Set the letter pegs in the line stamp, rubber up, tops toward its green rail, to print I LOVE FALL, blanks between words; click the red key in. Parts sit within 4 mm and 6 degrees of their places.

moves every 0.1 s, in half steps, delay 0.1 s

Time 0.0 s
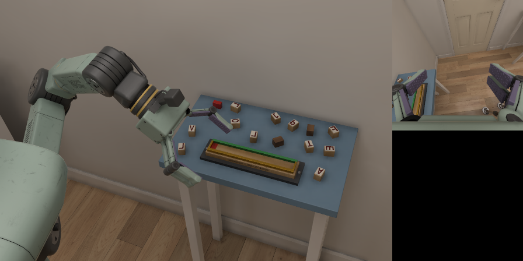C544 R494647380573558464449511415120e395661454

hold
B500498500
B500493500
B500486500
B500480500
B500474500
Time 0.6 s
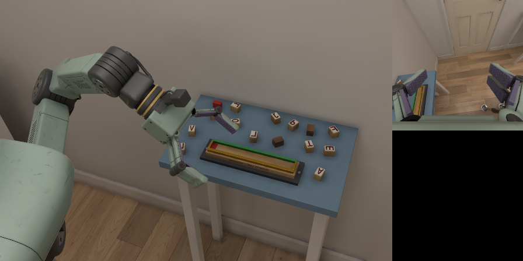C544 R498647379573558464449511415120e398661454

B500469500
B500465500
B500462500
B500460500
B500460500
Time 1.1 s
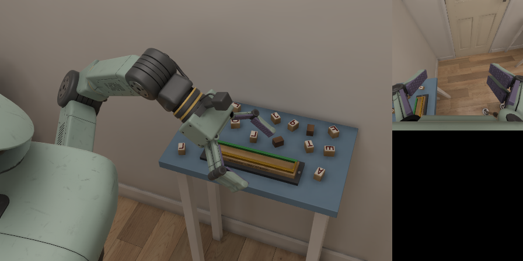C544 R519647375573558464449511415120e419661449

B500461500
B500464500
B500467500
B500470500
B500475500
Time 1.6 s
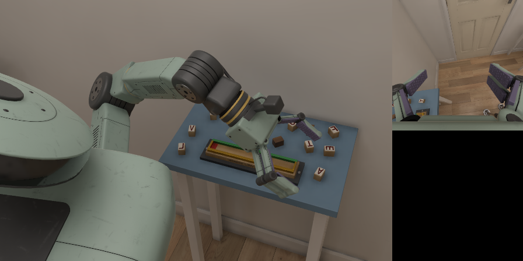C544 R536647371573558464449511415120e435661446

B500481500
B500487500
hold
hold
hold
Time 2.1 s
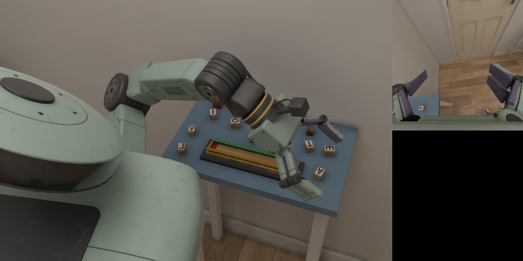C544 R544647369573558464449511415120e444661444

hold
hold
hold
hold
R491510522500498503460
R480522545500498506460
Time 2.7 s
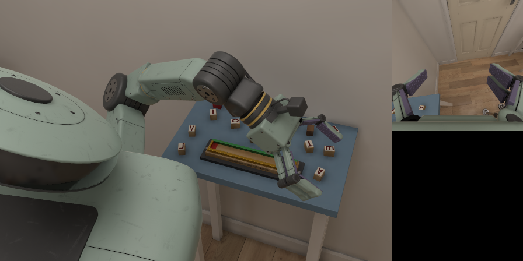C544 R544647370573558464449511415120e444661444

R468534572505494513460
R463544592511490524460
R459548599520486535460
R458550603528482543460
R457550602534480546461
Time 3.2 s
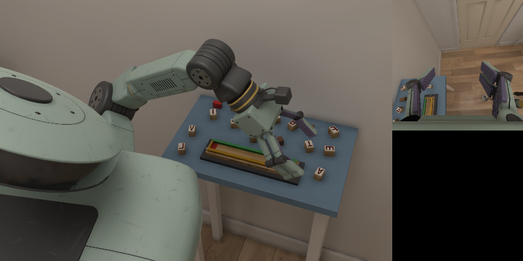C544 R535657390564572474454509412090e433665444

R459550599533478544500e484442482
R460550602531476540500
R458550603531476534500
R457550602523476525500
R455552603518478516500
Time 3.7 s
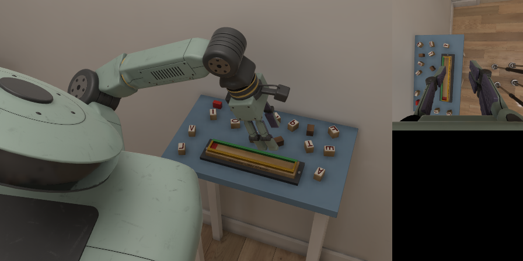C544 R524671417534594508466520408051e426652439

R457552602507482507500
R455552603500482500500
R455550601494484495500
R457550602490486493500
R457550602486488492500
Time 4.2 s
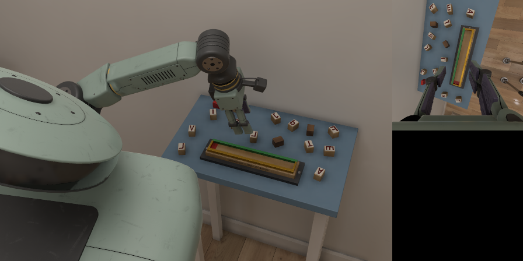C544 R511686448527595516483521404051e409665436

R455550601484488491500e470564494
R455548601483488489500
R458548600484490491500
R458550600487490493500
R459550596490490496500
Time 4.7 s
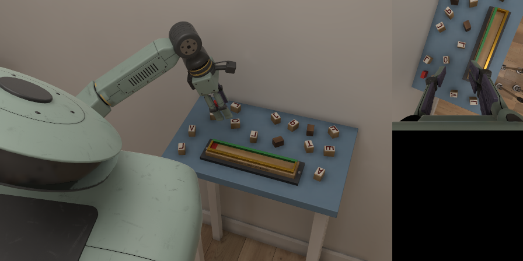C544 R500699474534594504493507400051e404677435

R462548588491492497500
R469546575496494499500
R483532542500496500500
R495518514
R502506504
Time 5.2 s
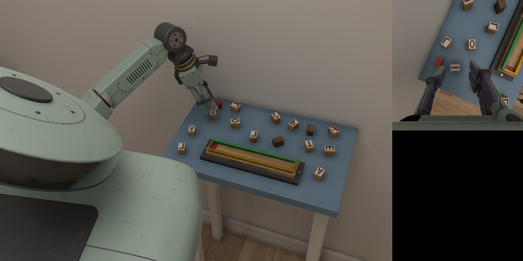C544 R490712494536593499500499400051e406684436

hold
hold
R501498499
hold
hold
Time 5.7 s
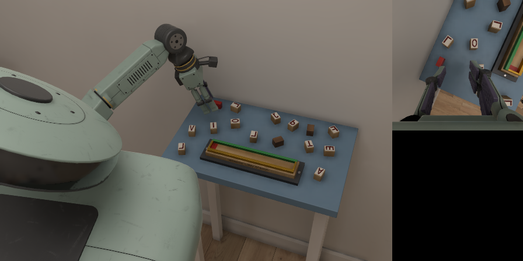C544 R491712495536593500500500400051e406684436

hold
R501500479500500500485
R501502455
R503506435499498501500
R505510428
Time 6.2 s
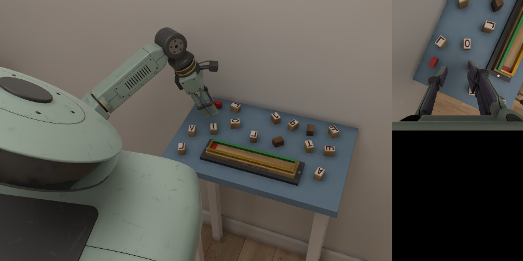C544 R491712488536593501500500400041e403684435

R502512448499500501500e480518487
R501512476499500501500
R500508494
hold
R500502500
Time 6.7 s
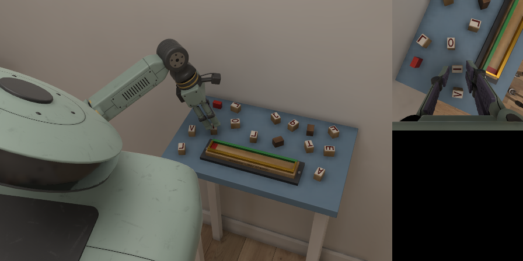C544 R491715479535594500501500400036e399688432

hold
R500500500
hold
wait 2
R500512500
R500524500
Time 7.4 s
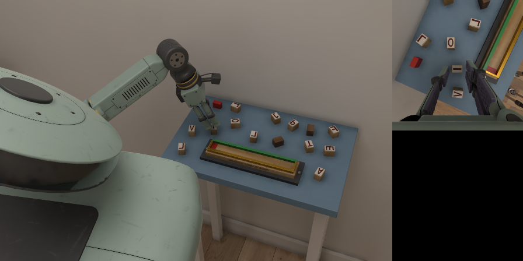C544 R491715479535594500501500400036e399688432

R499528501
R499524501
R500516500
R500510500501500501500
hold
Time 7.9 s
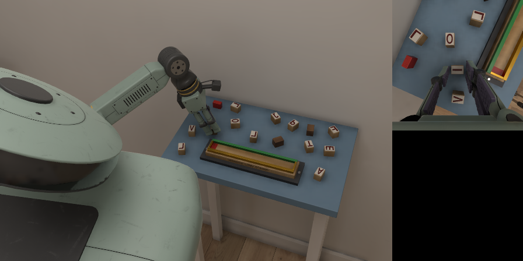C544 R491721479535594500501500400036e398691431

hold
R500500500500500500488
hold
hold
hold
hold
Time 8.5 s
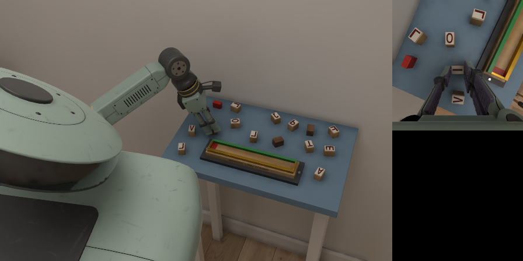C544 R491721479534594500501500400028e398691431

hold
R500500500500500500494
hold
hold
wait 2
R501476499500500500490
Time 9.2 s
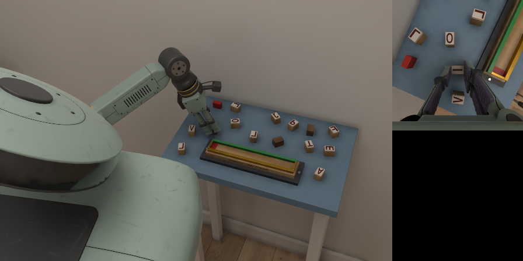C544 R491721479534594500501500400027e398691431

R507452493501502501500
R536450468509506505500
R569462438516512509500
R587476425522516515500
R589484422525518515500
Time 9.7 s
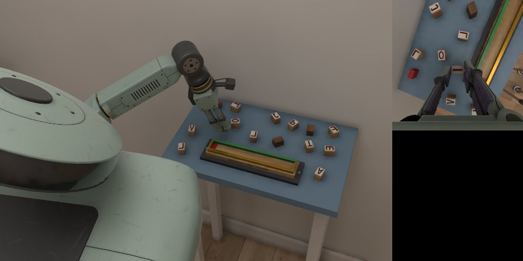C544 R504711468528596509492511401027e405680436

R592486419516522509500e569474532
R592488419501526501500
R594490420484528493500
R595488422471530490500
R588492426471526490500
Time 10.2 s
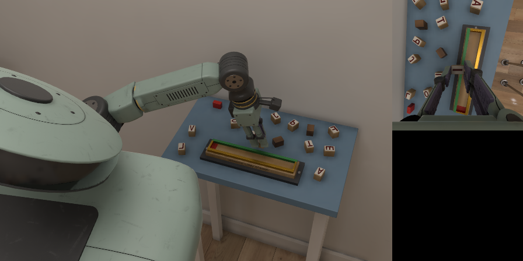C544 R530707445529596499468508405027e426678444

R576498437479520494500
R550504459487512496500
R522510482
hold
hold
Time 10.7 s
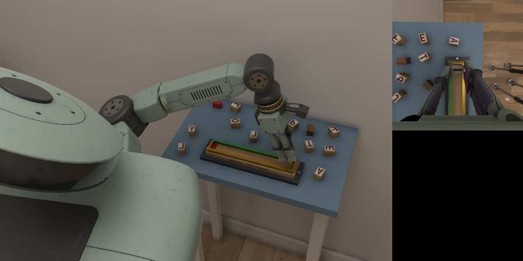C544 R541708436531594486460499409027e437680445

hold
hold
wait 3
R500512500501502499500
R499522501
R501522501
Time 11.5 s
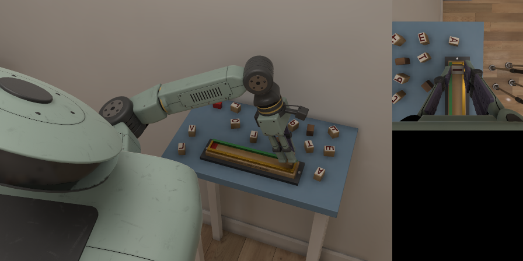C544 R541711436531594486459500409027e436682445

R503520500
R501518499
R501514499
R503510500
R501506501
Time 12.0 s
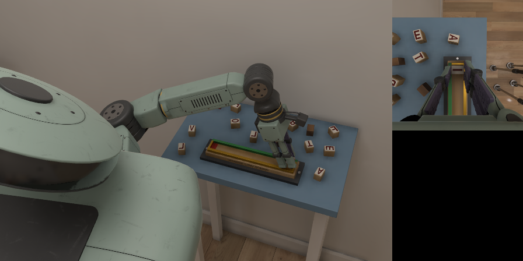C544 R542715436532594486459500409027e436684445

hold
hold
R500500500500500500510
R500500500500500500509
hold
hold
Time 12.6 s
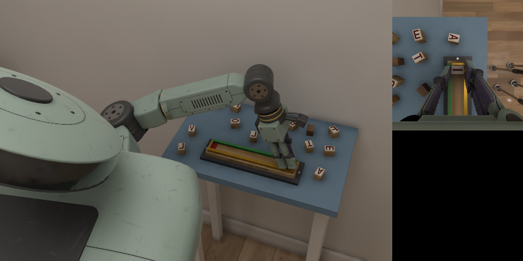C544 R542715436532594486459500409036e436684445

R500498500
R500482500
R503464506501498501500
R519460532506494500500
R537470562510492501500
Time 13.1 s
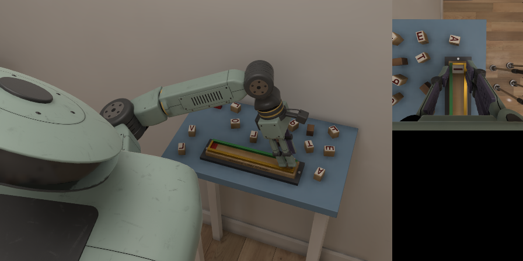C544 R542711437531594487460501409036e437681445

R550486585511490500500e547478503
R554502589510488498500e548492501
R553512590500488497500e554502504
R551516592493490496500
R544526579490492496500
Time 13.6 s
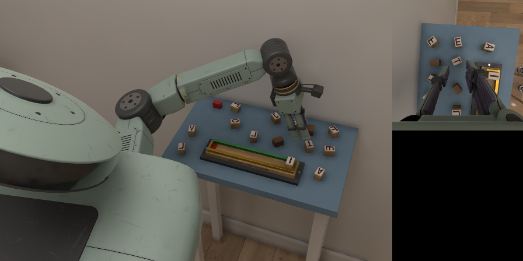C544 R556709460533594494469505405036e453677446

R535530565491494495500
R520526535496496496500
R506518514
hold
R500504500
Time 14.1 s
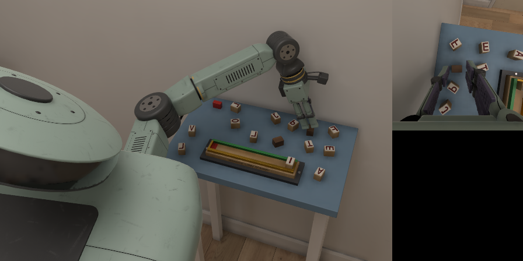C544 R562714472535593490473500404036e459679445

hold
hold
hold
R500512500
R500522500
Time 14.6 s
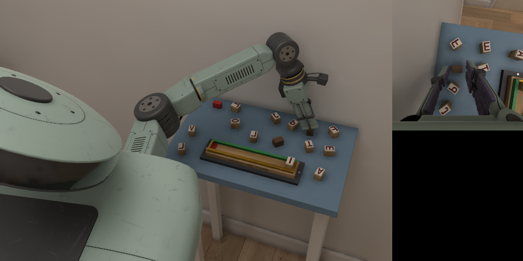C544 R562715472536593490473500404036e459680445

R500528500499500501500
R501524501
R501516501
R500510500
hold
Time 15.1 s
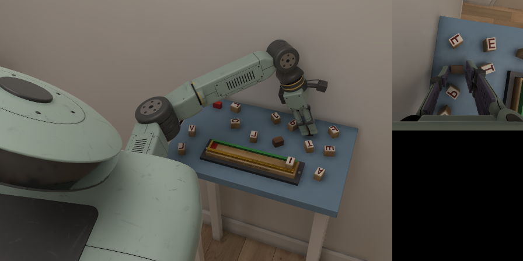C544 R562721472535593490473500404036e459682445

hold
R500500500500500500487
hold
hold
hold
hold
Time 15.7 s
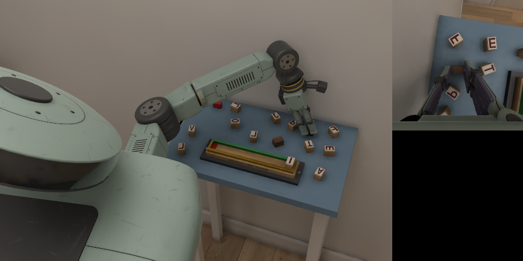C544 R562721472535593490473500404028e459683445

hold
R500500500500500500494
hold
hold
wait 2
R500478500500500500490
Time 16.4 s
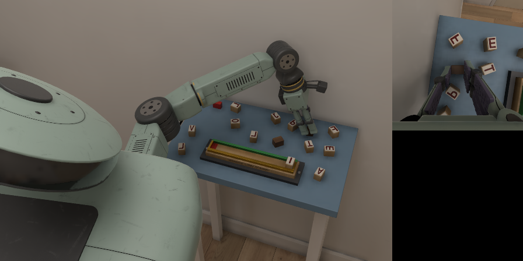C544 R562721472535593490473500404027e459683445

R496458496
R481446474507502501500
R461446448511504502500
R445456430513508504500
R438472420509510505500e434490501
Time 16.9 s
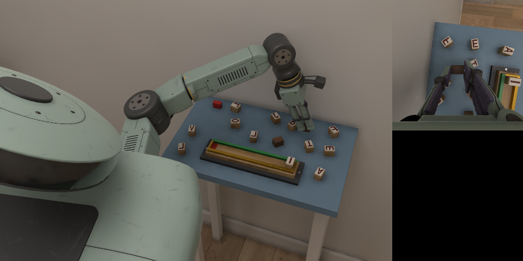C544 R556710464534594495471506405027e453677446

R435482414497512503500e438508499
R432488415489514500500
R437498421484512499500
R447508434484510499500
R469512463
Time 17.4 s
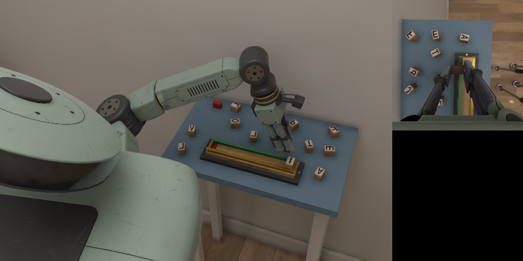C544 R539706442533594488461502408027e435679445

R488514486
R498510496
hold
hold
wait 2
R500510500
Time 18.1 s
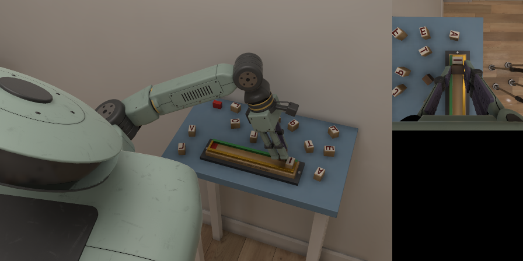C544 R536708438533593485459500409027e431682444

R499520499500500497500
R501524499
R503520500
R503516500
R501514499
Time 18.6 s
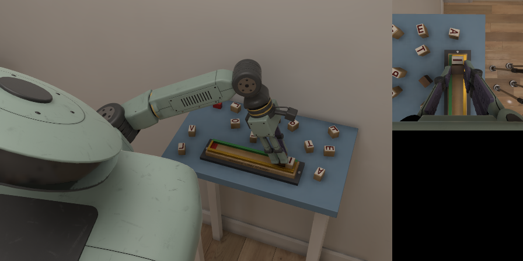C544 R537713438534593485459500409027e430685444

R501512499
R500506500
R500502500
hold
hold
R500500500500500500510
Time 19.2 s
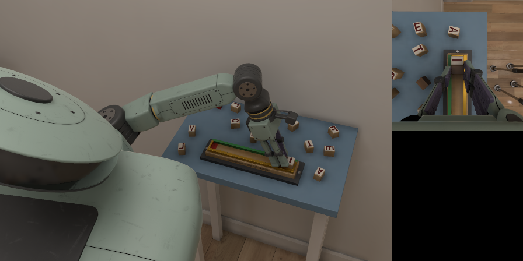C544 R537715438534593485459500409027e430686444

R500500500500500500509
hold
hold
R499488501
R497470503
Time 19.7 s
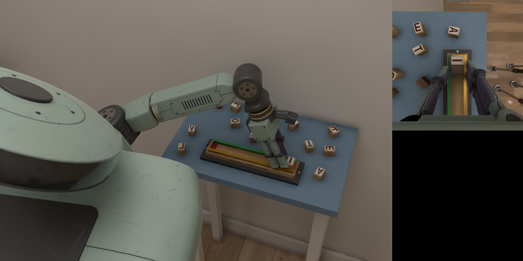C544 R537715438534593485459500409036e430686444

R487466523503496503500
R468478561507490504500
R452494589509486503500
R445508599503484503500e464506491
R449516595499486501500
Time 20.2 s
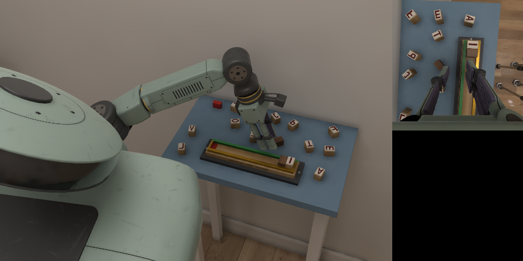C544 R527710455533594492468503405036e424682443

R458520583496488499500
R468520561496492499500
R483518530497496500500
R495512509
hold
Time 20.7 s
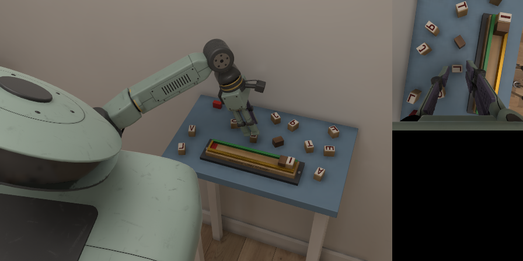C544 R520715468534594491474500403036e420685442

hold
R501500499
hold
hold
hold
R500512500
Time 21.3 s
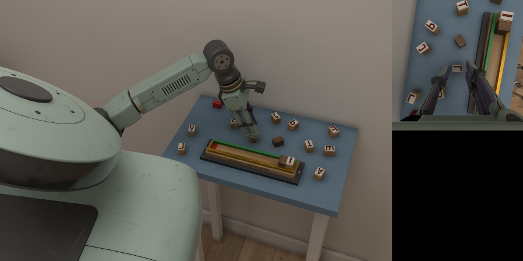C544 R520715468534594491474500403036e420686442

R501522499
R501526499
R500524500500498500500
R500518500
R500510500
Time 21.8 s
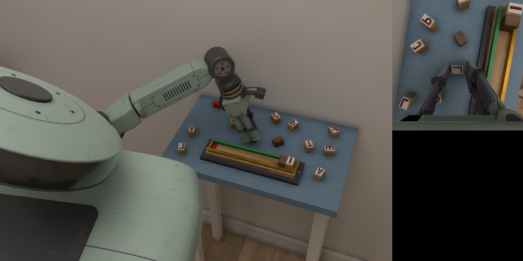C544 R521721468534594491475500403036e419689441

hold
hold
R500500500500500500487
hold
hold
hold
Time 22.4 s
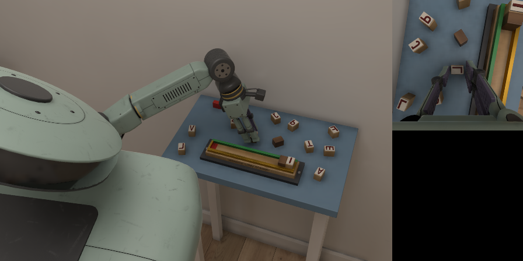C544 R521721468534594491475500403032e419689441

hold
hold
R500500500500500500494
hold
hold
hold
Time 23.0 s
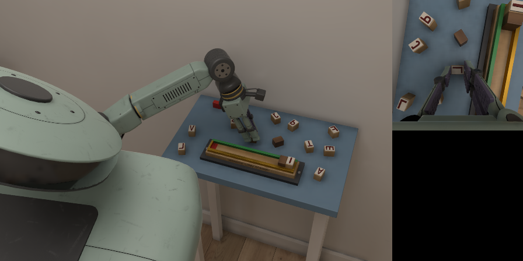C544 R521721468534594491475500403027e419689441

hold
R500480500500500500490
R503460494500502500500
R513452468501506501500
R525452438504510501500
R534460417504514501500
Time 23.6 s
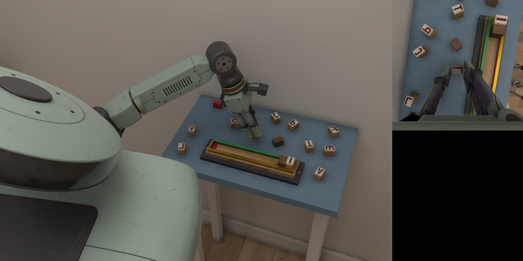C544 R524712461533594492471502404027e421683442

R537472408499516501500
R535484412494516500500e529500508
R529492425494512497500e530508506
R518500454496508499500
R508508480
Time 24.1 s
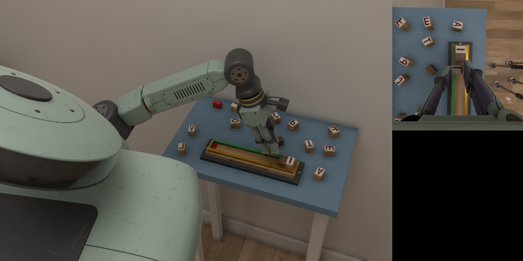C544 R532708441532594486460500408027e428682444

hold
hold
hold
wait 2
R501510501
R501520501
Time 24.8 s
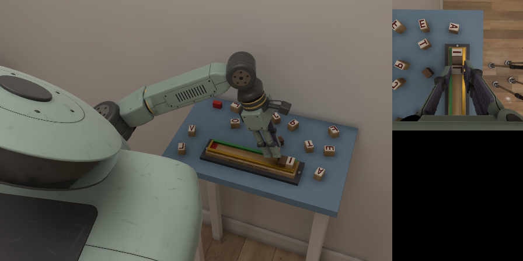C544 R532709440532594486459500409027e428683444

R501524501
R501522499
R501518499
R503514500
R501510501
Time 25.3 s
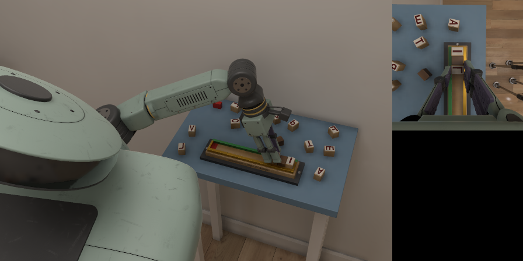C544 R532714440532594486459500409027e427686444

R500506500
hold
R500502500
hold
hold
R500500500500500500510
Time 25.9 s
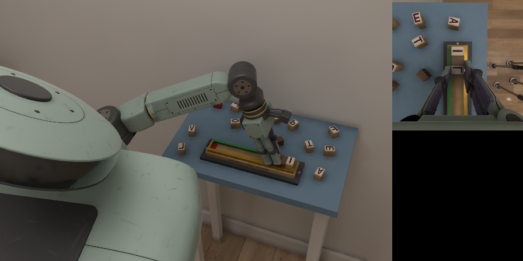C544 R532715440532594486459500409027e427686443

R500500500500500500509
hold
hold
R499490501500502500500
R497470503501504499500
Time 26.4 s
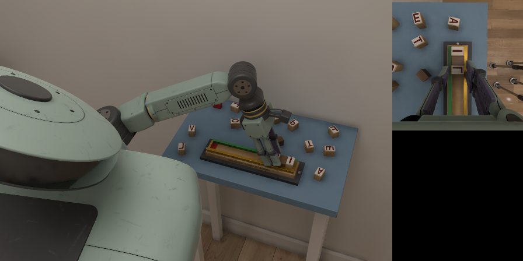C544 R532715440532594485459500409036e427686443

R489462520514514502500
R473472549534530507500
R463490566549542513500
R460502569553548517500
R459506571550554520500
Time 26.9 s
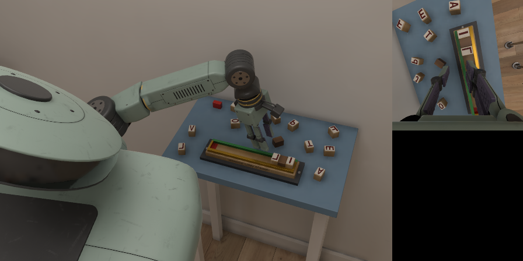C544 R526709451524597505437520425036e426678443

R459506574540560524500
R459508576532562530500
R459510579528562537500
R459512576524556539500
R460514572520546535500
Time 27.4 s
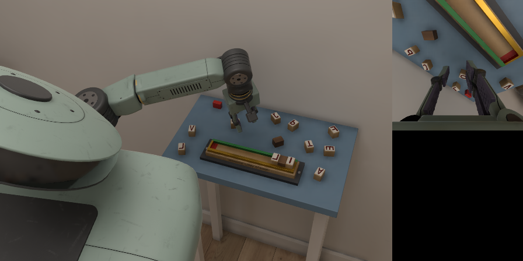C544 R514712474506595529402511483036e422668442

R469516556515532525500e501494499
R485514530507516512500
R496512510502506504500
hold
hold
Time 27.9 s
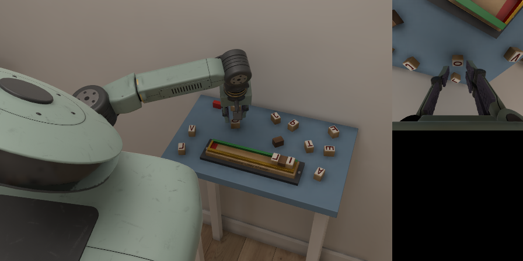C544 R510715482500594535400500500036e422668442

hold
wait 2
R500512500
R499522499501500501500
R499526499
R500524500
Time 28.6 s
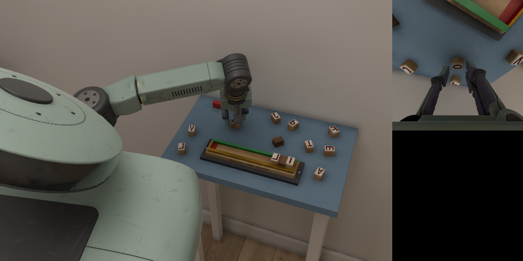C544 R510719482499593536400499500036e422669442

R500518500
R500510500
hold
hold
R500500500500500500487
hold
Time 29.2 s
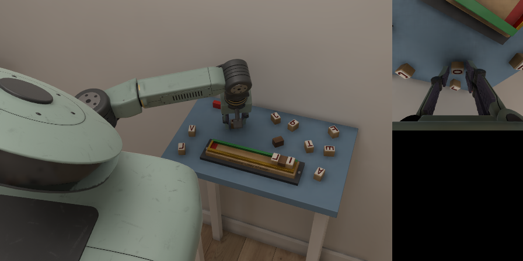C544 R510721482499593536400499500036e422670442

hold
hold
hold
hold
R500500500500500500494
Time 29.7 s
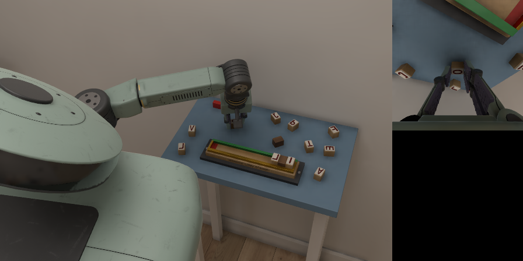C544 R510721482499593536400499500028e422670442

hold
hold
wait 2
R500480500500500500490
R501460496500496497500
R515452470497478492500
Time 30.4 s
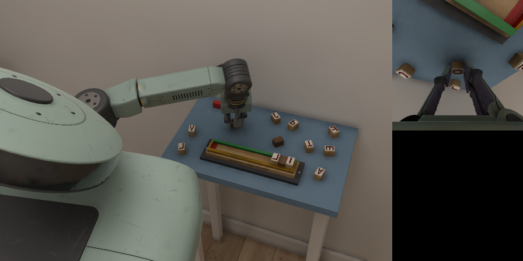C544 R510719482499593536400500499027e422668442

R528458441492458485500
R534470425489446479500
R536480421488438475500
R537486422489432482500e540474504
R540488422489430495500e561436499
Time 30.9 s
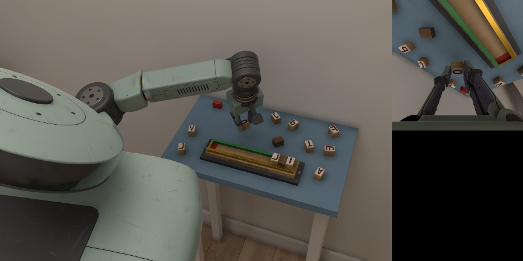C544 R516710466502596530409514461027e426666443

R543488425489432512500e596418494
R540490431492436526500
R539494432497444527500
R535500439501456523500
R520504461500474514500
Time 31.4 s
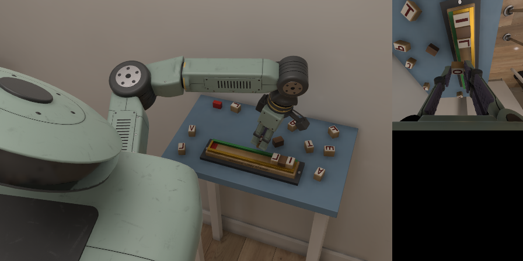C544 R527707446475595517448502414027e452651441

R508508483500490506500e521488492
hold
hold
hold
hold
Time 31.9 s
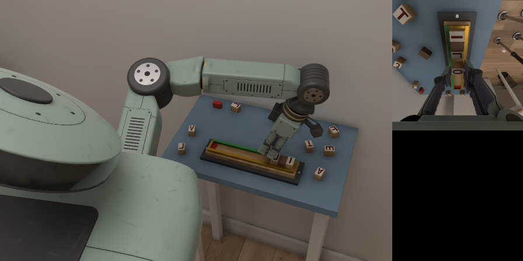C544 R530708441467593514459500409027e460649439

hold
R503512500500498500500
R504522498
R504524498
R503520500
R501516499
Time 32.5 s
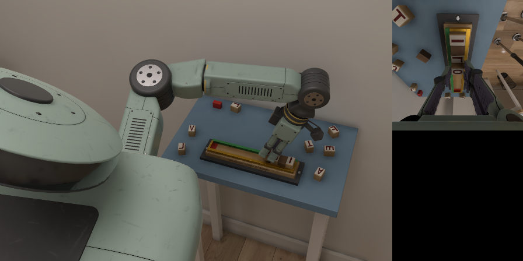C544 R531712441467593514460499408027e461651440

R501514499
R501510499
R501506499
hold
hold
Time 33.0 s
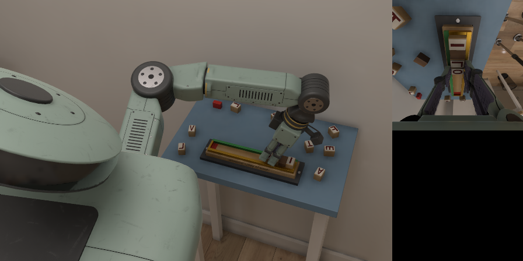C544 R531715441467593514460500408027e462653440

hold
R501502501500500500510
R501502501500500500509
hold
hold
R499488499
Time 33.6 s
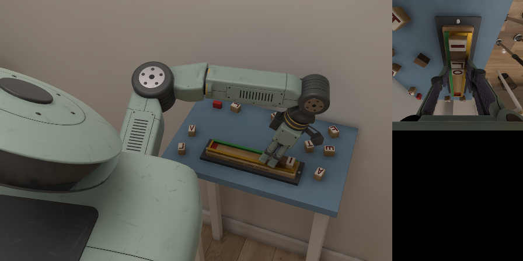C544 R531716441467593514460500408036e462653440

R497468500501500499500
R478462515501498490500
R445472536502496474500
R421488552504494460500
R411500557507492452500
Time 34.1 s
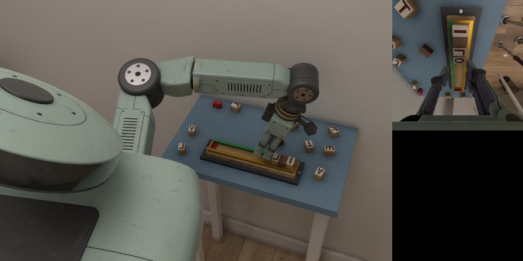C544 R526709444475596515461504408036e451649441

R411504554506490456500
R409506557504486463500
R410508561498486470500
R410508564488486478500
R410508564479488478500
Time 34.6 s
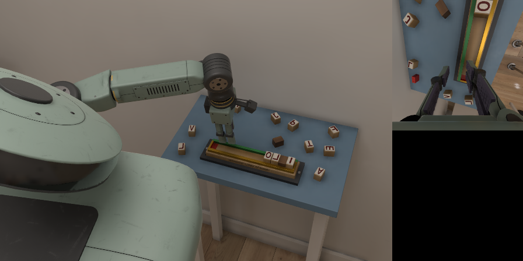C544 R501710460511598518476520405036e406659434

R413510561472490474500e431572466
R418512558472492474500
R430516552478494480500
R449518537487494488500
R474516516
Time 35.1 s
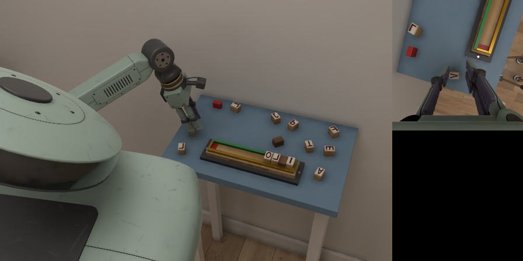C544 R477713478533594497488501401036e387678424

R493510504
R500504500499500501500
hold
hold
hold
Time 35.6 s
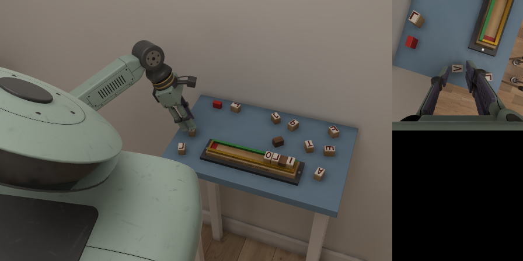C544 R475715479534594496489500401036e387678424

hold
R500510500
R500522500501500501500
R501526501
R501522501
R500516500
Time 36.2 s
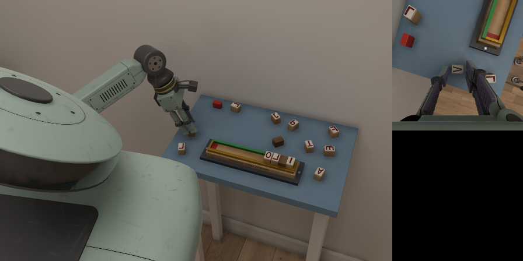C544 R475720479533594496489500401036e387680424

R500510500
hold
R500502500
R500500500500500500487
hold
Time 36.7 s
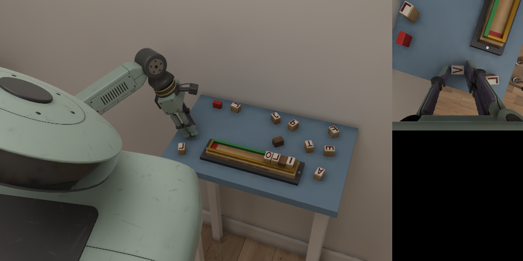C544 R475722479533594496489500401036e387681423

hold
hold
hold
hold
R500500500500500500494
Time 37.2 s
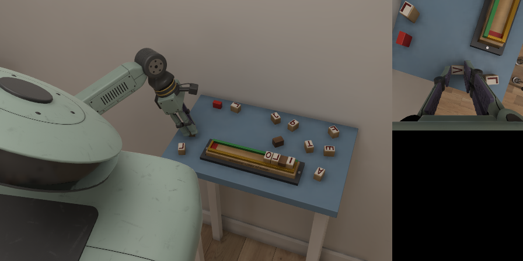C544 R475721479533594496489500401028e387681423

hold
hold
R500478500500500500490
R504458496503502500500
R532452475507504504500
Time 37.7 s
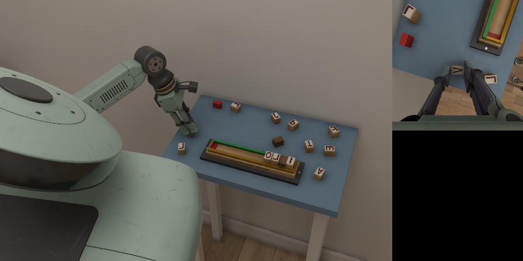C544 R475718479533594497489501401027e387680424

R564460453513508509500
R583472441520510513500
R587482436523512513500
R590486433514516508500
R593488433503520500500
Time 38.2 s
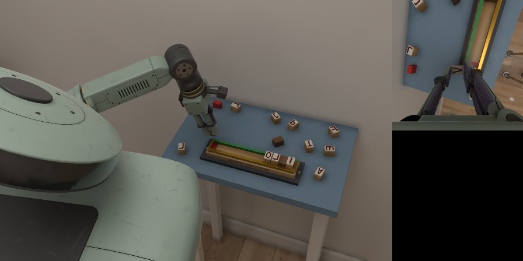C544 R497709463524597510477515404027e397667430

R594488435487522493500
R590488436474522490500
R584494442474518490500
R573500451481514491500
R546504469490508496500
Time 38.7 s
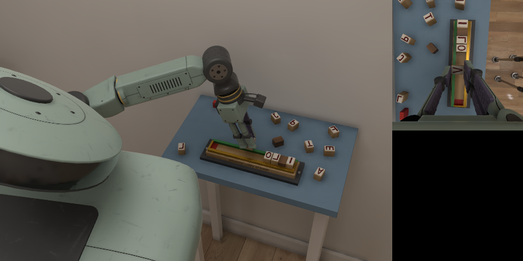C544 R519707447530595490462502408027e412668438

R518508487
hold
R500502500500500497500
hold
R500500500500500500500
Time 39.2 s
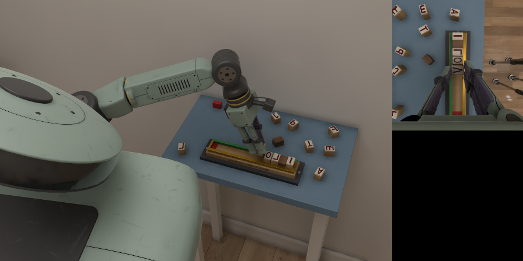C544 R523708444532594487460501408027e416670440

hold
hold
hold
R499510501
R499520501499502501500
R500524500
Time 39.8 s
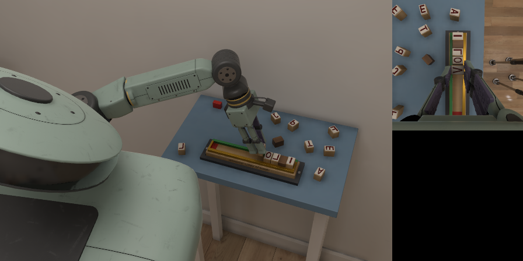C544 R523709444531594487460500408027e416671440

R503522497500500500500
R503518497
R501514499
R500510500
R500506500
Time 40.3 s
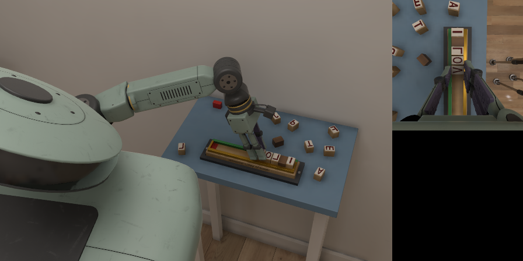C544 R523715444531594486459500409027e416673440

hold
hold
R500500500500500500510
R500500500500500500509
hold
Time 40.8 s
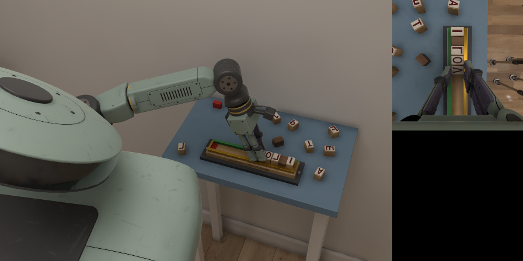C544 R523715444531594486459500409028e416674440

hold
R500496500
R503478500499496501500
R510460501500486503500
R534460502509464508500e538448506
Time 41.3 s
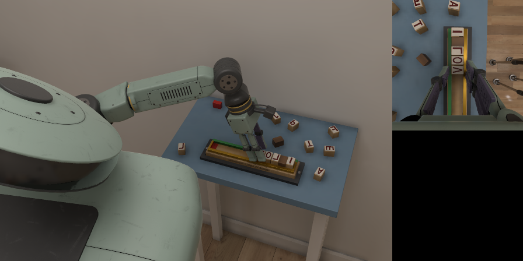C544 R524712444531594487462499408036e417670441

R562472501517440511500e567426508
R575486502520426508500e578422504
R574498503517422499500
R571504506507418490500
R571506506497416483500
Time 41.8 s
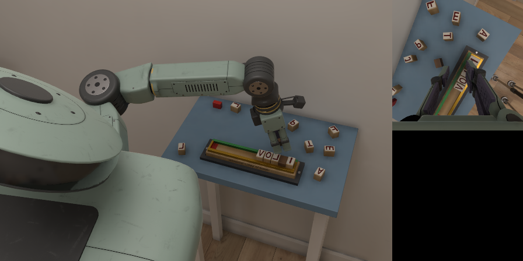C544 R539707445525596514514510402036e433655441

R571506509488418483500
R571508509485420486500
R574510509491418492500
R577512506500420497500
R575518505508428500500
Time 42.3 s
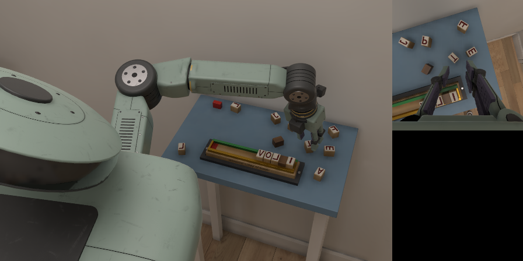C544 R560709447518595526584499446036e463650439

R568524506511438500500
R543524504507460498500
R517520502503482497500
R501512501501494499500
R500506500
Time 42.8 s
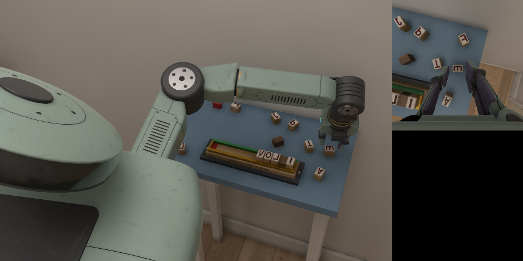C544 R572715448506593535599500483036e479651435

hold
hold
hold
R500510500
R503522500
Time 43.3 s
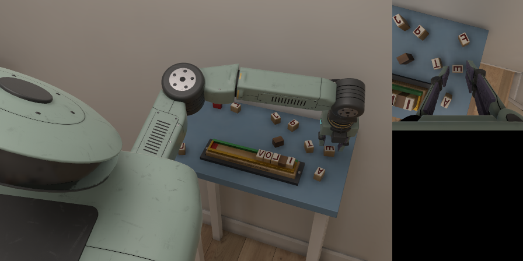C544 R573715448506593536599500483036e479651435

R503528500
R500524500
R500516500
R500510500501500499500
hold
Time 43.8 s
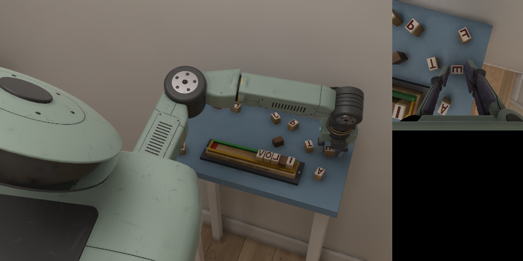C544 R573721448506593536599500483036e480654436

hold
hold
R500500500500500500487
hold
hold
hold
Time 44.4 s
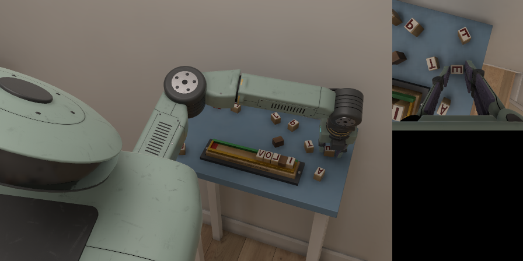C544 R573721448507593536599500483029e480654436

hold
hold
R500500500500500500494
hold
hold
hold
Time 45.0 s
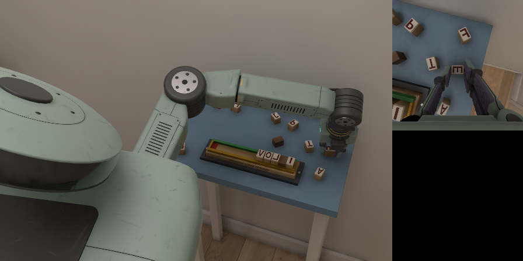C544 R573721448507593536599500483027e480654436

hold
R500476500499502501490
R494452500499510501500
R465444500494534500500
R432452499490558499500
R416468499493572499500e369506531
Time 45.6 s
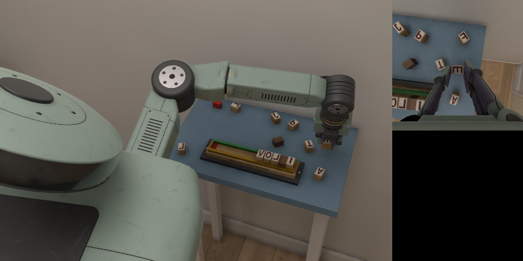C544 R568712448512594532594499465027e473650437

R415480497499580501500e371518524
R416488496507582510500
R418490494513584515500
R419492496512586517500
R422494498506582517500
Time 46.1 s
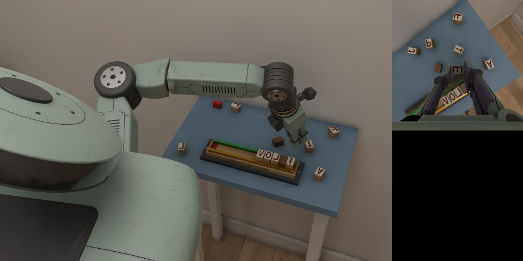C544 R545707446526594521544508410027e441651441

R421494500495582509500
R418494500483582501500
R417502501478574491500
R425510501481562488500
R450516500490540490500
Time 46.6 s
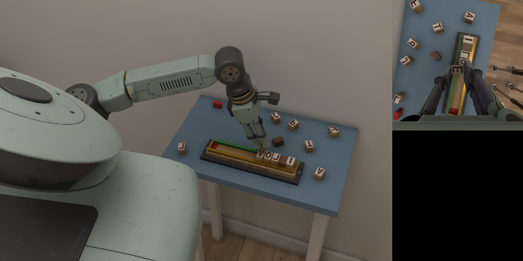C544 R523706447532594492472501404027e417664440

R480516498497518497500
R494512497500508500500
hold
hold
hold
hold
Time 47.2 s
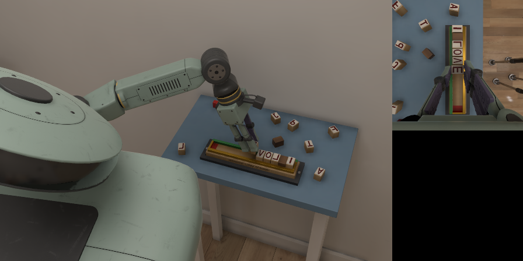C544 R518708446533593485459500409027e411672438

R500510500
R500520500499498499500
R501524501
R503522500
R501518499
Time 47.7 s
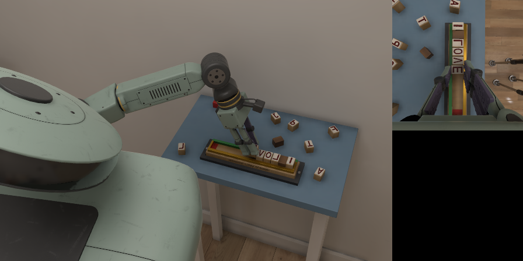C544 R518712446534593484460499408027e411674438

R501512499
R500510500
R500508500
hold
hold
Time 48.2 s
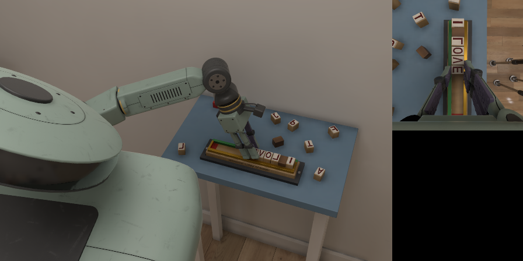C544 R518715446534593485460500408027e411676438

R500500500500500500510
R500500500500500500509
hold
hold
R501498501
R501482501501502501500
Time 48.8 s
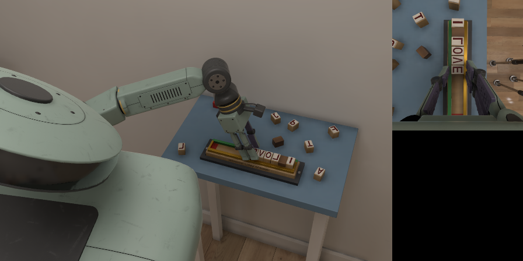C544 R518715446534593485460500408036e411676438

R506466503506508503500
R523468513524522509500
R541480527542538517500
R548494531549546527500
R548504531548550534500
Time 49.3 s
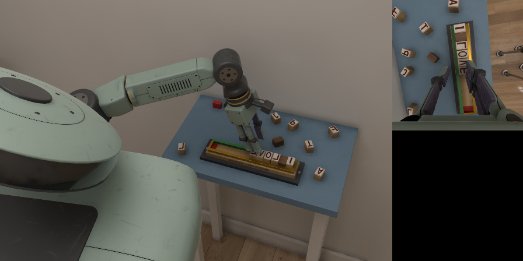C544 R523709449526596496445511417036e419667441

R546510530544552538500
R546512530540550543500
R546514530530544541500
R543518527521538539500
R526518519514524524500
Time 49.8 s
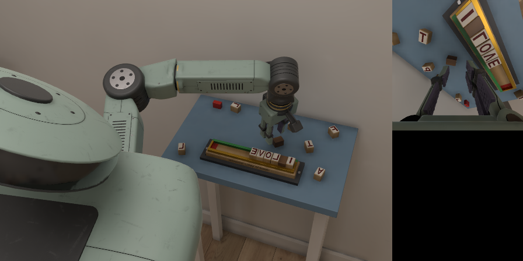C544 R536712458496596527410508457036e448653442

R510514510506512508500
R500508503
R500504500
R500502500500500500500
hold
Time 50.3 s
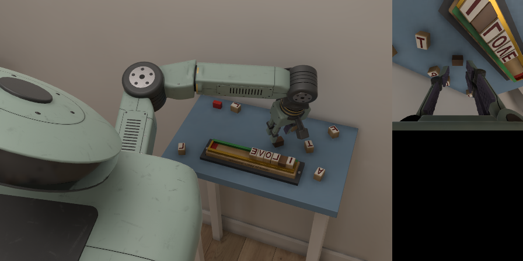C544 R540715460489594533405500468036e456653441

hold
R500512500
R500522500
R500526500
R501524499
R501518499
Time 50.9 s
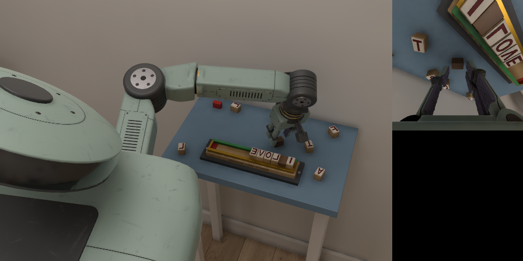C544 R540719460489594533405500468036e456655442

R500510500
hold
hold
R500500500500500500487
hold
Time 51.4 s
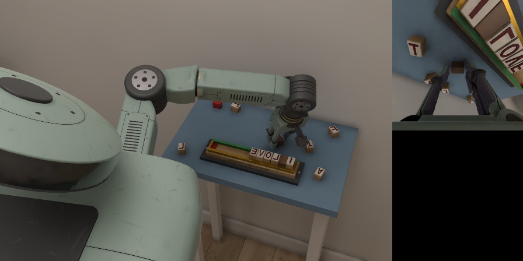C544 R540721460489594533405500468036e456656442

hold
hold
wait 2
R500500500500500500494
hold
hold
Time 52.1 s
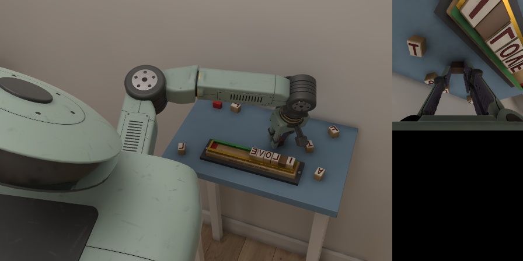C544 R540721460489594533405500468027e456656442

hold
hold
R500478500500498500490
R494454497500494497500e494488497
R473442485498472490500e470480497
R450444472494446483500
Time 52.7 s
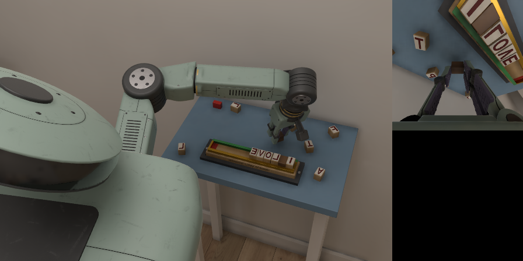C544 R537713459489594532409503459027e453653442

R435456464493430490500
R431474460492426500500
R429488459495426511500
R434500463498438520500
R458510475499460516500
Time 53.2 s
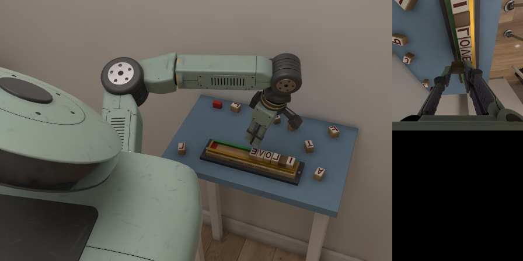C544 R521706449475595518447502415027e446648440

R483514489502480507500
R496510496
hold
R500500500
hold
hold
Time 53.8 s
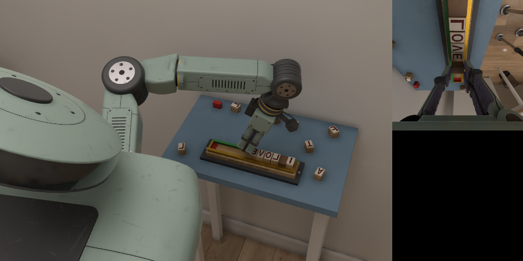C544 R517709447468594514459500409027e446647440

hold
R500510500
R501520501
R503524500
R503522500
R501518499
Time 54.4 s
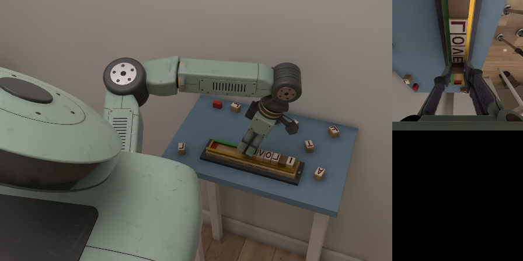C544 R517713447468593514459500409027e447649441

R503514500
R501510501
R500506500
hold
hold
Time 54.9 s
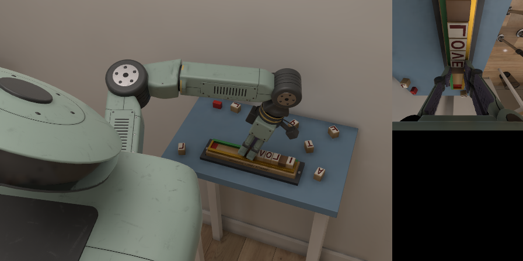C544 R517715447468593514459500409027e447651441

hold
R500500500500500500510
R500500500500500500509
hold
hold
R503488500
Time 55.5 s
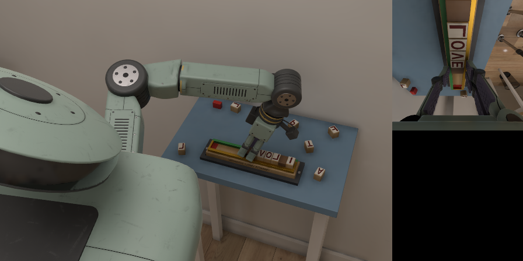C544 R517715447468593514459500409036e447651441

R509466503501498499500
R533460512504492484500
R569474523509482462500
R596492532511474442500
R603504533510470433500
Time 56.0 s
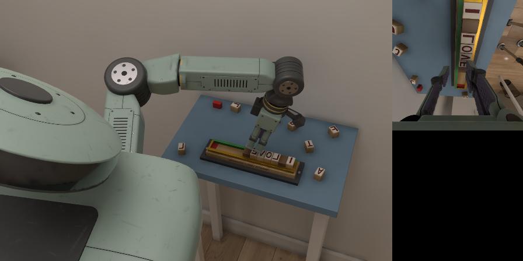C544 R528709450485597516469511405036e446650441

R606508536508466439500
R610508537498462455500
R616508537489460465500
R617510539482462469500
R613512537481466471500
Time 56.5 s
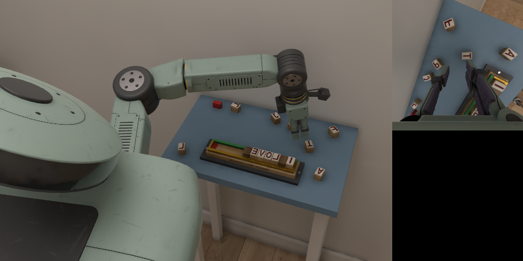C544 R558710460522596517511515402036e457660443

R604516535482474475500
R577518526488482481500
R543518513495490490500
R516512504
hold
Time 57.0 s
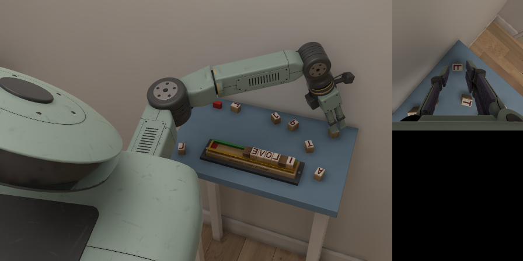C544 R578714467534593510530500405036e469666442

R500502500
hold
hold
hold
R500512500499498499500
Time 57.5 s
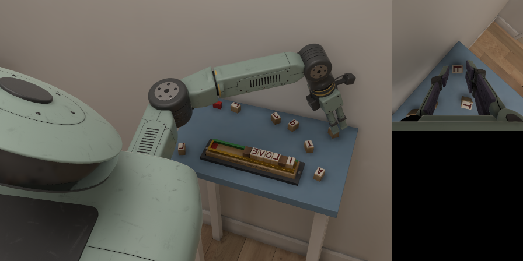C544 R579715467535593511530500405036e469667442

R499524501
R499528501
R500524500
R500516500
R500508500
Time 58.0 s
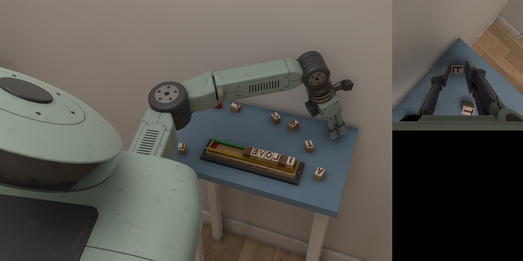C544 R578721467535593511531499405036e469670443

R500504500
hold
R500500500500500500487
hold
hold
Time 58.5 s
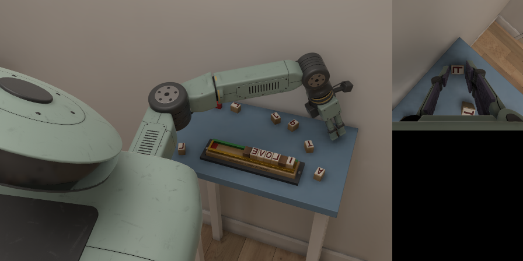C544 R578721467535593511531499405030e468670443

hold
hold
hold
R500500500500500500494
hold
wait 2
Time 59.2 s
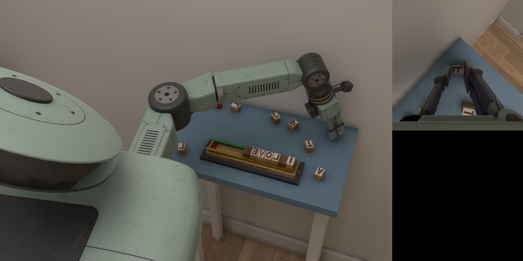C544 R578721467535593511531499405027e468670443

hold
R500478500500502500490
R493458499
R459452489506508503500
R421462479510518507500e424478511
R397472472515526511500
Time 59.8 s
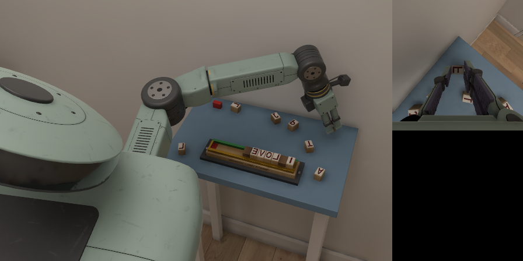C544 R570712465534593513524504403027e460665444

R393484471517530514500
R389490470518532516500
R390490471513534515500
R390490471502538510500
R387490474489540506500
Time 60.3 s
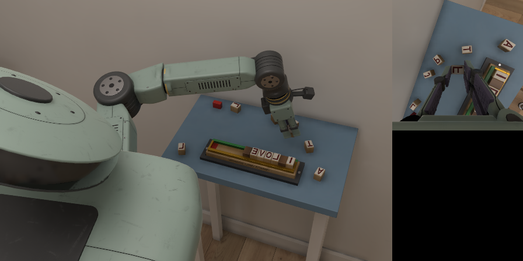C544 R543709458529594517496519402027e438660443

R387492477477540501500
R390494477470538494500
R400498478474532492500
R415502483481524494500
R446506488490514496500
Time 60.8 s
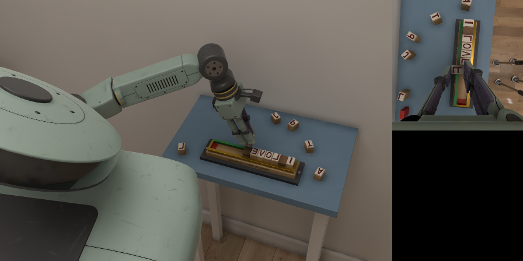C544 R514707452534594489464502407027e410670438

R476510494496508499500
hold
hold
hold
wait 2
R500512500
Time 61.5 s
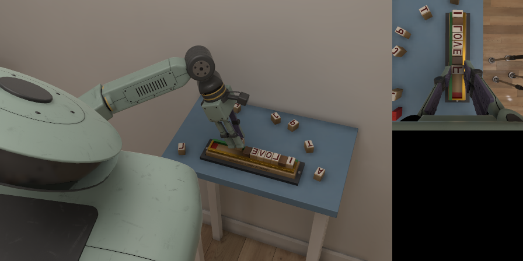C544 R509708450534593485460500409027e404674435

R500522500501500501500
R501524501
R503518500
R501516499
R501514499
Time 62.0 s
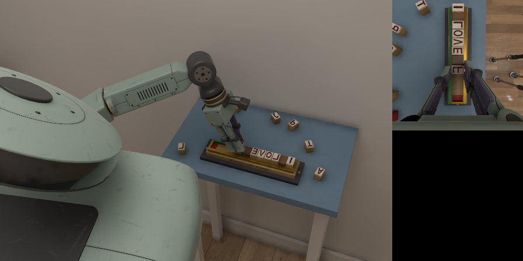C544 R509713451533593485460500409027e404676435

R501510499
R500506500
hold
hold
R500500500500500500510
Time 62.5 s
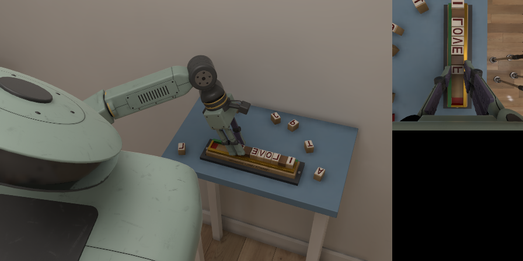C544 R509715450533593485460500409027e404677435

R500500500500500500509
hold
hold
hold
hold
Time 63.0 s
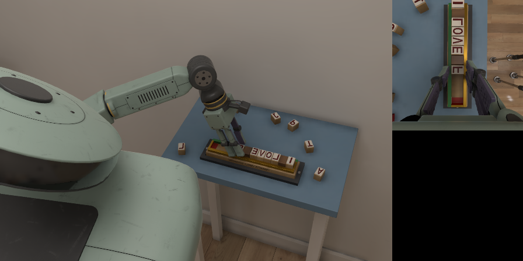C544 R509715450533593485460500409036e404677435

R503488500499496501500e506498503
R504466498497490503500
R518458492496472507500
R540464483496444513500
R557478474499424513500
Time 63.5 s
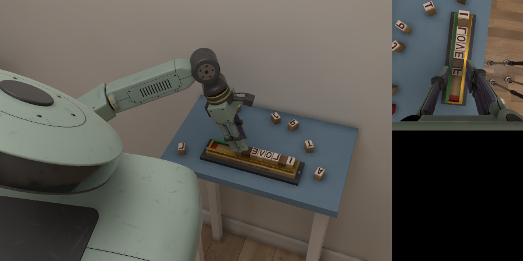C544 R512709449532594488476496403036e406673436

R557492471502418510500
R553500473503414506500e553430505
R552502477503412500500e557438504
R550504479500412494500
R547506479494414489500e551478507
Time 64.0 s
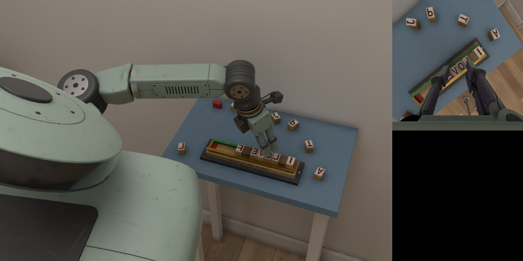C544 R528707442525596513553498415036e420652438

R547504479485414484500e549510515
R545504482478418482500e543516516
R543504483470420483500
R545504484463420484500
R543504486459424489500
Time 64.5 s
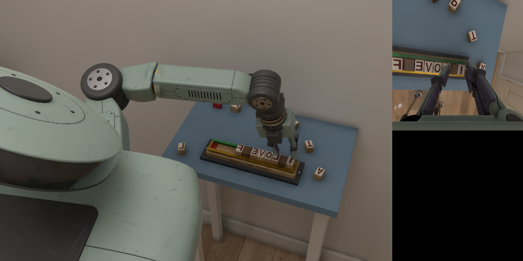C544 R542709436526596512596475489036e436652441

R545504487454428490500
R548506484450428495500
R548508484450430500500
R550512484452432504500
R553520484456434509500
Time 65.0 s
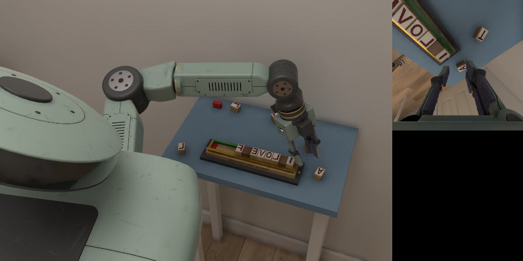C544 R553710433528595489581482556036e444656443

R542524487468448508500e540502499
R522520491483468503500
R506512497496486502500
hold
hold
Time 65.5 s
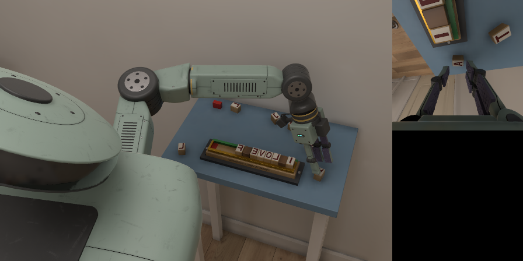C544 R561715430528594480558500582036e453658443

hold
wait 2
R500510503499502499500
R500522503
R500526500
R500524500
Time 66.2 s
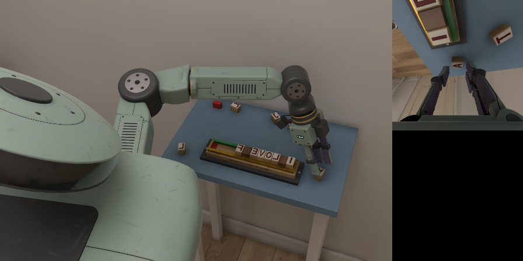C544 R561717431529593479559500581036e453659443

R500518500
R500510500
hold
hold
R500500500500500500487
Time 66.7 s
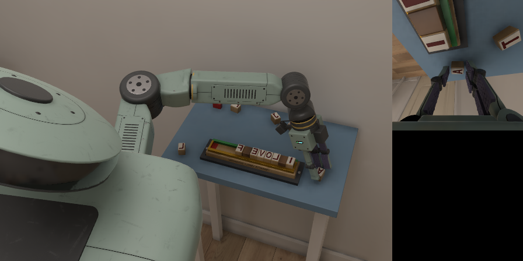C544 R561721430529593479559500581036e453661444

hold
hold
hold
hold
hold
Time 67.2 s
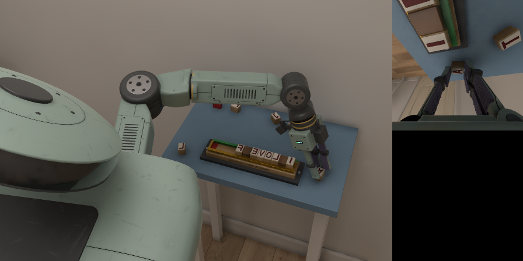C544 R561721430529593479559500581028e453661444

R500500500500500500494
hold
hold
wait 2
R500476500500502500490
R497452503503508500500
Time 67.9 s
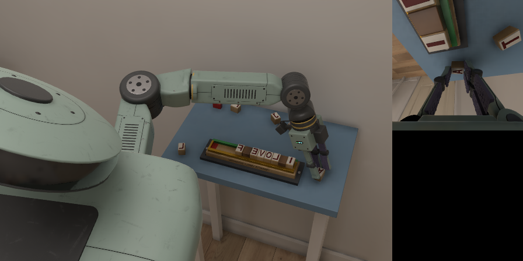C544 R561721430529593479559500581027e453661444

R483440506518530498500
R469440510534554496500
R458452513544566500500
R451468514548568504500
R448482517547568506500
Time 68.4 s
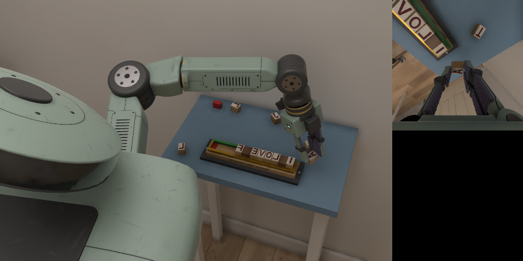C544 R553706433524597494586481547027e449652441

R445490517546572507500e459502500
R448492517541572509500e459522506
R448494517539574511500e455514502
R448494517533576514500
R448496520526578519500
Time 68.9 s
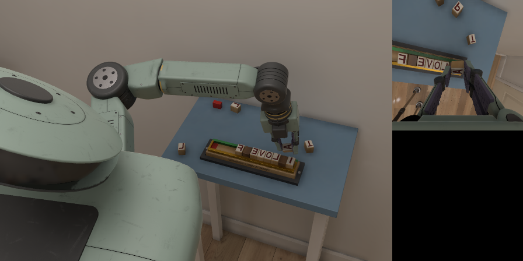C544 R537703438522596519593486465027e435651440

R450496521519578523500
R451494520515576528500
R451494520510576534500
R453494521504576539500
R454494523499572545500
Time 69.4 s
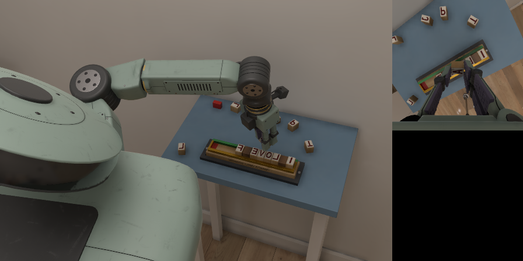C544 R525702443512598519552510415027e428651439

R454496523495572550500
R454500523492568550500
R451506523489566550500e534482499
R454522520487562546500
R458534518484556537500
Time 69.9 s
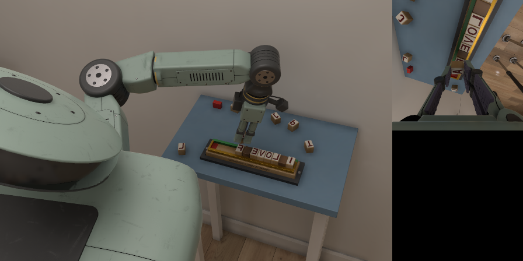C544 R510703450475596515477509403027e436647439

R475532512488536522500
R490522505495518509500
R500510500499508501500
hold
R500500500500500500500
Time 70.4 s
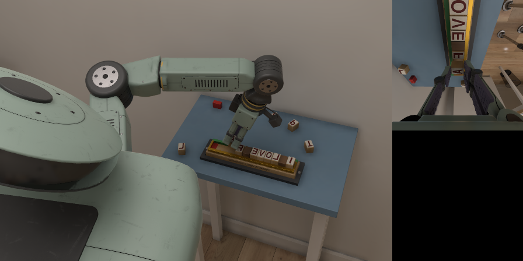C544 R507708452468594515459500409027e436650440

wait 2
R501510499
R501520496500500503500
R503524497
R503522500
R501518499
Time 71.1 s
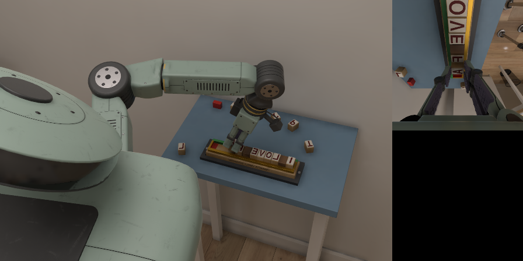C544 R508712451467593515459500409027e438652441

R501514499
R501510499
hold
R500502500
hold
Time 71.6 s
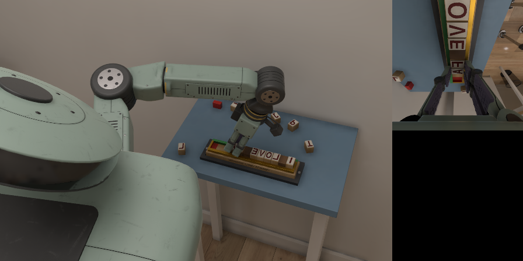C544 R508715451467593515459500409027e438653441

hold
hold
R500500500500500500510
R500500500500500500509
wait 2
R500488503500502500500
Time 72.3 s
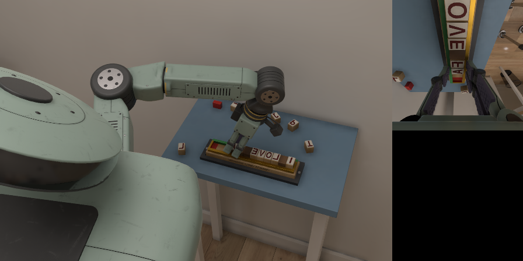C544 R508715451467593515459500409036e438653441

R500468506499506499500
R501462523498522490500
R500474550498548476500
R498490567502566466500
R497500571509574464500
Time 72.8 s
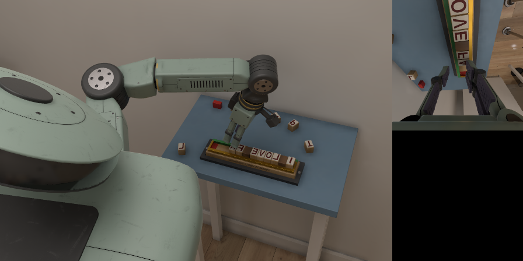C544 R508709456478596519443503418036e431652440

R499504565512576476500
R502506565515580490500
R504506569516582504500
R505506568513580518500
R507508572514582524500
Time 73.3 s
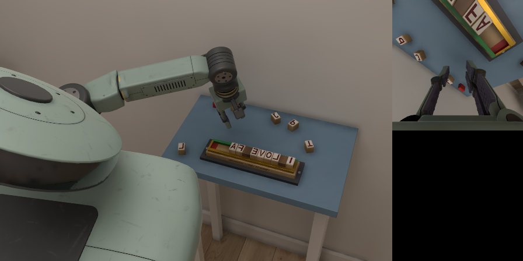C544 R508710477513595530403518486036e413663438

R508508576513580521500
R505512576513576515500
R505514576513570509500
R503516561510552504500e503532506
R503516532507528501500
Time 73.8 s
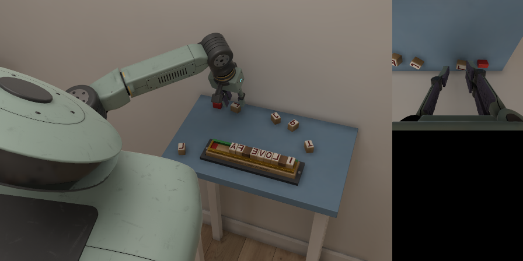C544 R510713497520593529416502554036e417668440

R502514513504510501500
R501506501501502501500
hold
hold
hold
hold
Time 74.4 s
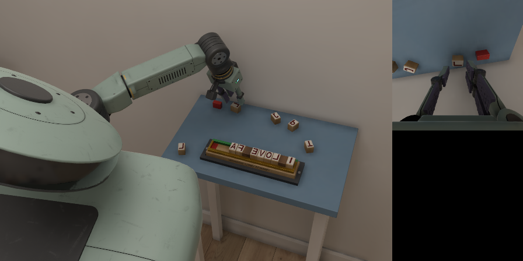C544 R510715500522593529420500561036e417669440

R500510500
R499522501
R499526501
R500524500
R500516500
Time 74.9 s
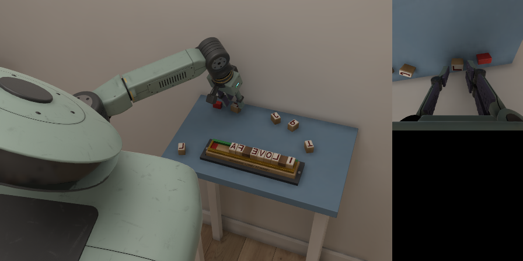C544 R510720500522593529420500561036e417672440

R500510500
hold
hold
R500500500500500500487
hold
hold
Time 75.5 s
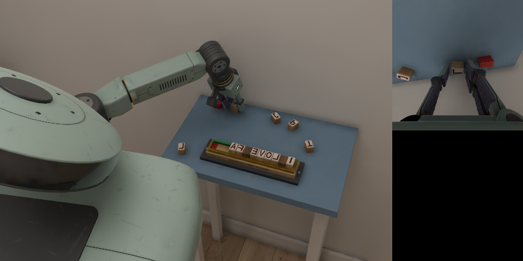C544 R510721500522593529420500561035e417672440

hold
hold
hold
R500500500500500500494
hold
hold
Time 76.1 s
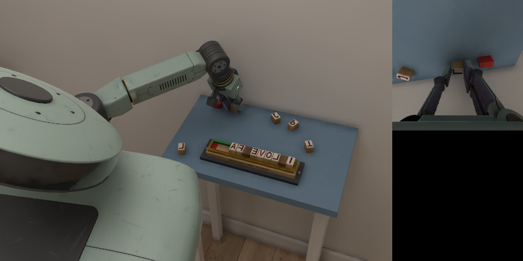C544 R510721500522593529420500561027e417672440

hold
hold
R500478500499496499490
R500458497496488496500
R497458486490462488500
R495470476482436481500
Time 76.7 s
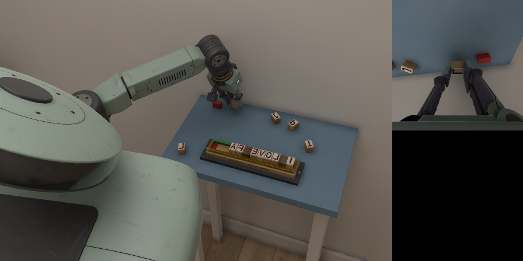C544 R510716500522593529416503554027e417670440

R493480469479422478500
R493488469479420478500
R493492469479420478500e490500496
R495494470481420479500e491506497
R495494470481418479500e494498497
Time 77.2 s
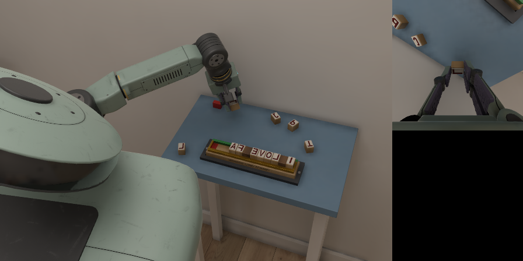C544 R508711491521594528408528474027e413668439

R495494470482416478500e494498497
R495496473485420481500e494498497
R496498475485418478500
R495496473485418478500
R493496475485418478500
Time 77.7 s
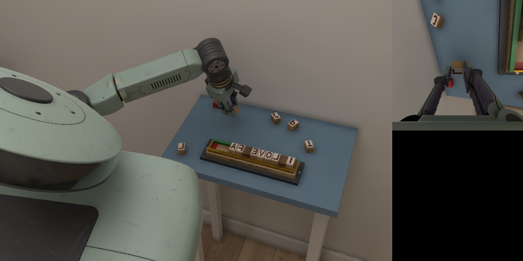C544 R507710483518594529461534414027e411667438

R495496476486418476500
R495498476486418476500
R495498476484418476500
R496496475482418475500
R495496476482420475500
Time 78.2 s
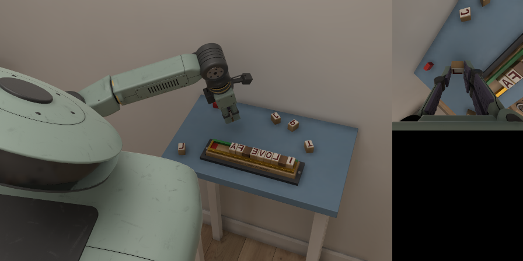C544 R505709476517594529540520411027e409667437

R493498475479420475500e493516499
R494496478477420475500
R494496478474420475500
R494496478471422476500
R494498478468424478500
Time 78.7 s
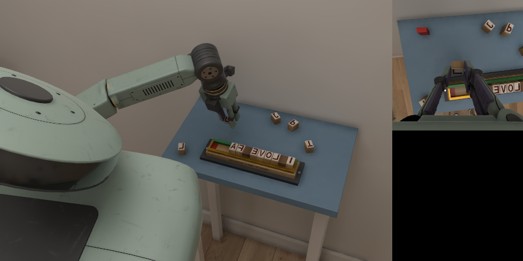C544 R504708470519596522589492456027e407670436

R494498478464424480500
R494496478461424483500
R494496478458426486500
R495498476457426487500
R493500475456426492500
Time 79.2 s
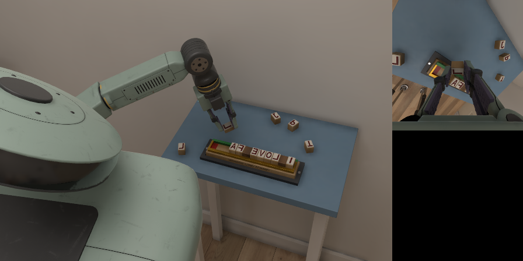C544 R502707463527596501588475540027e403674435

R492500473456428494500e487512493
R490500469456428497500e480514489
R492502468460432501500e478504488
R493506475472448504500e484502491
R497508486485470505500e491498495
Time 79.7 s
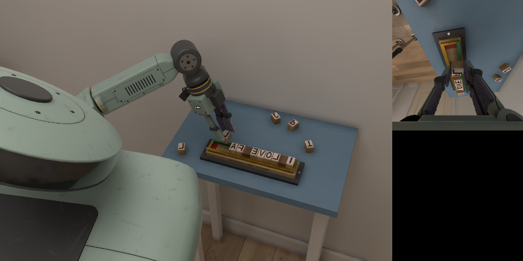C544 R500707456533593486546497589027e399676432

R500506494493488502500
hold
hold
hold
hold
R500512500500498500500
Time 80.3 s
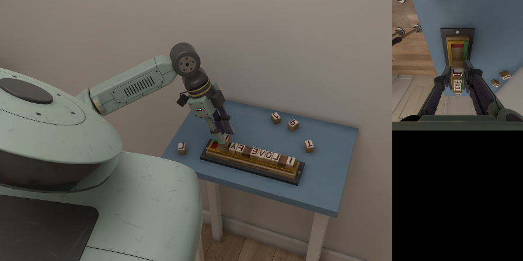C544 R500708455533593485541500591027e398676432

R501522499
R501524499
R501520499
R503516500
R503514500
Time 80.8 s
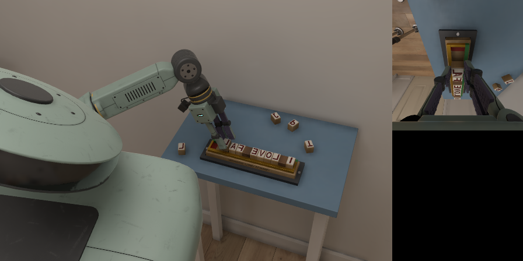C544 R500714455534593485540500592027e398678432

R500510500
R500506500503500500500
hold
R500502500500500500500
hold
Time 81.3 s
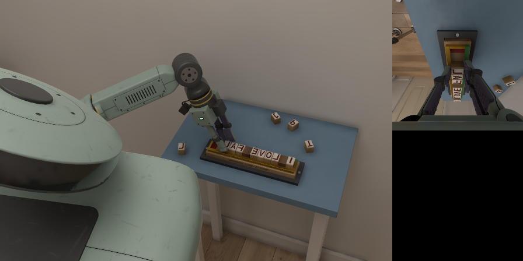C544 R500715454534593486540500592027e397679431

hold
R500500500500500500510
R500500500500500500509
hold
hold
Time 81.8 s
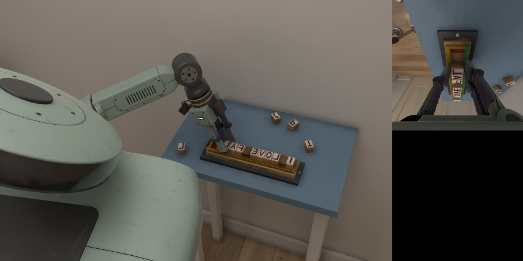C544 R500715454534593485540500592035e397679431

hold
hold
R497490500503504500500
R497470500506512500500
R487464502518530501500
R473476502538552503500
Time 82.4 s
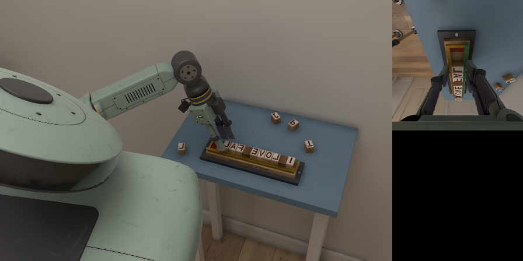C544 R500711455533593487547496588036e397676431

R465490503550566508500
R466496501554570515500e483488486
R469500501552572521500
R470502502548574525500
R470504502541576527500
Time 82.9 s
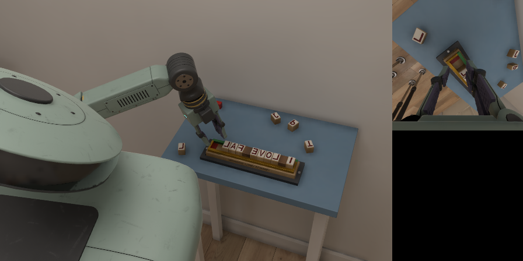C544 R491709455521597514591475535036e392672427

R470504502532578527500
R469504504522582526500
R469506507514586524500
R468506508508588518500
R465506508502588513500
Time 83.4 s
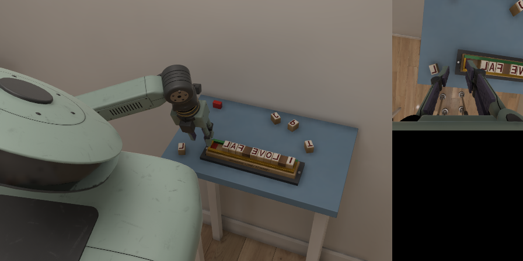C544 R483710456515596525593495464036e387671423

R464506510497590506500e471542476
R461506513494592500500
R458510513496590493500
R457514511501586490500e479562475
R464514510504570490500
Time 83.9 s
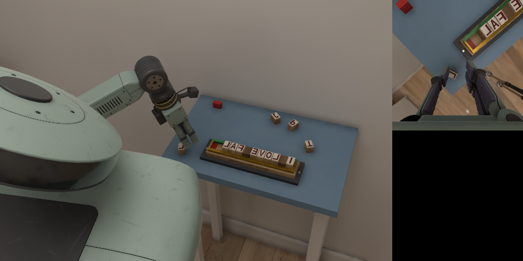C544 R473712459527596506534497406036e380682417

R479514505505544494500
R492512503506520500500
R497506500501506501500
hold
hold
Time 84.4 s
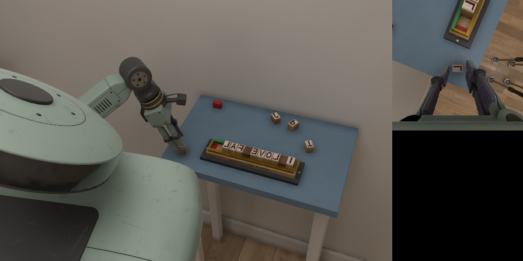C544 R467715460532595498497499400036e378690414

hold
hold
R501512499501500501500
R501522499
R501526499
R501524501501500499500
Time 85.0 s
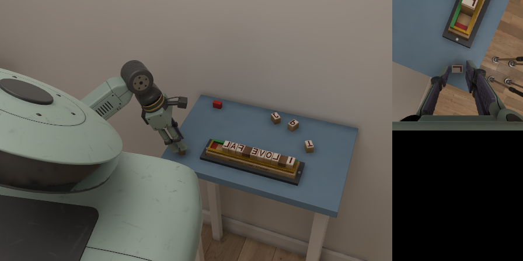C544 R467718460531595499497500400036e378691413

R501518501
R500510500
hold
hold
R500500500500500500487
hold
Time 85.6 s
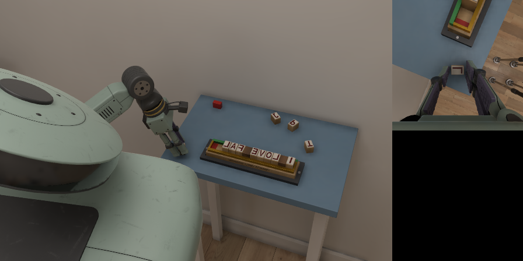C544 R468722460532595500497500400036e378693412

hold
hold
hold
hold
R500500500500500500494
hold
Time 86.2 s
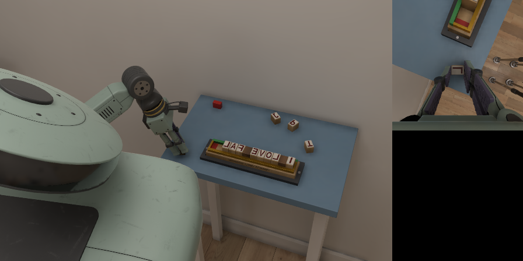C544 R468722460532595499497500400028e378694412

hold
hold
hold
R499482499500502500490
R504462498501504501500
R531452496503512503500
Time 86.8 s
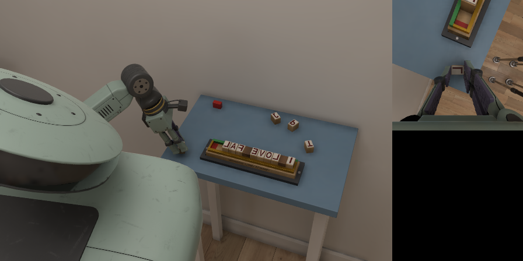C544 R468718460532595500496501400027e378691413

R562450492504524504500
R582462489502534504500
R592472487497540500500
R590482488497536497500
R575492490497526497500
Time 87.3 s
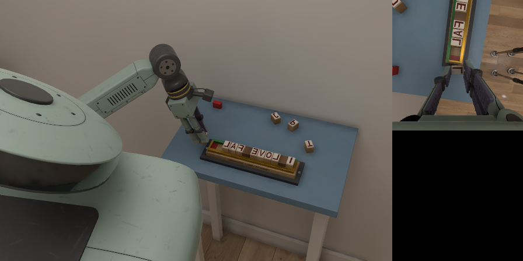C544 R489708457528595490466501406027e394682429

R547500494497516497500
R520506497
R504506498
R500502500501500499500
hold
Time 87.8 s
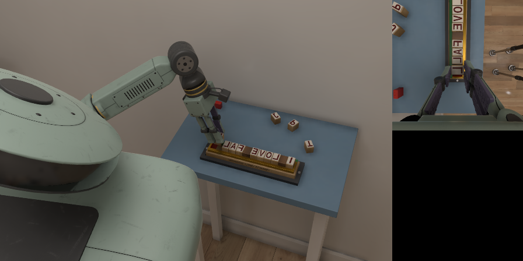C544 R496709456529595487459500409027e399682433

hold
hold
R500512500499500501500
R503522500500500503500
R503524500
R503520500
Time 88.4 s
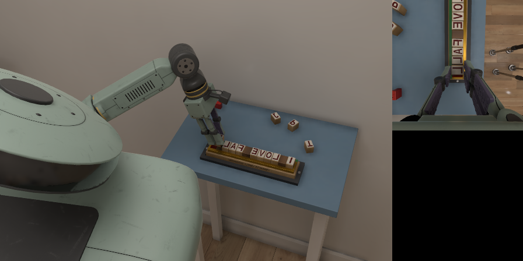C544 R496711456528595487459500409027e400683433

R501516499
R501514499
R501512501
R500506500
R500502500
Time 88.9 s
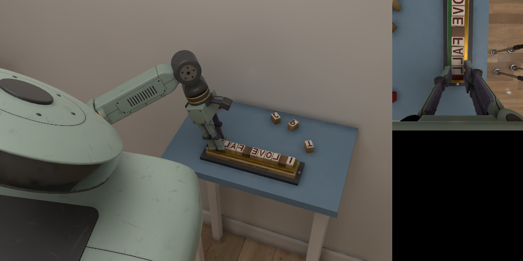C544 R496715456528595487459500409027e399686432

hold
hold
R500500500500500500510
R500500500500500500509
hold
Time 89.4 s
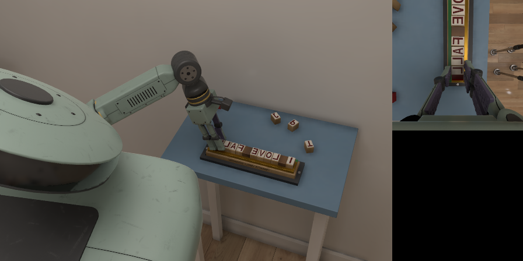C544 R496716456528595488459500409032e399686432

hold
R500498500500502500500
R501480501500504500500
R502462510506510500500
R500468535524526506500
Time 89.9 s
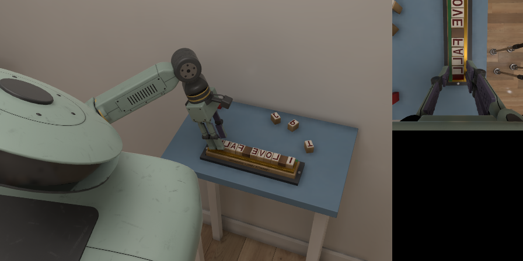C544 R496711457528595488456502410036e400683433

R498484561541544511500
R501496566550554514500
R501502566553560519500
R501506566547566522500
R501508566538570521500
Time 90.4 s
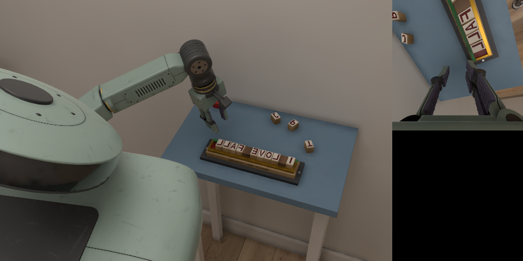C544 R496710474515597519416523450036e405675435

R500508571522572520500
R498508575509574522500e530496515
R500508579498574523500e546498521
R500510582489572523500
R500514579489566520500
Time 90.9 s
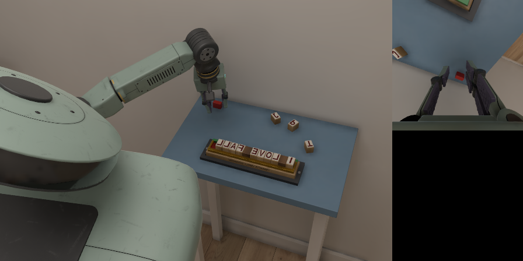C544 R496712495509598515402506518036e416672440

R500516571495554514500
R499516545499534510500
R501516520502514504500
R500510506501504501500
hold
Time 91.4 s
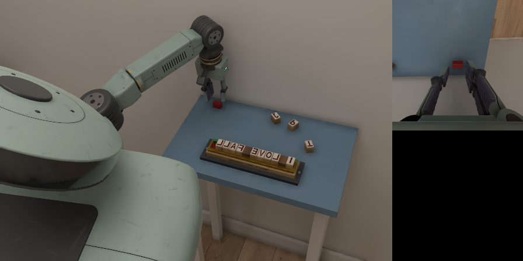C544 R496716506505599510410500544036e425672443

hold
hold
hold
R500510500
R500522500
R499526501
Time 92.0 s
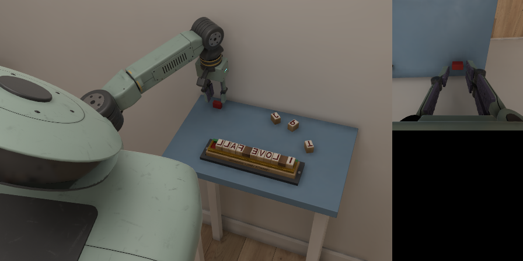C544 R496718506505599511410500544036e424673443

R499524501
R500516500
R500510500
R500504500
hold
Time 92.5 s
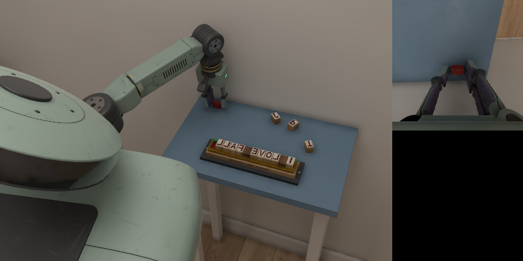C544 R496722506505599511410500544036e424675443

R500500500500500500487
hold
hold
hold
hold
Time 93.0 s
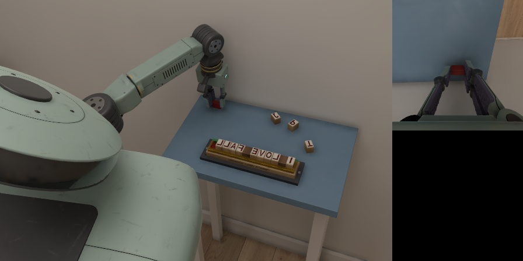C544 R496722506505599511410500544028e424675443

hold
R500500500500500500494
hold
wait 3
R500478500500496497490
R500458497500488497500
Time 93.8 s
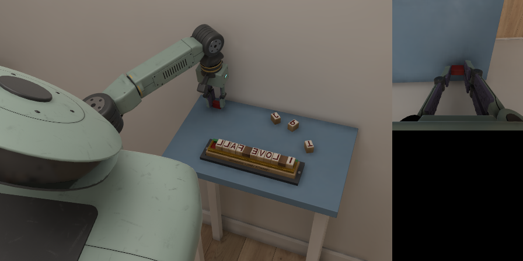C544 R496722506505599511410500544027e424674443

R498456482500458494500
R497468468501428490500
R496480463502416486500
R497488465502414483500e464510488
R497492468501416482500
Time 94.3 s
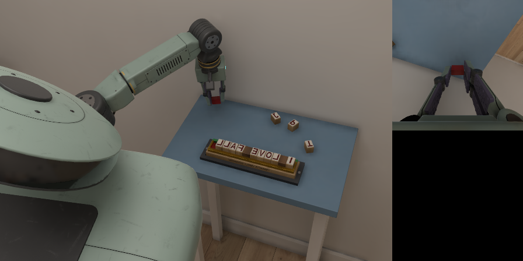C544 R496713499507598516401509491027e417672440

R496496469502416480500
R498494470501414479500
R499494469501414476500
R498496470501416476500
R496498472498416476500e478516491
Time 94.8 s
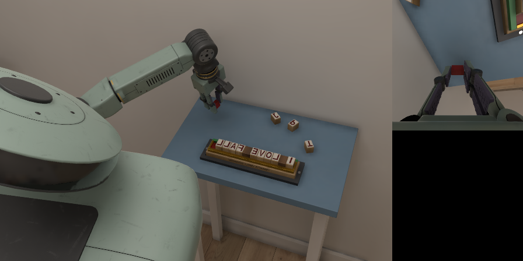C544 R495711491510596525442526423027e408674437

R498498473496416475500e484518493
R498498473495416473500e489516495
R496496472492416473500e489516495
R498498473489418473500e493518499
R499496475489416473500e494518497
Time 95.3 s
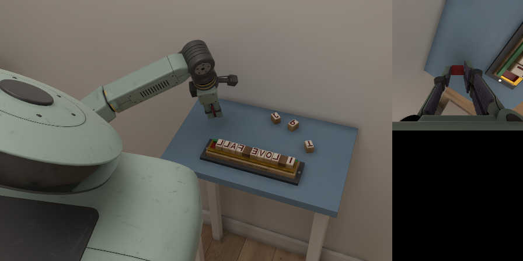C544 R494711483512595530521527406027e405679436

R498496473488416475500
R498498473484416476500e496498499
R498496476481416477500
R498496476478418480500
R499496475477418481500
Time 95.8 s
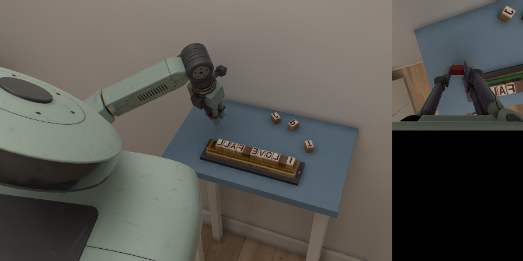C544 R493709476512596525586503450027e405680436

R499496475475420482500
R498496473474416484500
R498496473473416488500
R498496473471416492500
R499498472472418495500e481404485
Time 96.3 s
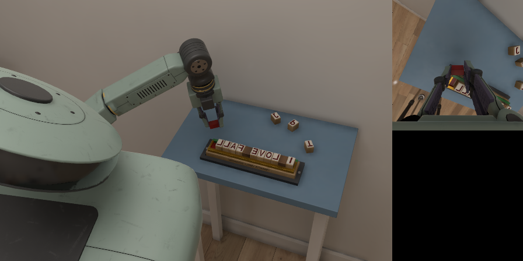C544 R493708469511599512597486520027e406681436

R497498468473416497500e472398480
R493496463474414498500
R496502463477422498500
R498506476486444500500
R500508486493468502500
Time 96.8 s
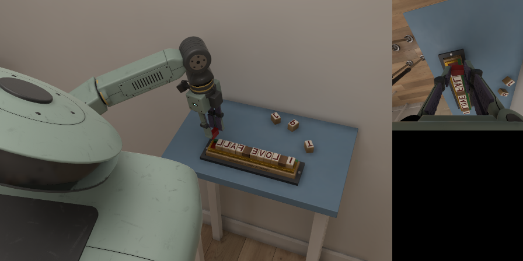C544 R492708460511599496550498587027e402667433

R498506493496484502500
R499502499
hold
hold
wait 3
R500510500
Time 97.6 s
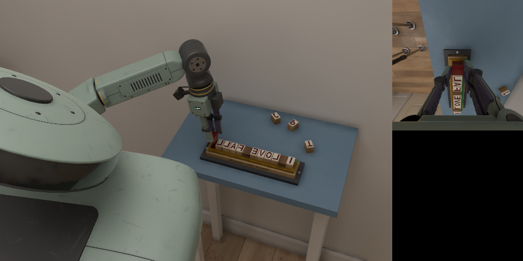C544 R492709458511599495541500591027e401667433

R501522499501500501500
R501524499
R501520501
R499516501
R500512500
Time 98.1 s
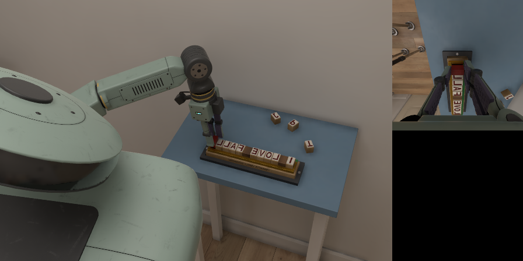C544 R492714458510599495541500591027e401668433

R500512500500500500500
hold
R500502500
hold
hold
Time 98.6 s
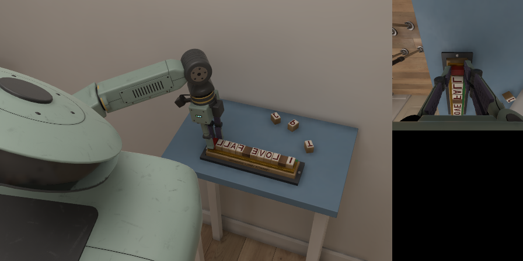C544 R492716458511599495541500591027e401669433

R500500500500500500510
R500500500500500500509
hold
hold
R500498500
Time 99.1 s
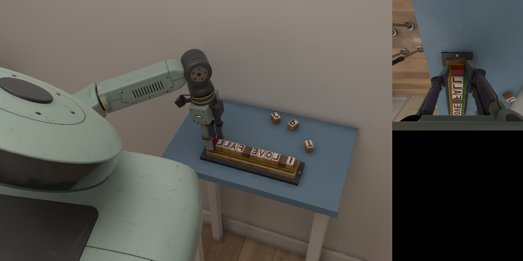C544 R492716458511599495541500591036e401669433

R500484500
R501470501
R507476510503500508500
R512492519508500515488
R512504519508500515500
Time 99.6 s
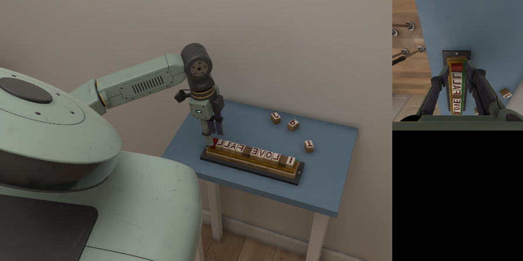C544 R493712459508600496541500591036e403666433

R506508514505500510500
R502510507503500506500
R500514503
R500514500
R500514500
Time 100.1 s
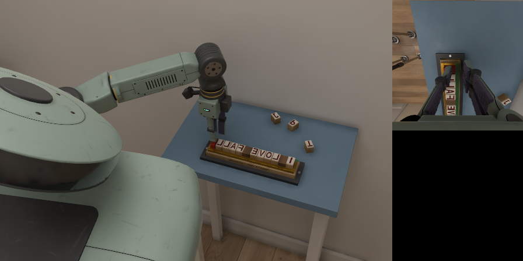C544 R494714462500600500541500591024e409663436

R500520500
R500524500
hold
hold
hold
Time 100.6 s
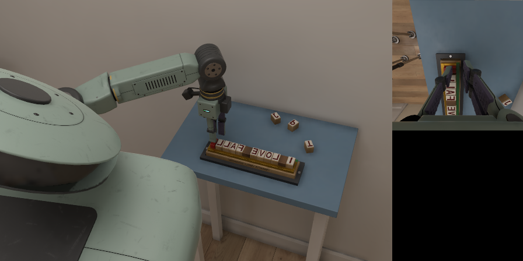C544 R494714462500600500541500591024e409663436

R501506501e499510501
R500494500501500499511
R497488489
R492488479
R492496479
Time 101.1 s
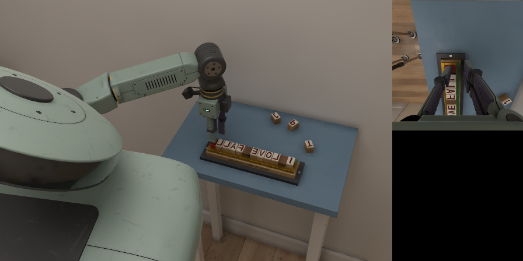C544 R494713460500600500541500591034e407663435

R495504487
R498514493
R499524499
R500520500
R500510500
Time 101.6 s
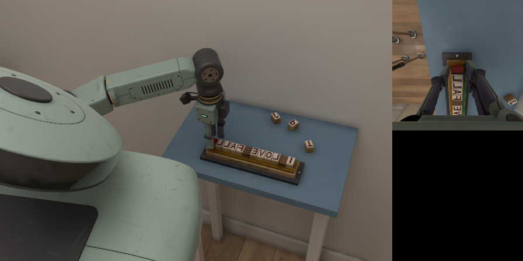C544 R493715458500600500541500591036e406665435

hold
hold
R500500500500500500488
hold
hold
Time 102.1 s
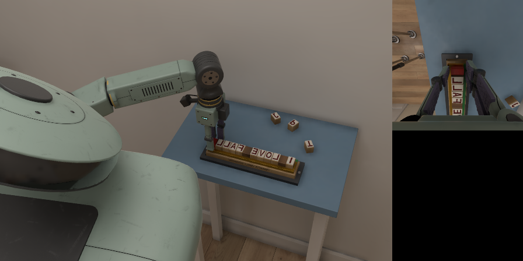C544 R493717458500600500541500591035e406665435

hold
hold
hold
R499500501500500500494
R499496501
R499494501
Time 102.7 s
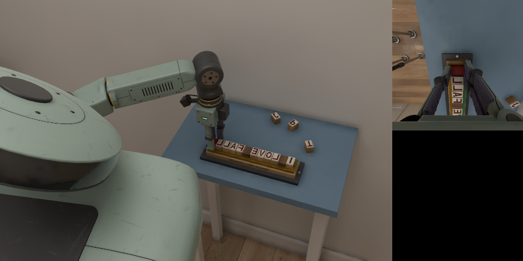C544 R493717458500600500541500591027e406665435

R501494501
hold
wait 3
R500500500
R500504500501500499510
R501504501500500500509
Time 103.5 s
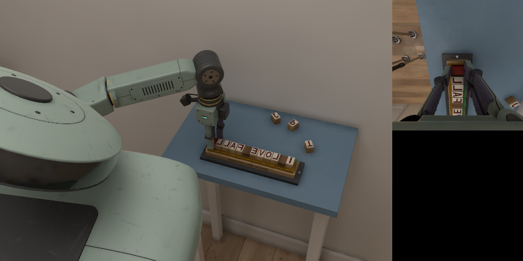C544 R493716458500600500541500591028e406665435

hold
hold
R499496499
R499474499501500499500
R498448496506500497500
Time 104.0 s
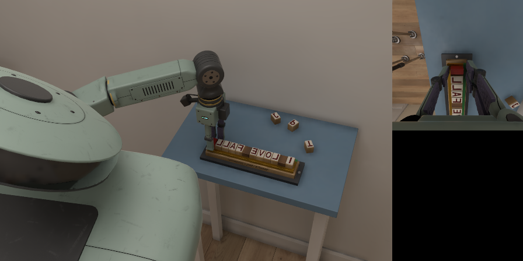C544 R493716458500600500541500591037e406664435

R495422485524500489500
R491408475542500482524e442464457
R486416474539500482500
R489436479525500488500
R494466489513500495500
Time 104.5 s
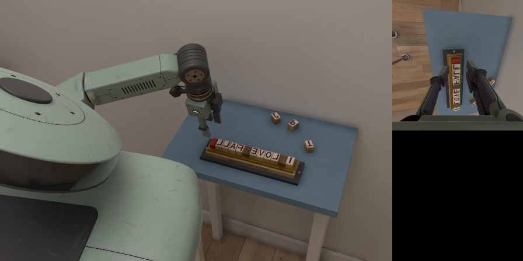C544 R491696454511596524539473588042e396656427

hold
hold
hold
hold
hold
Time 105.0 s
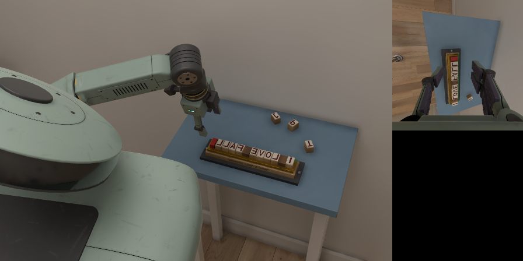C544 R490692452513595530539468586061e394654425

hold
hold
hold
hold
hold
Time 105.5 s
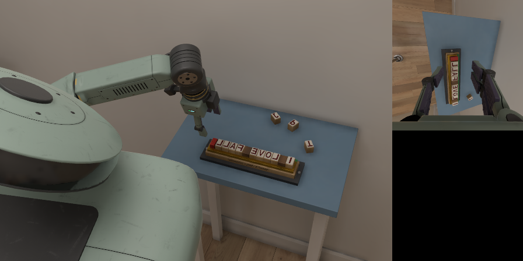C544 R490692452513595530539468586061e394654425

hold
hold
hold
hold
hold
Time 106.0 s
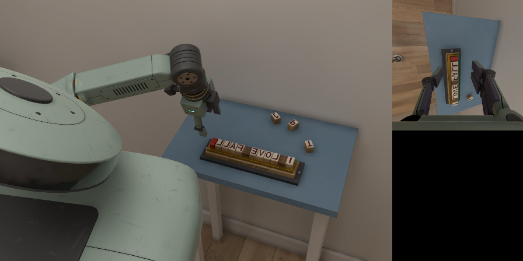C544 R490692452513595530539468586061e394654425

done
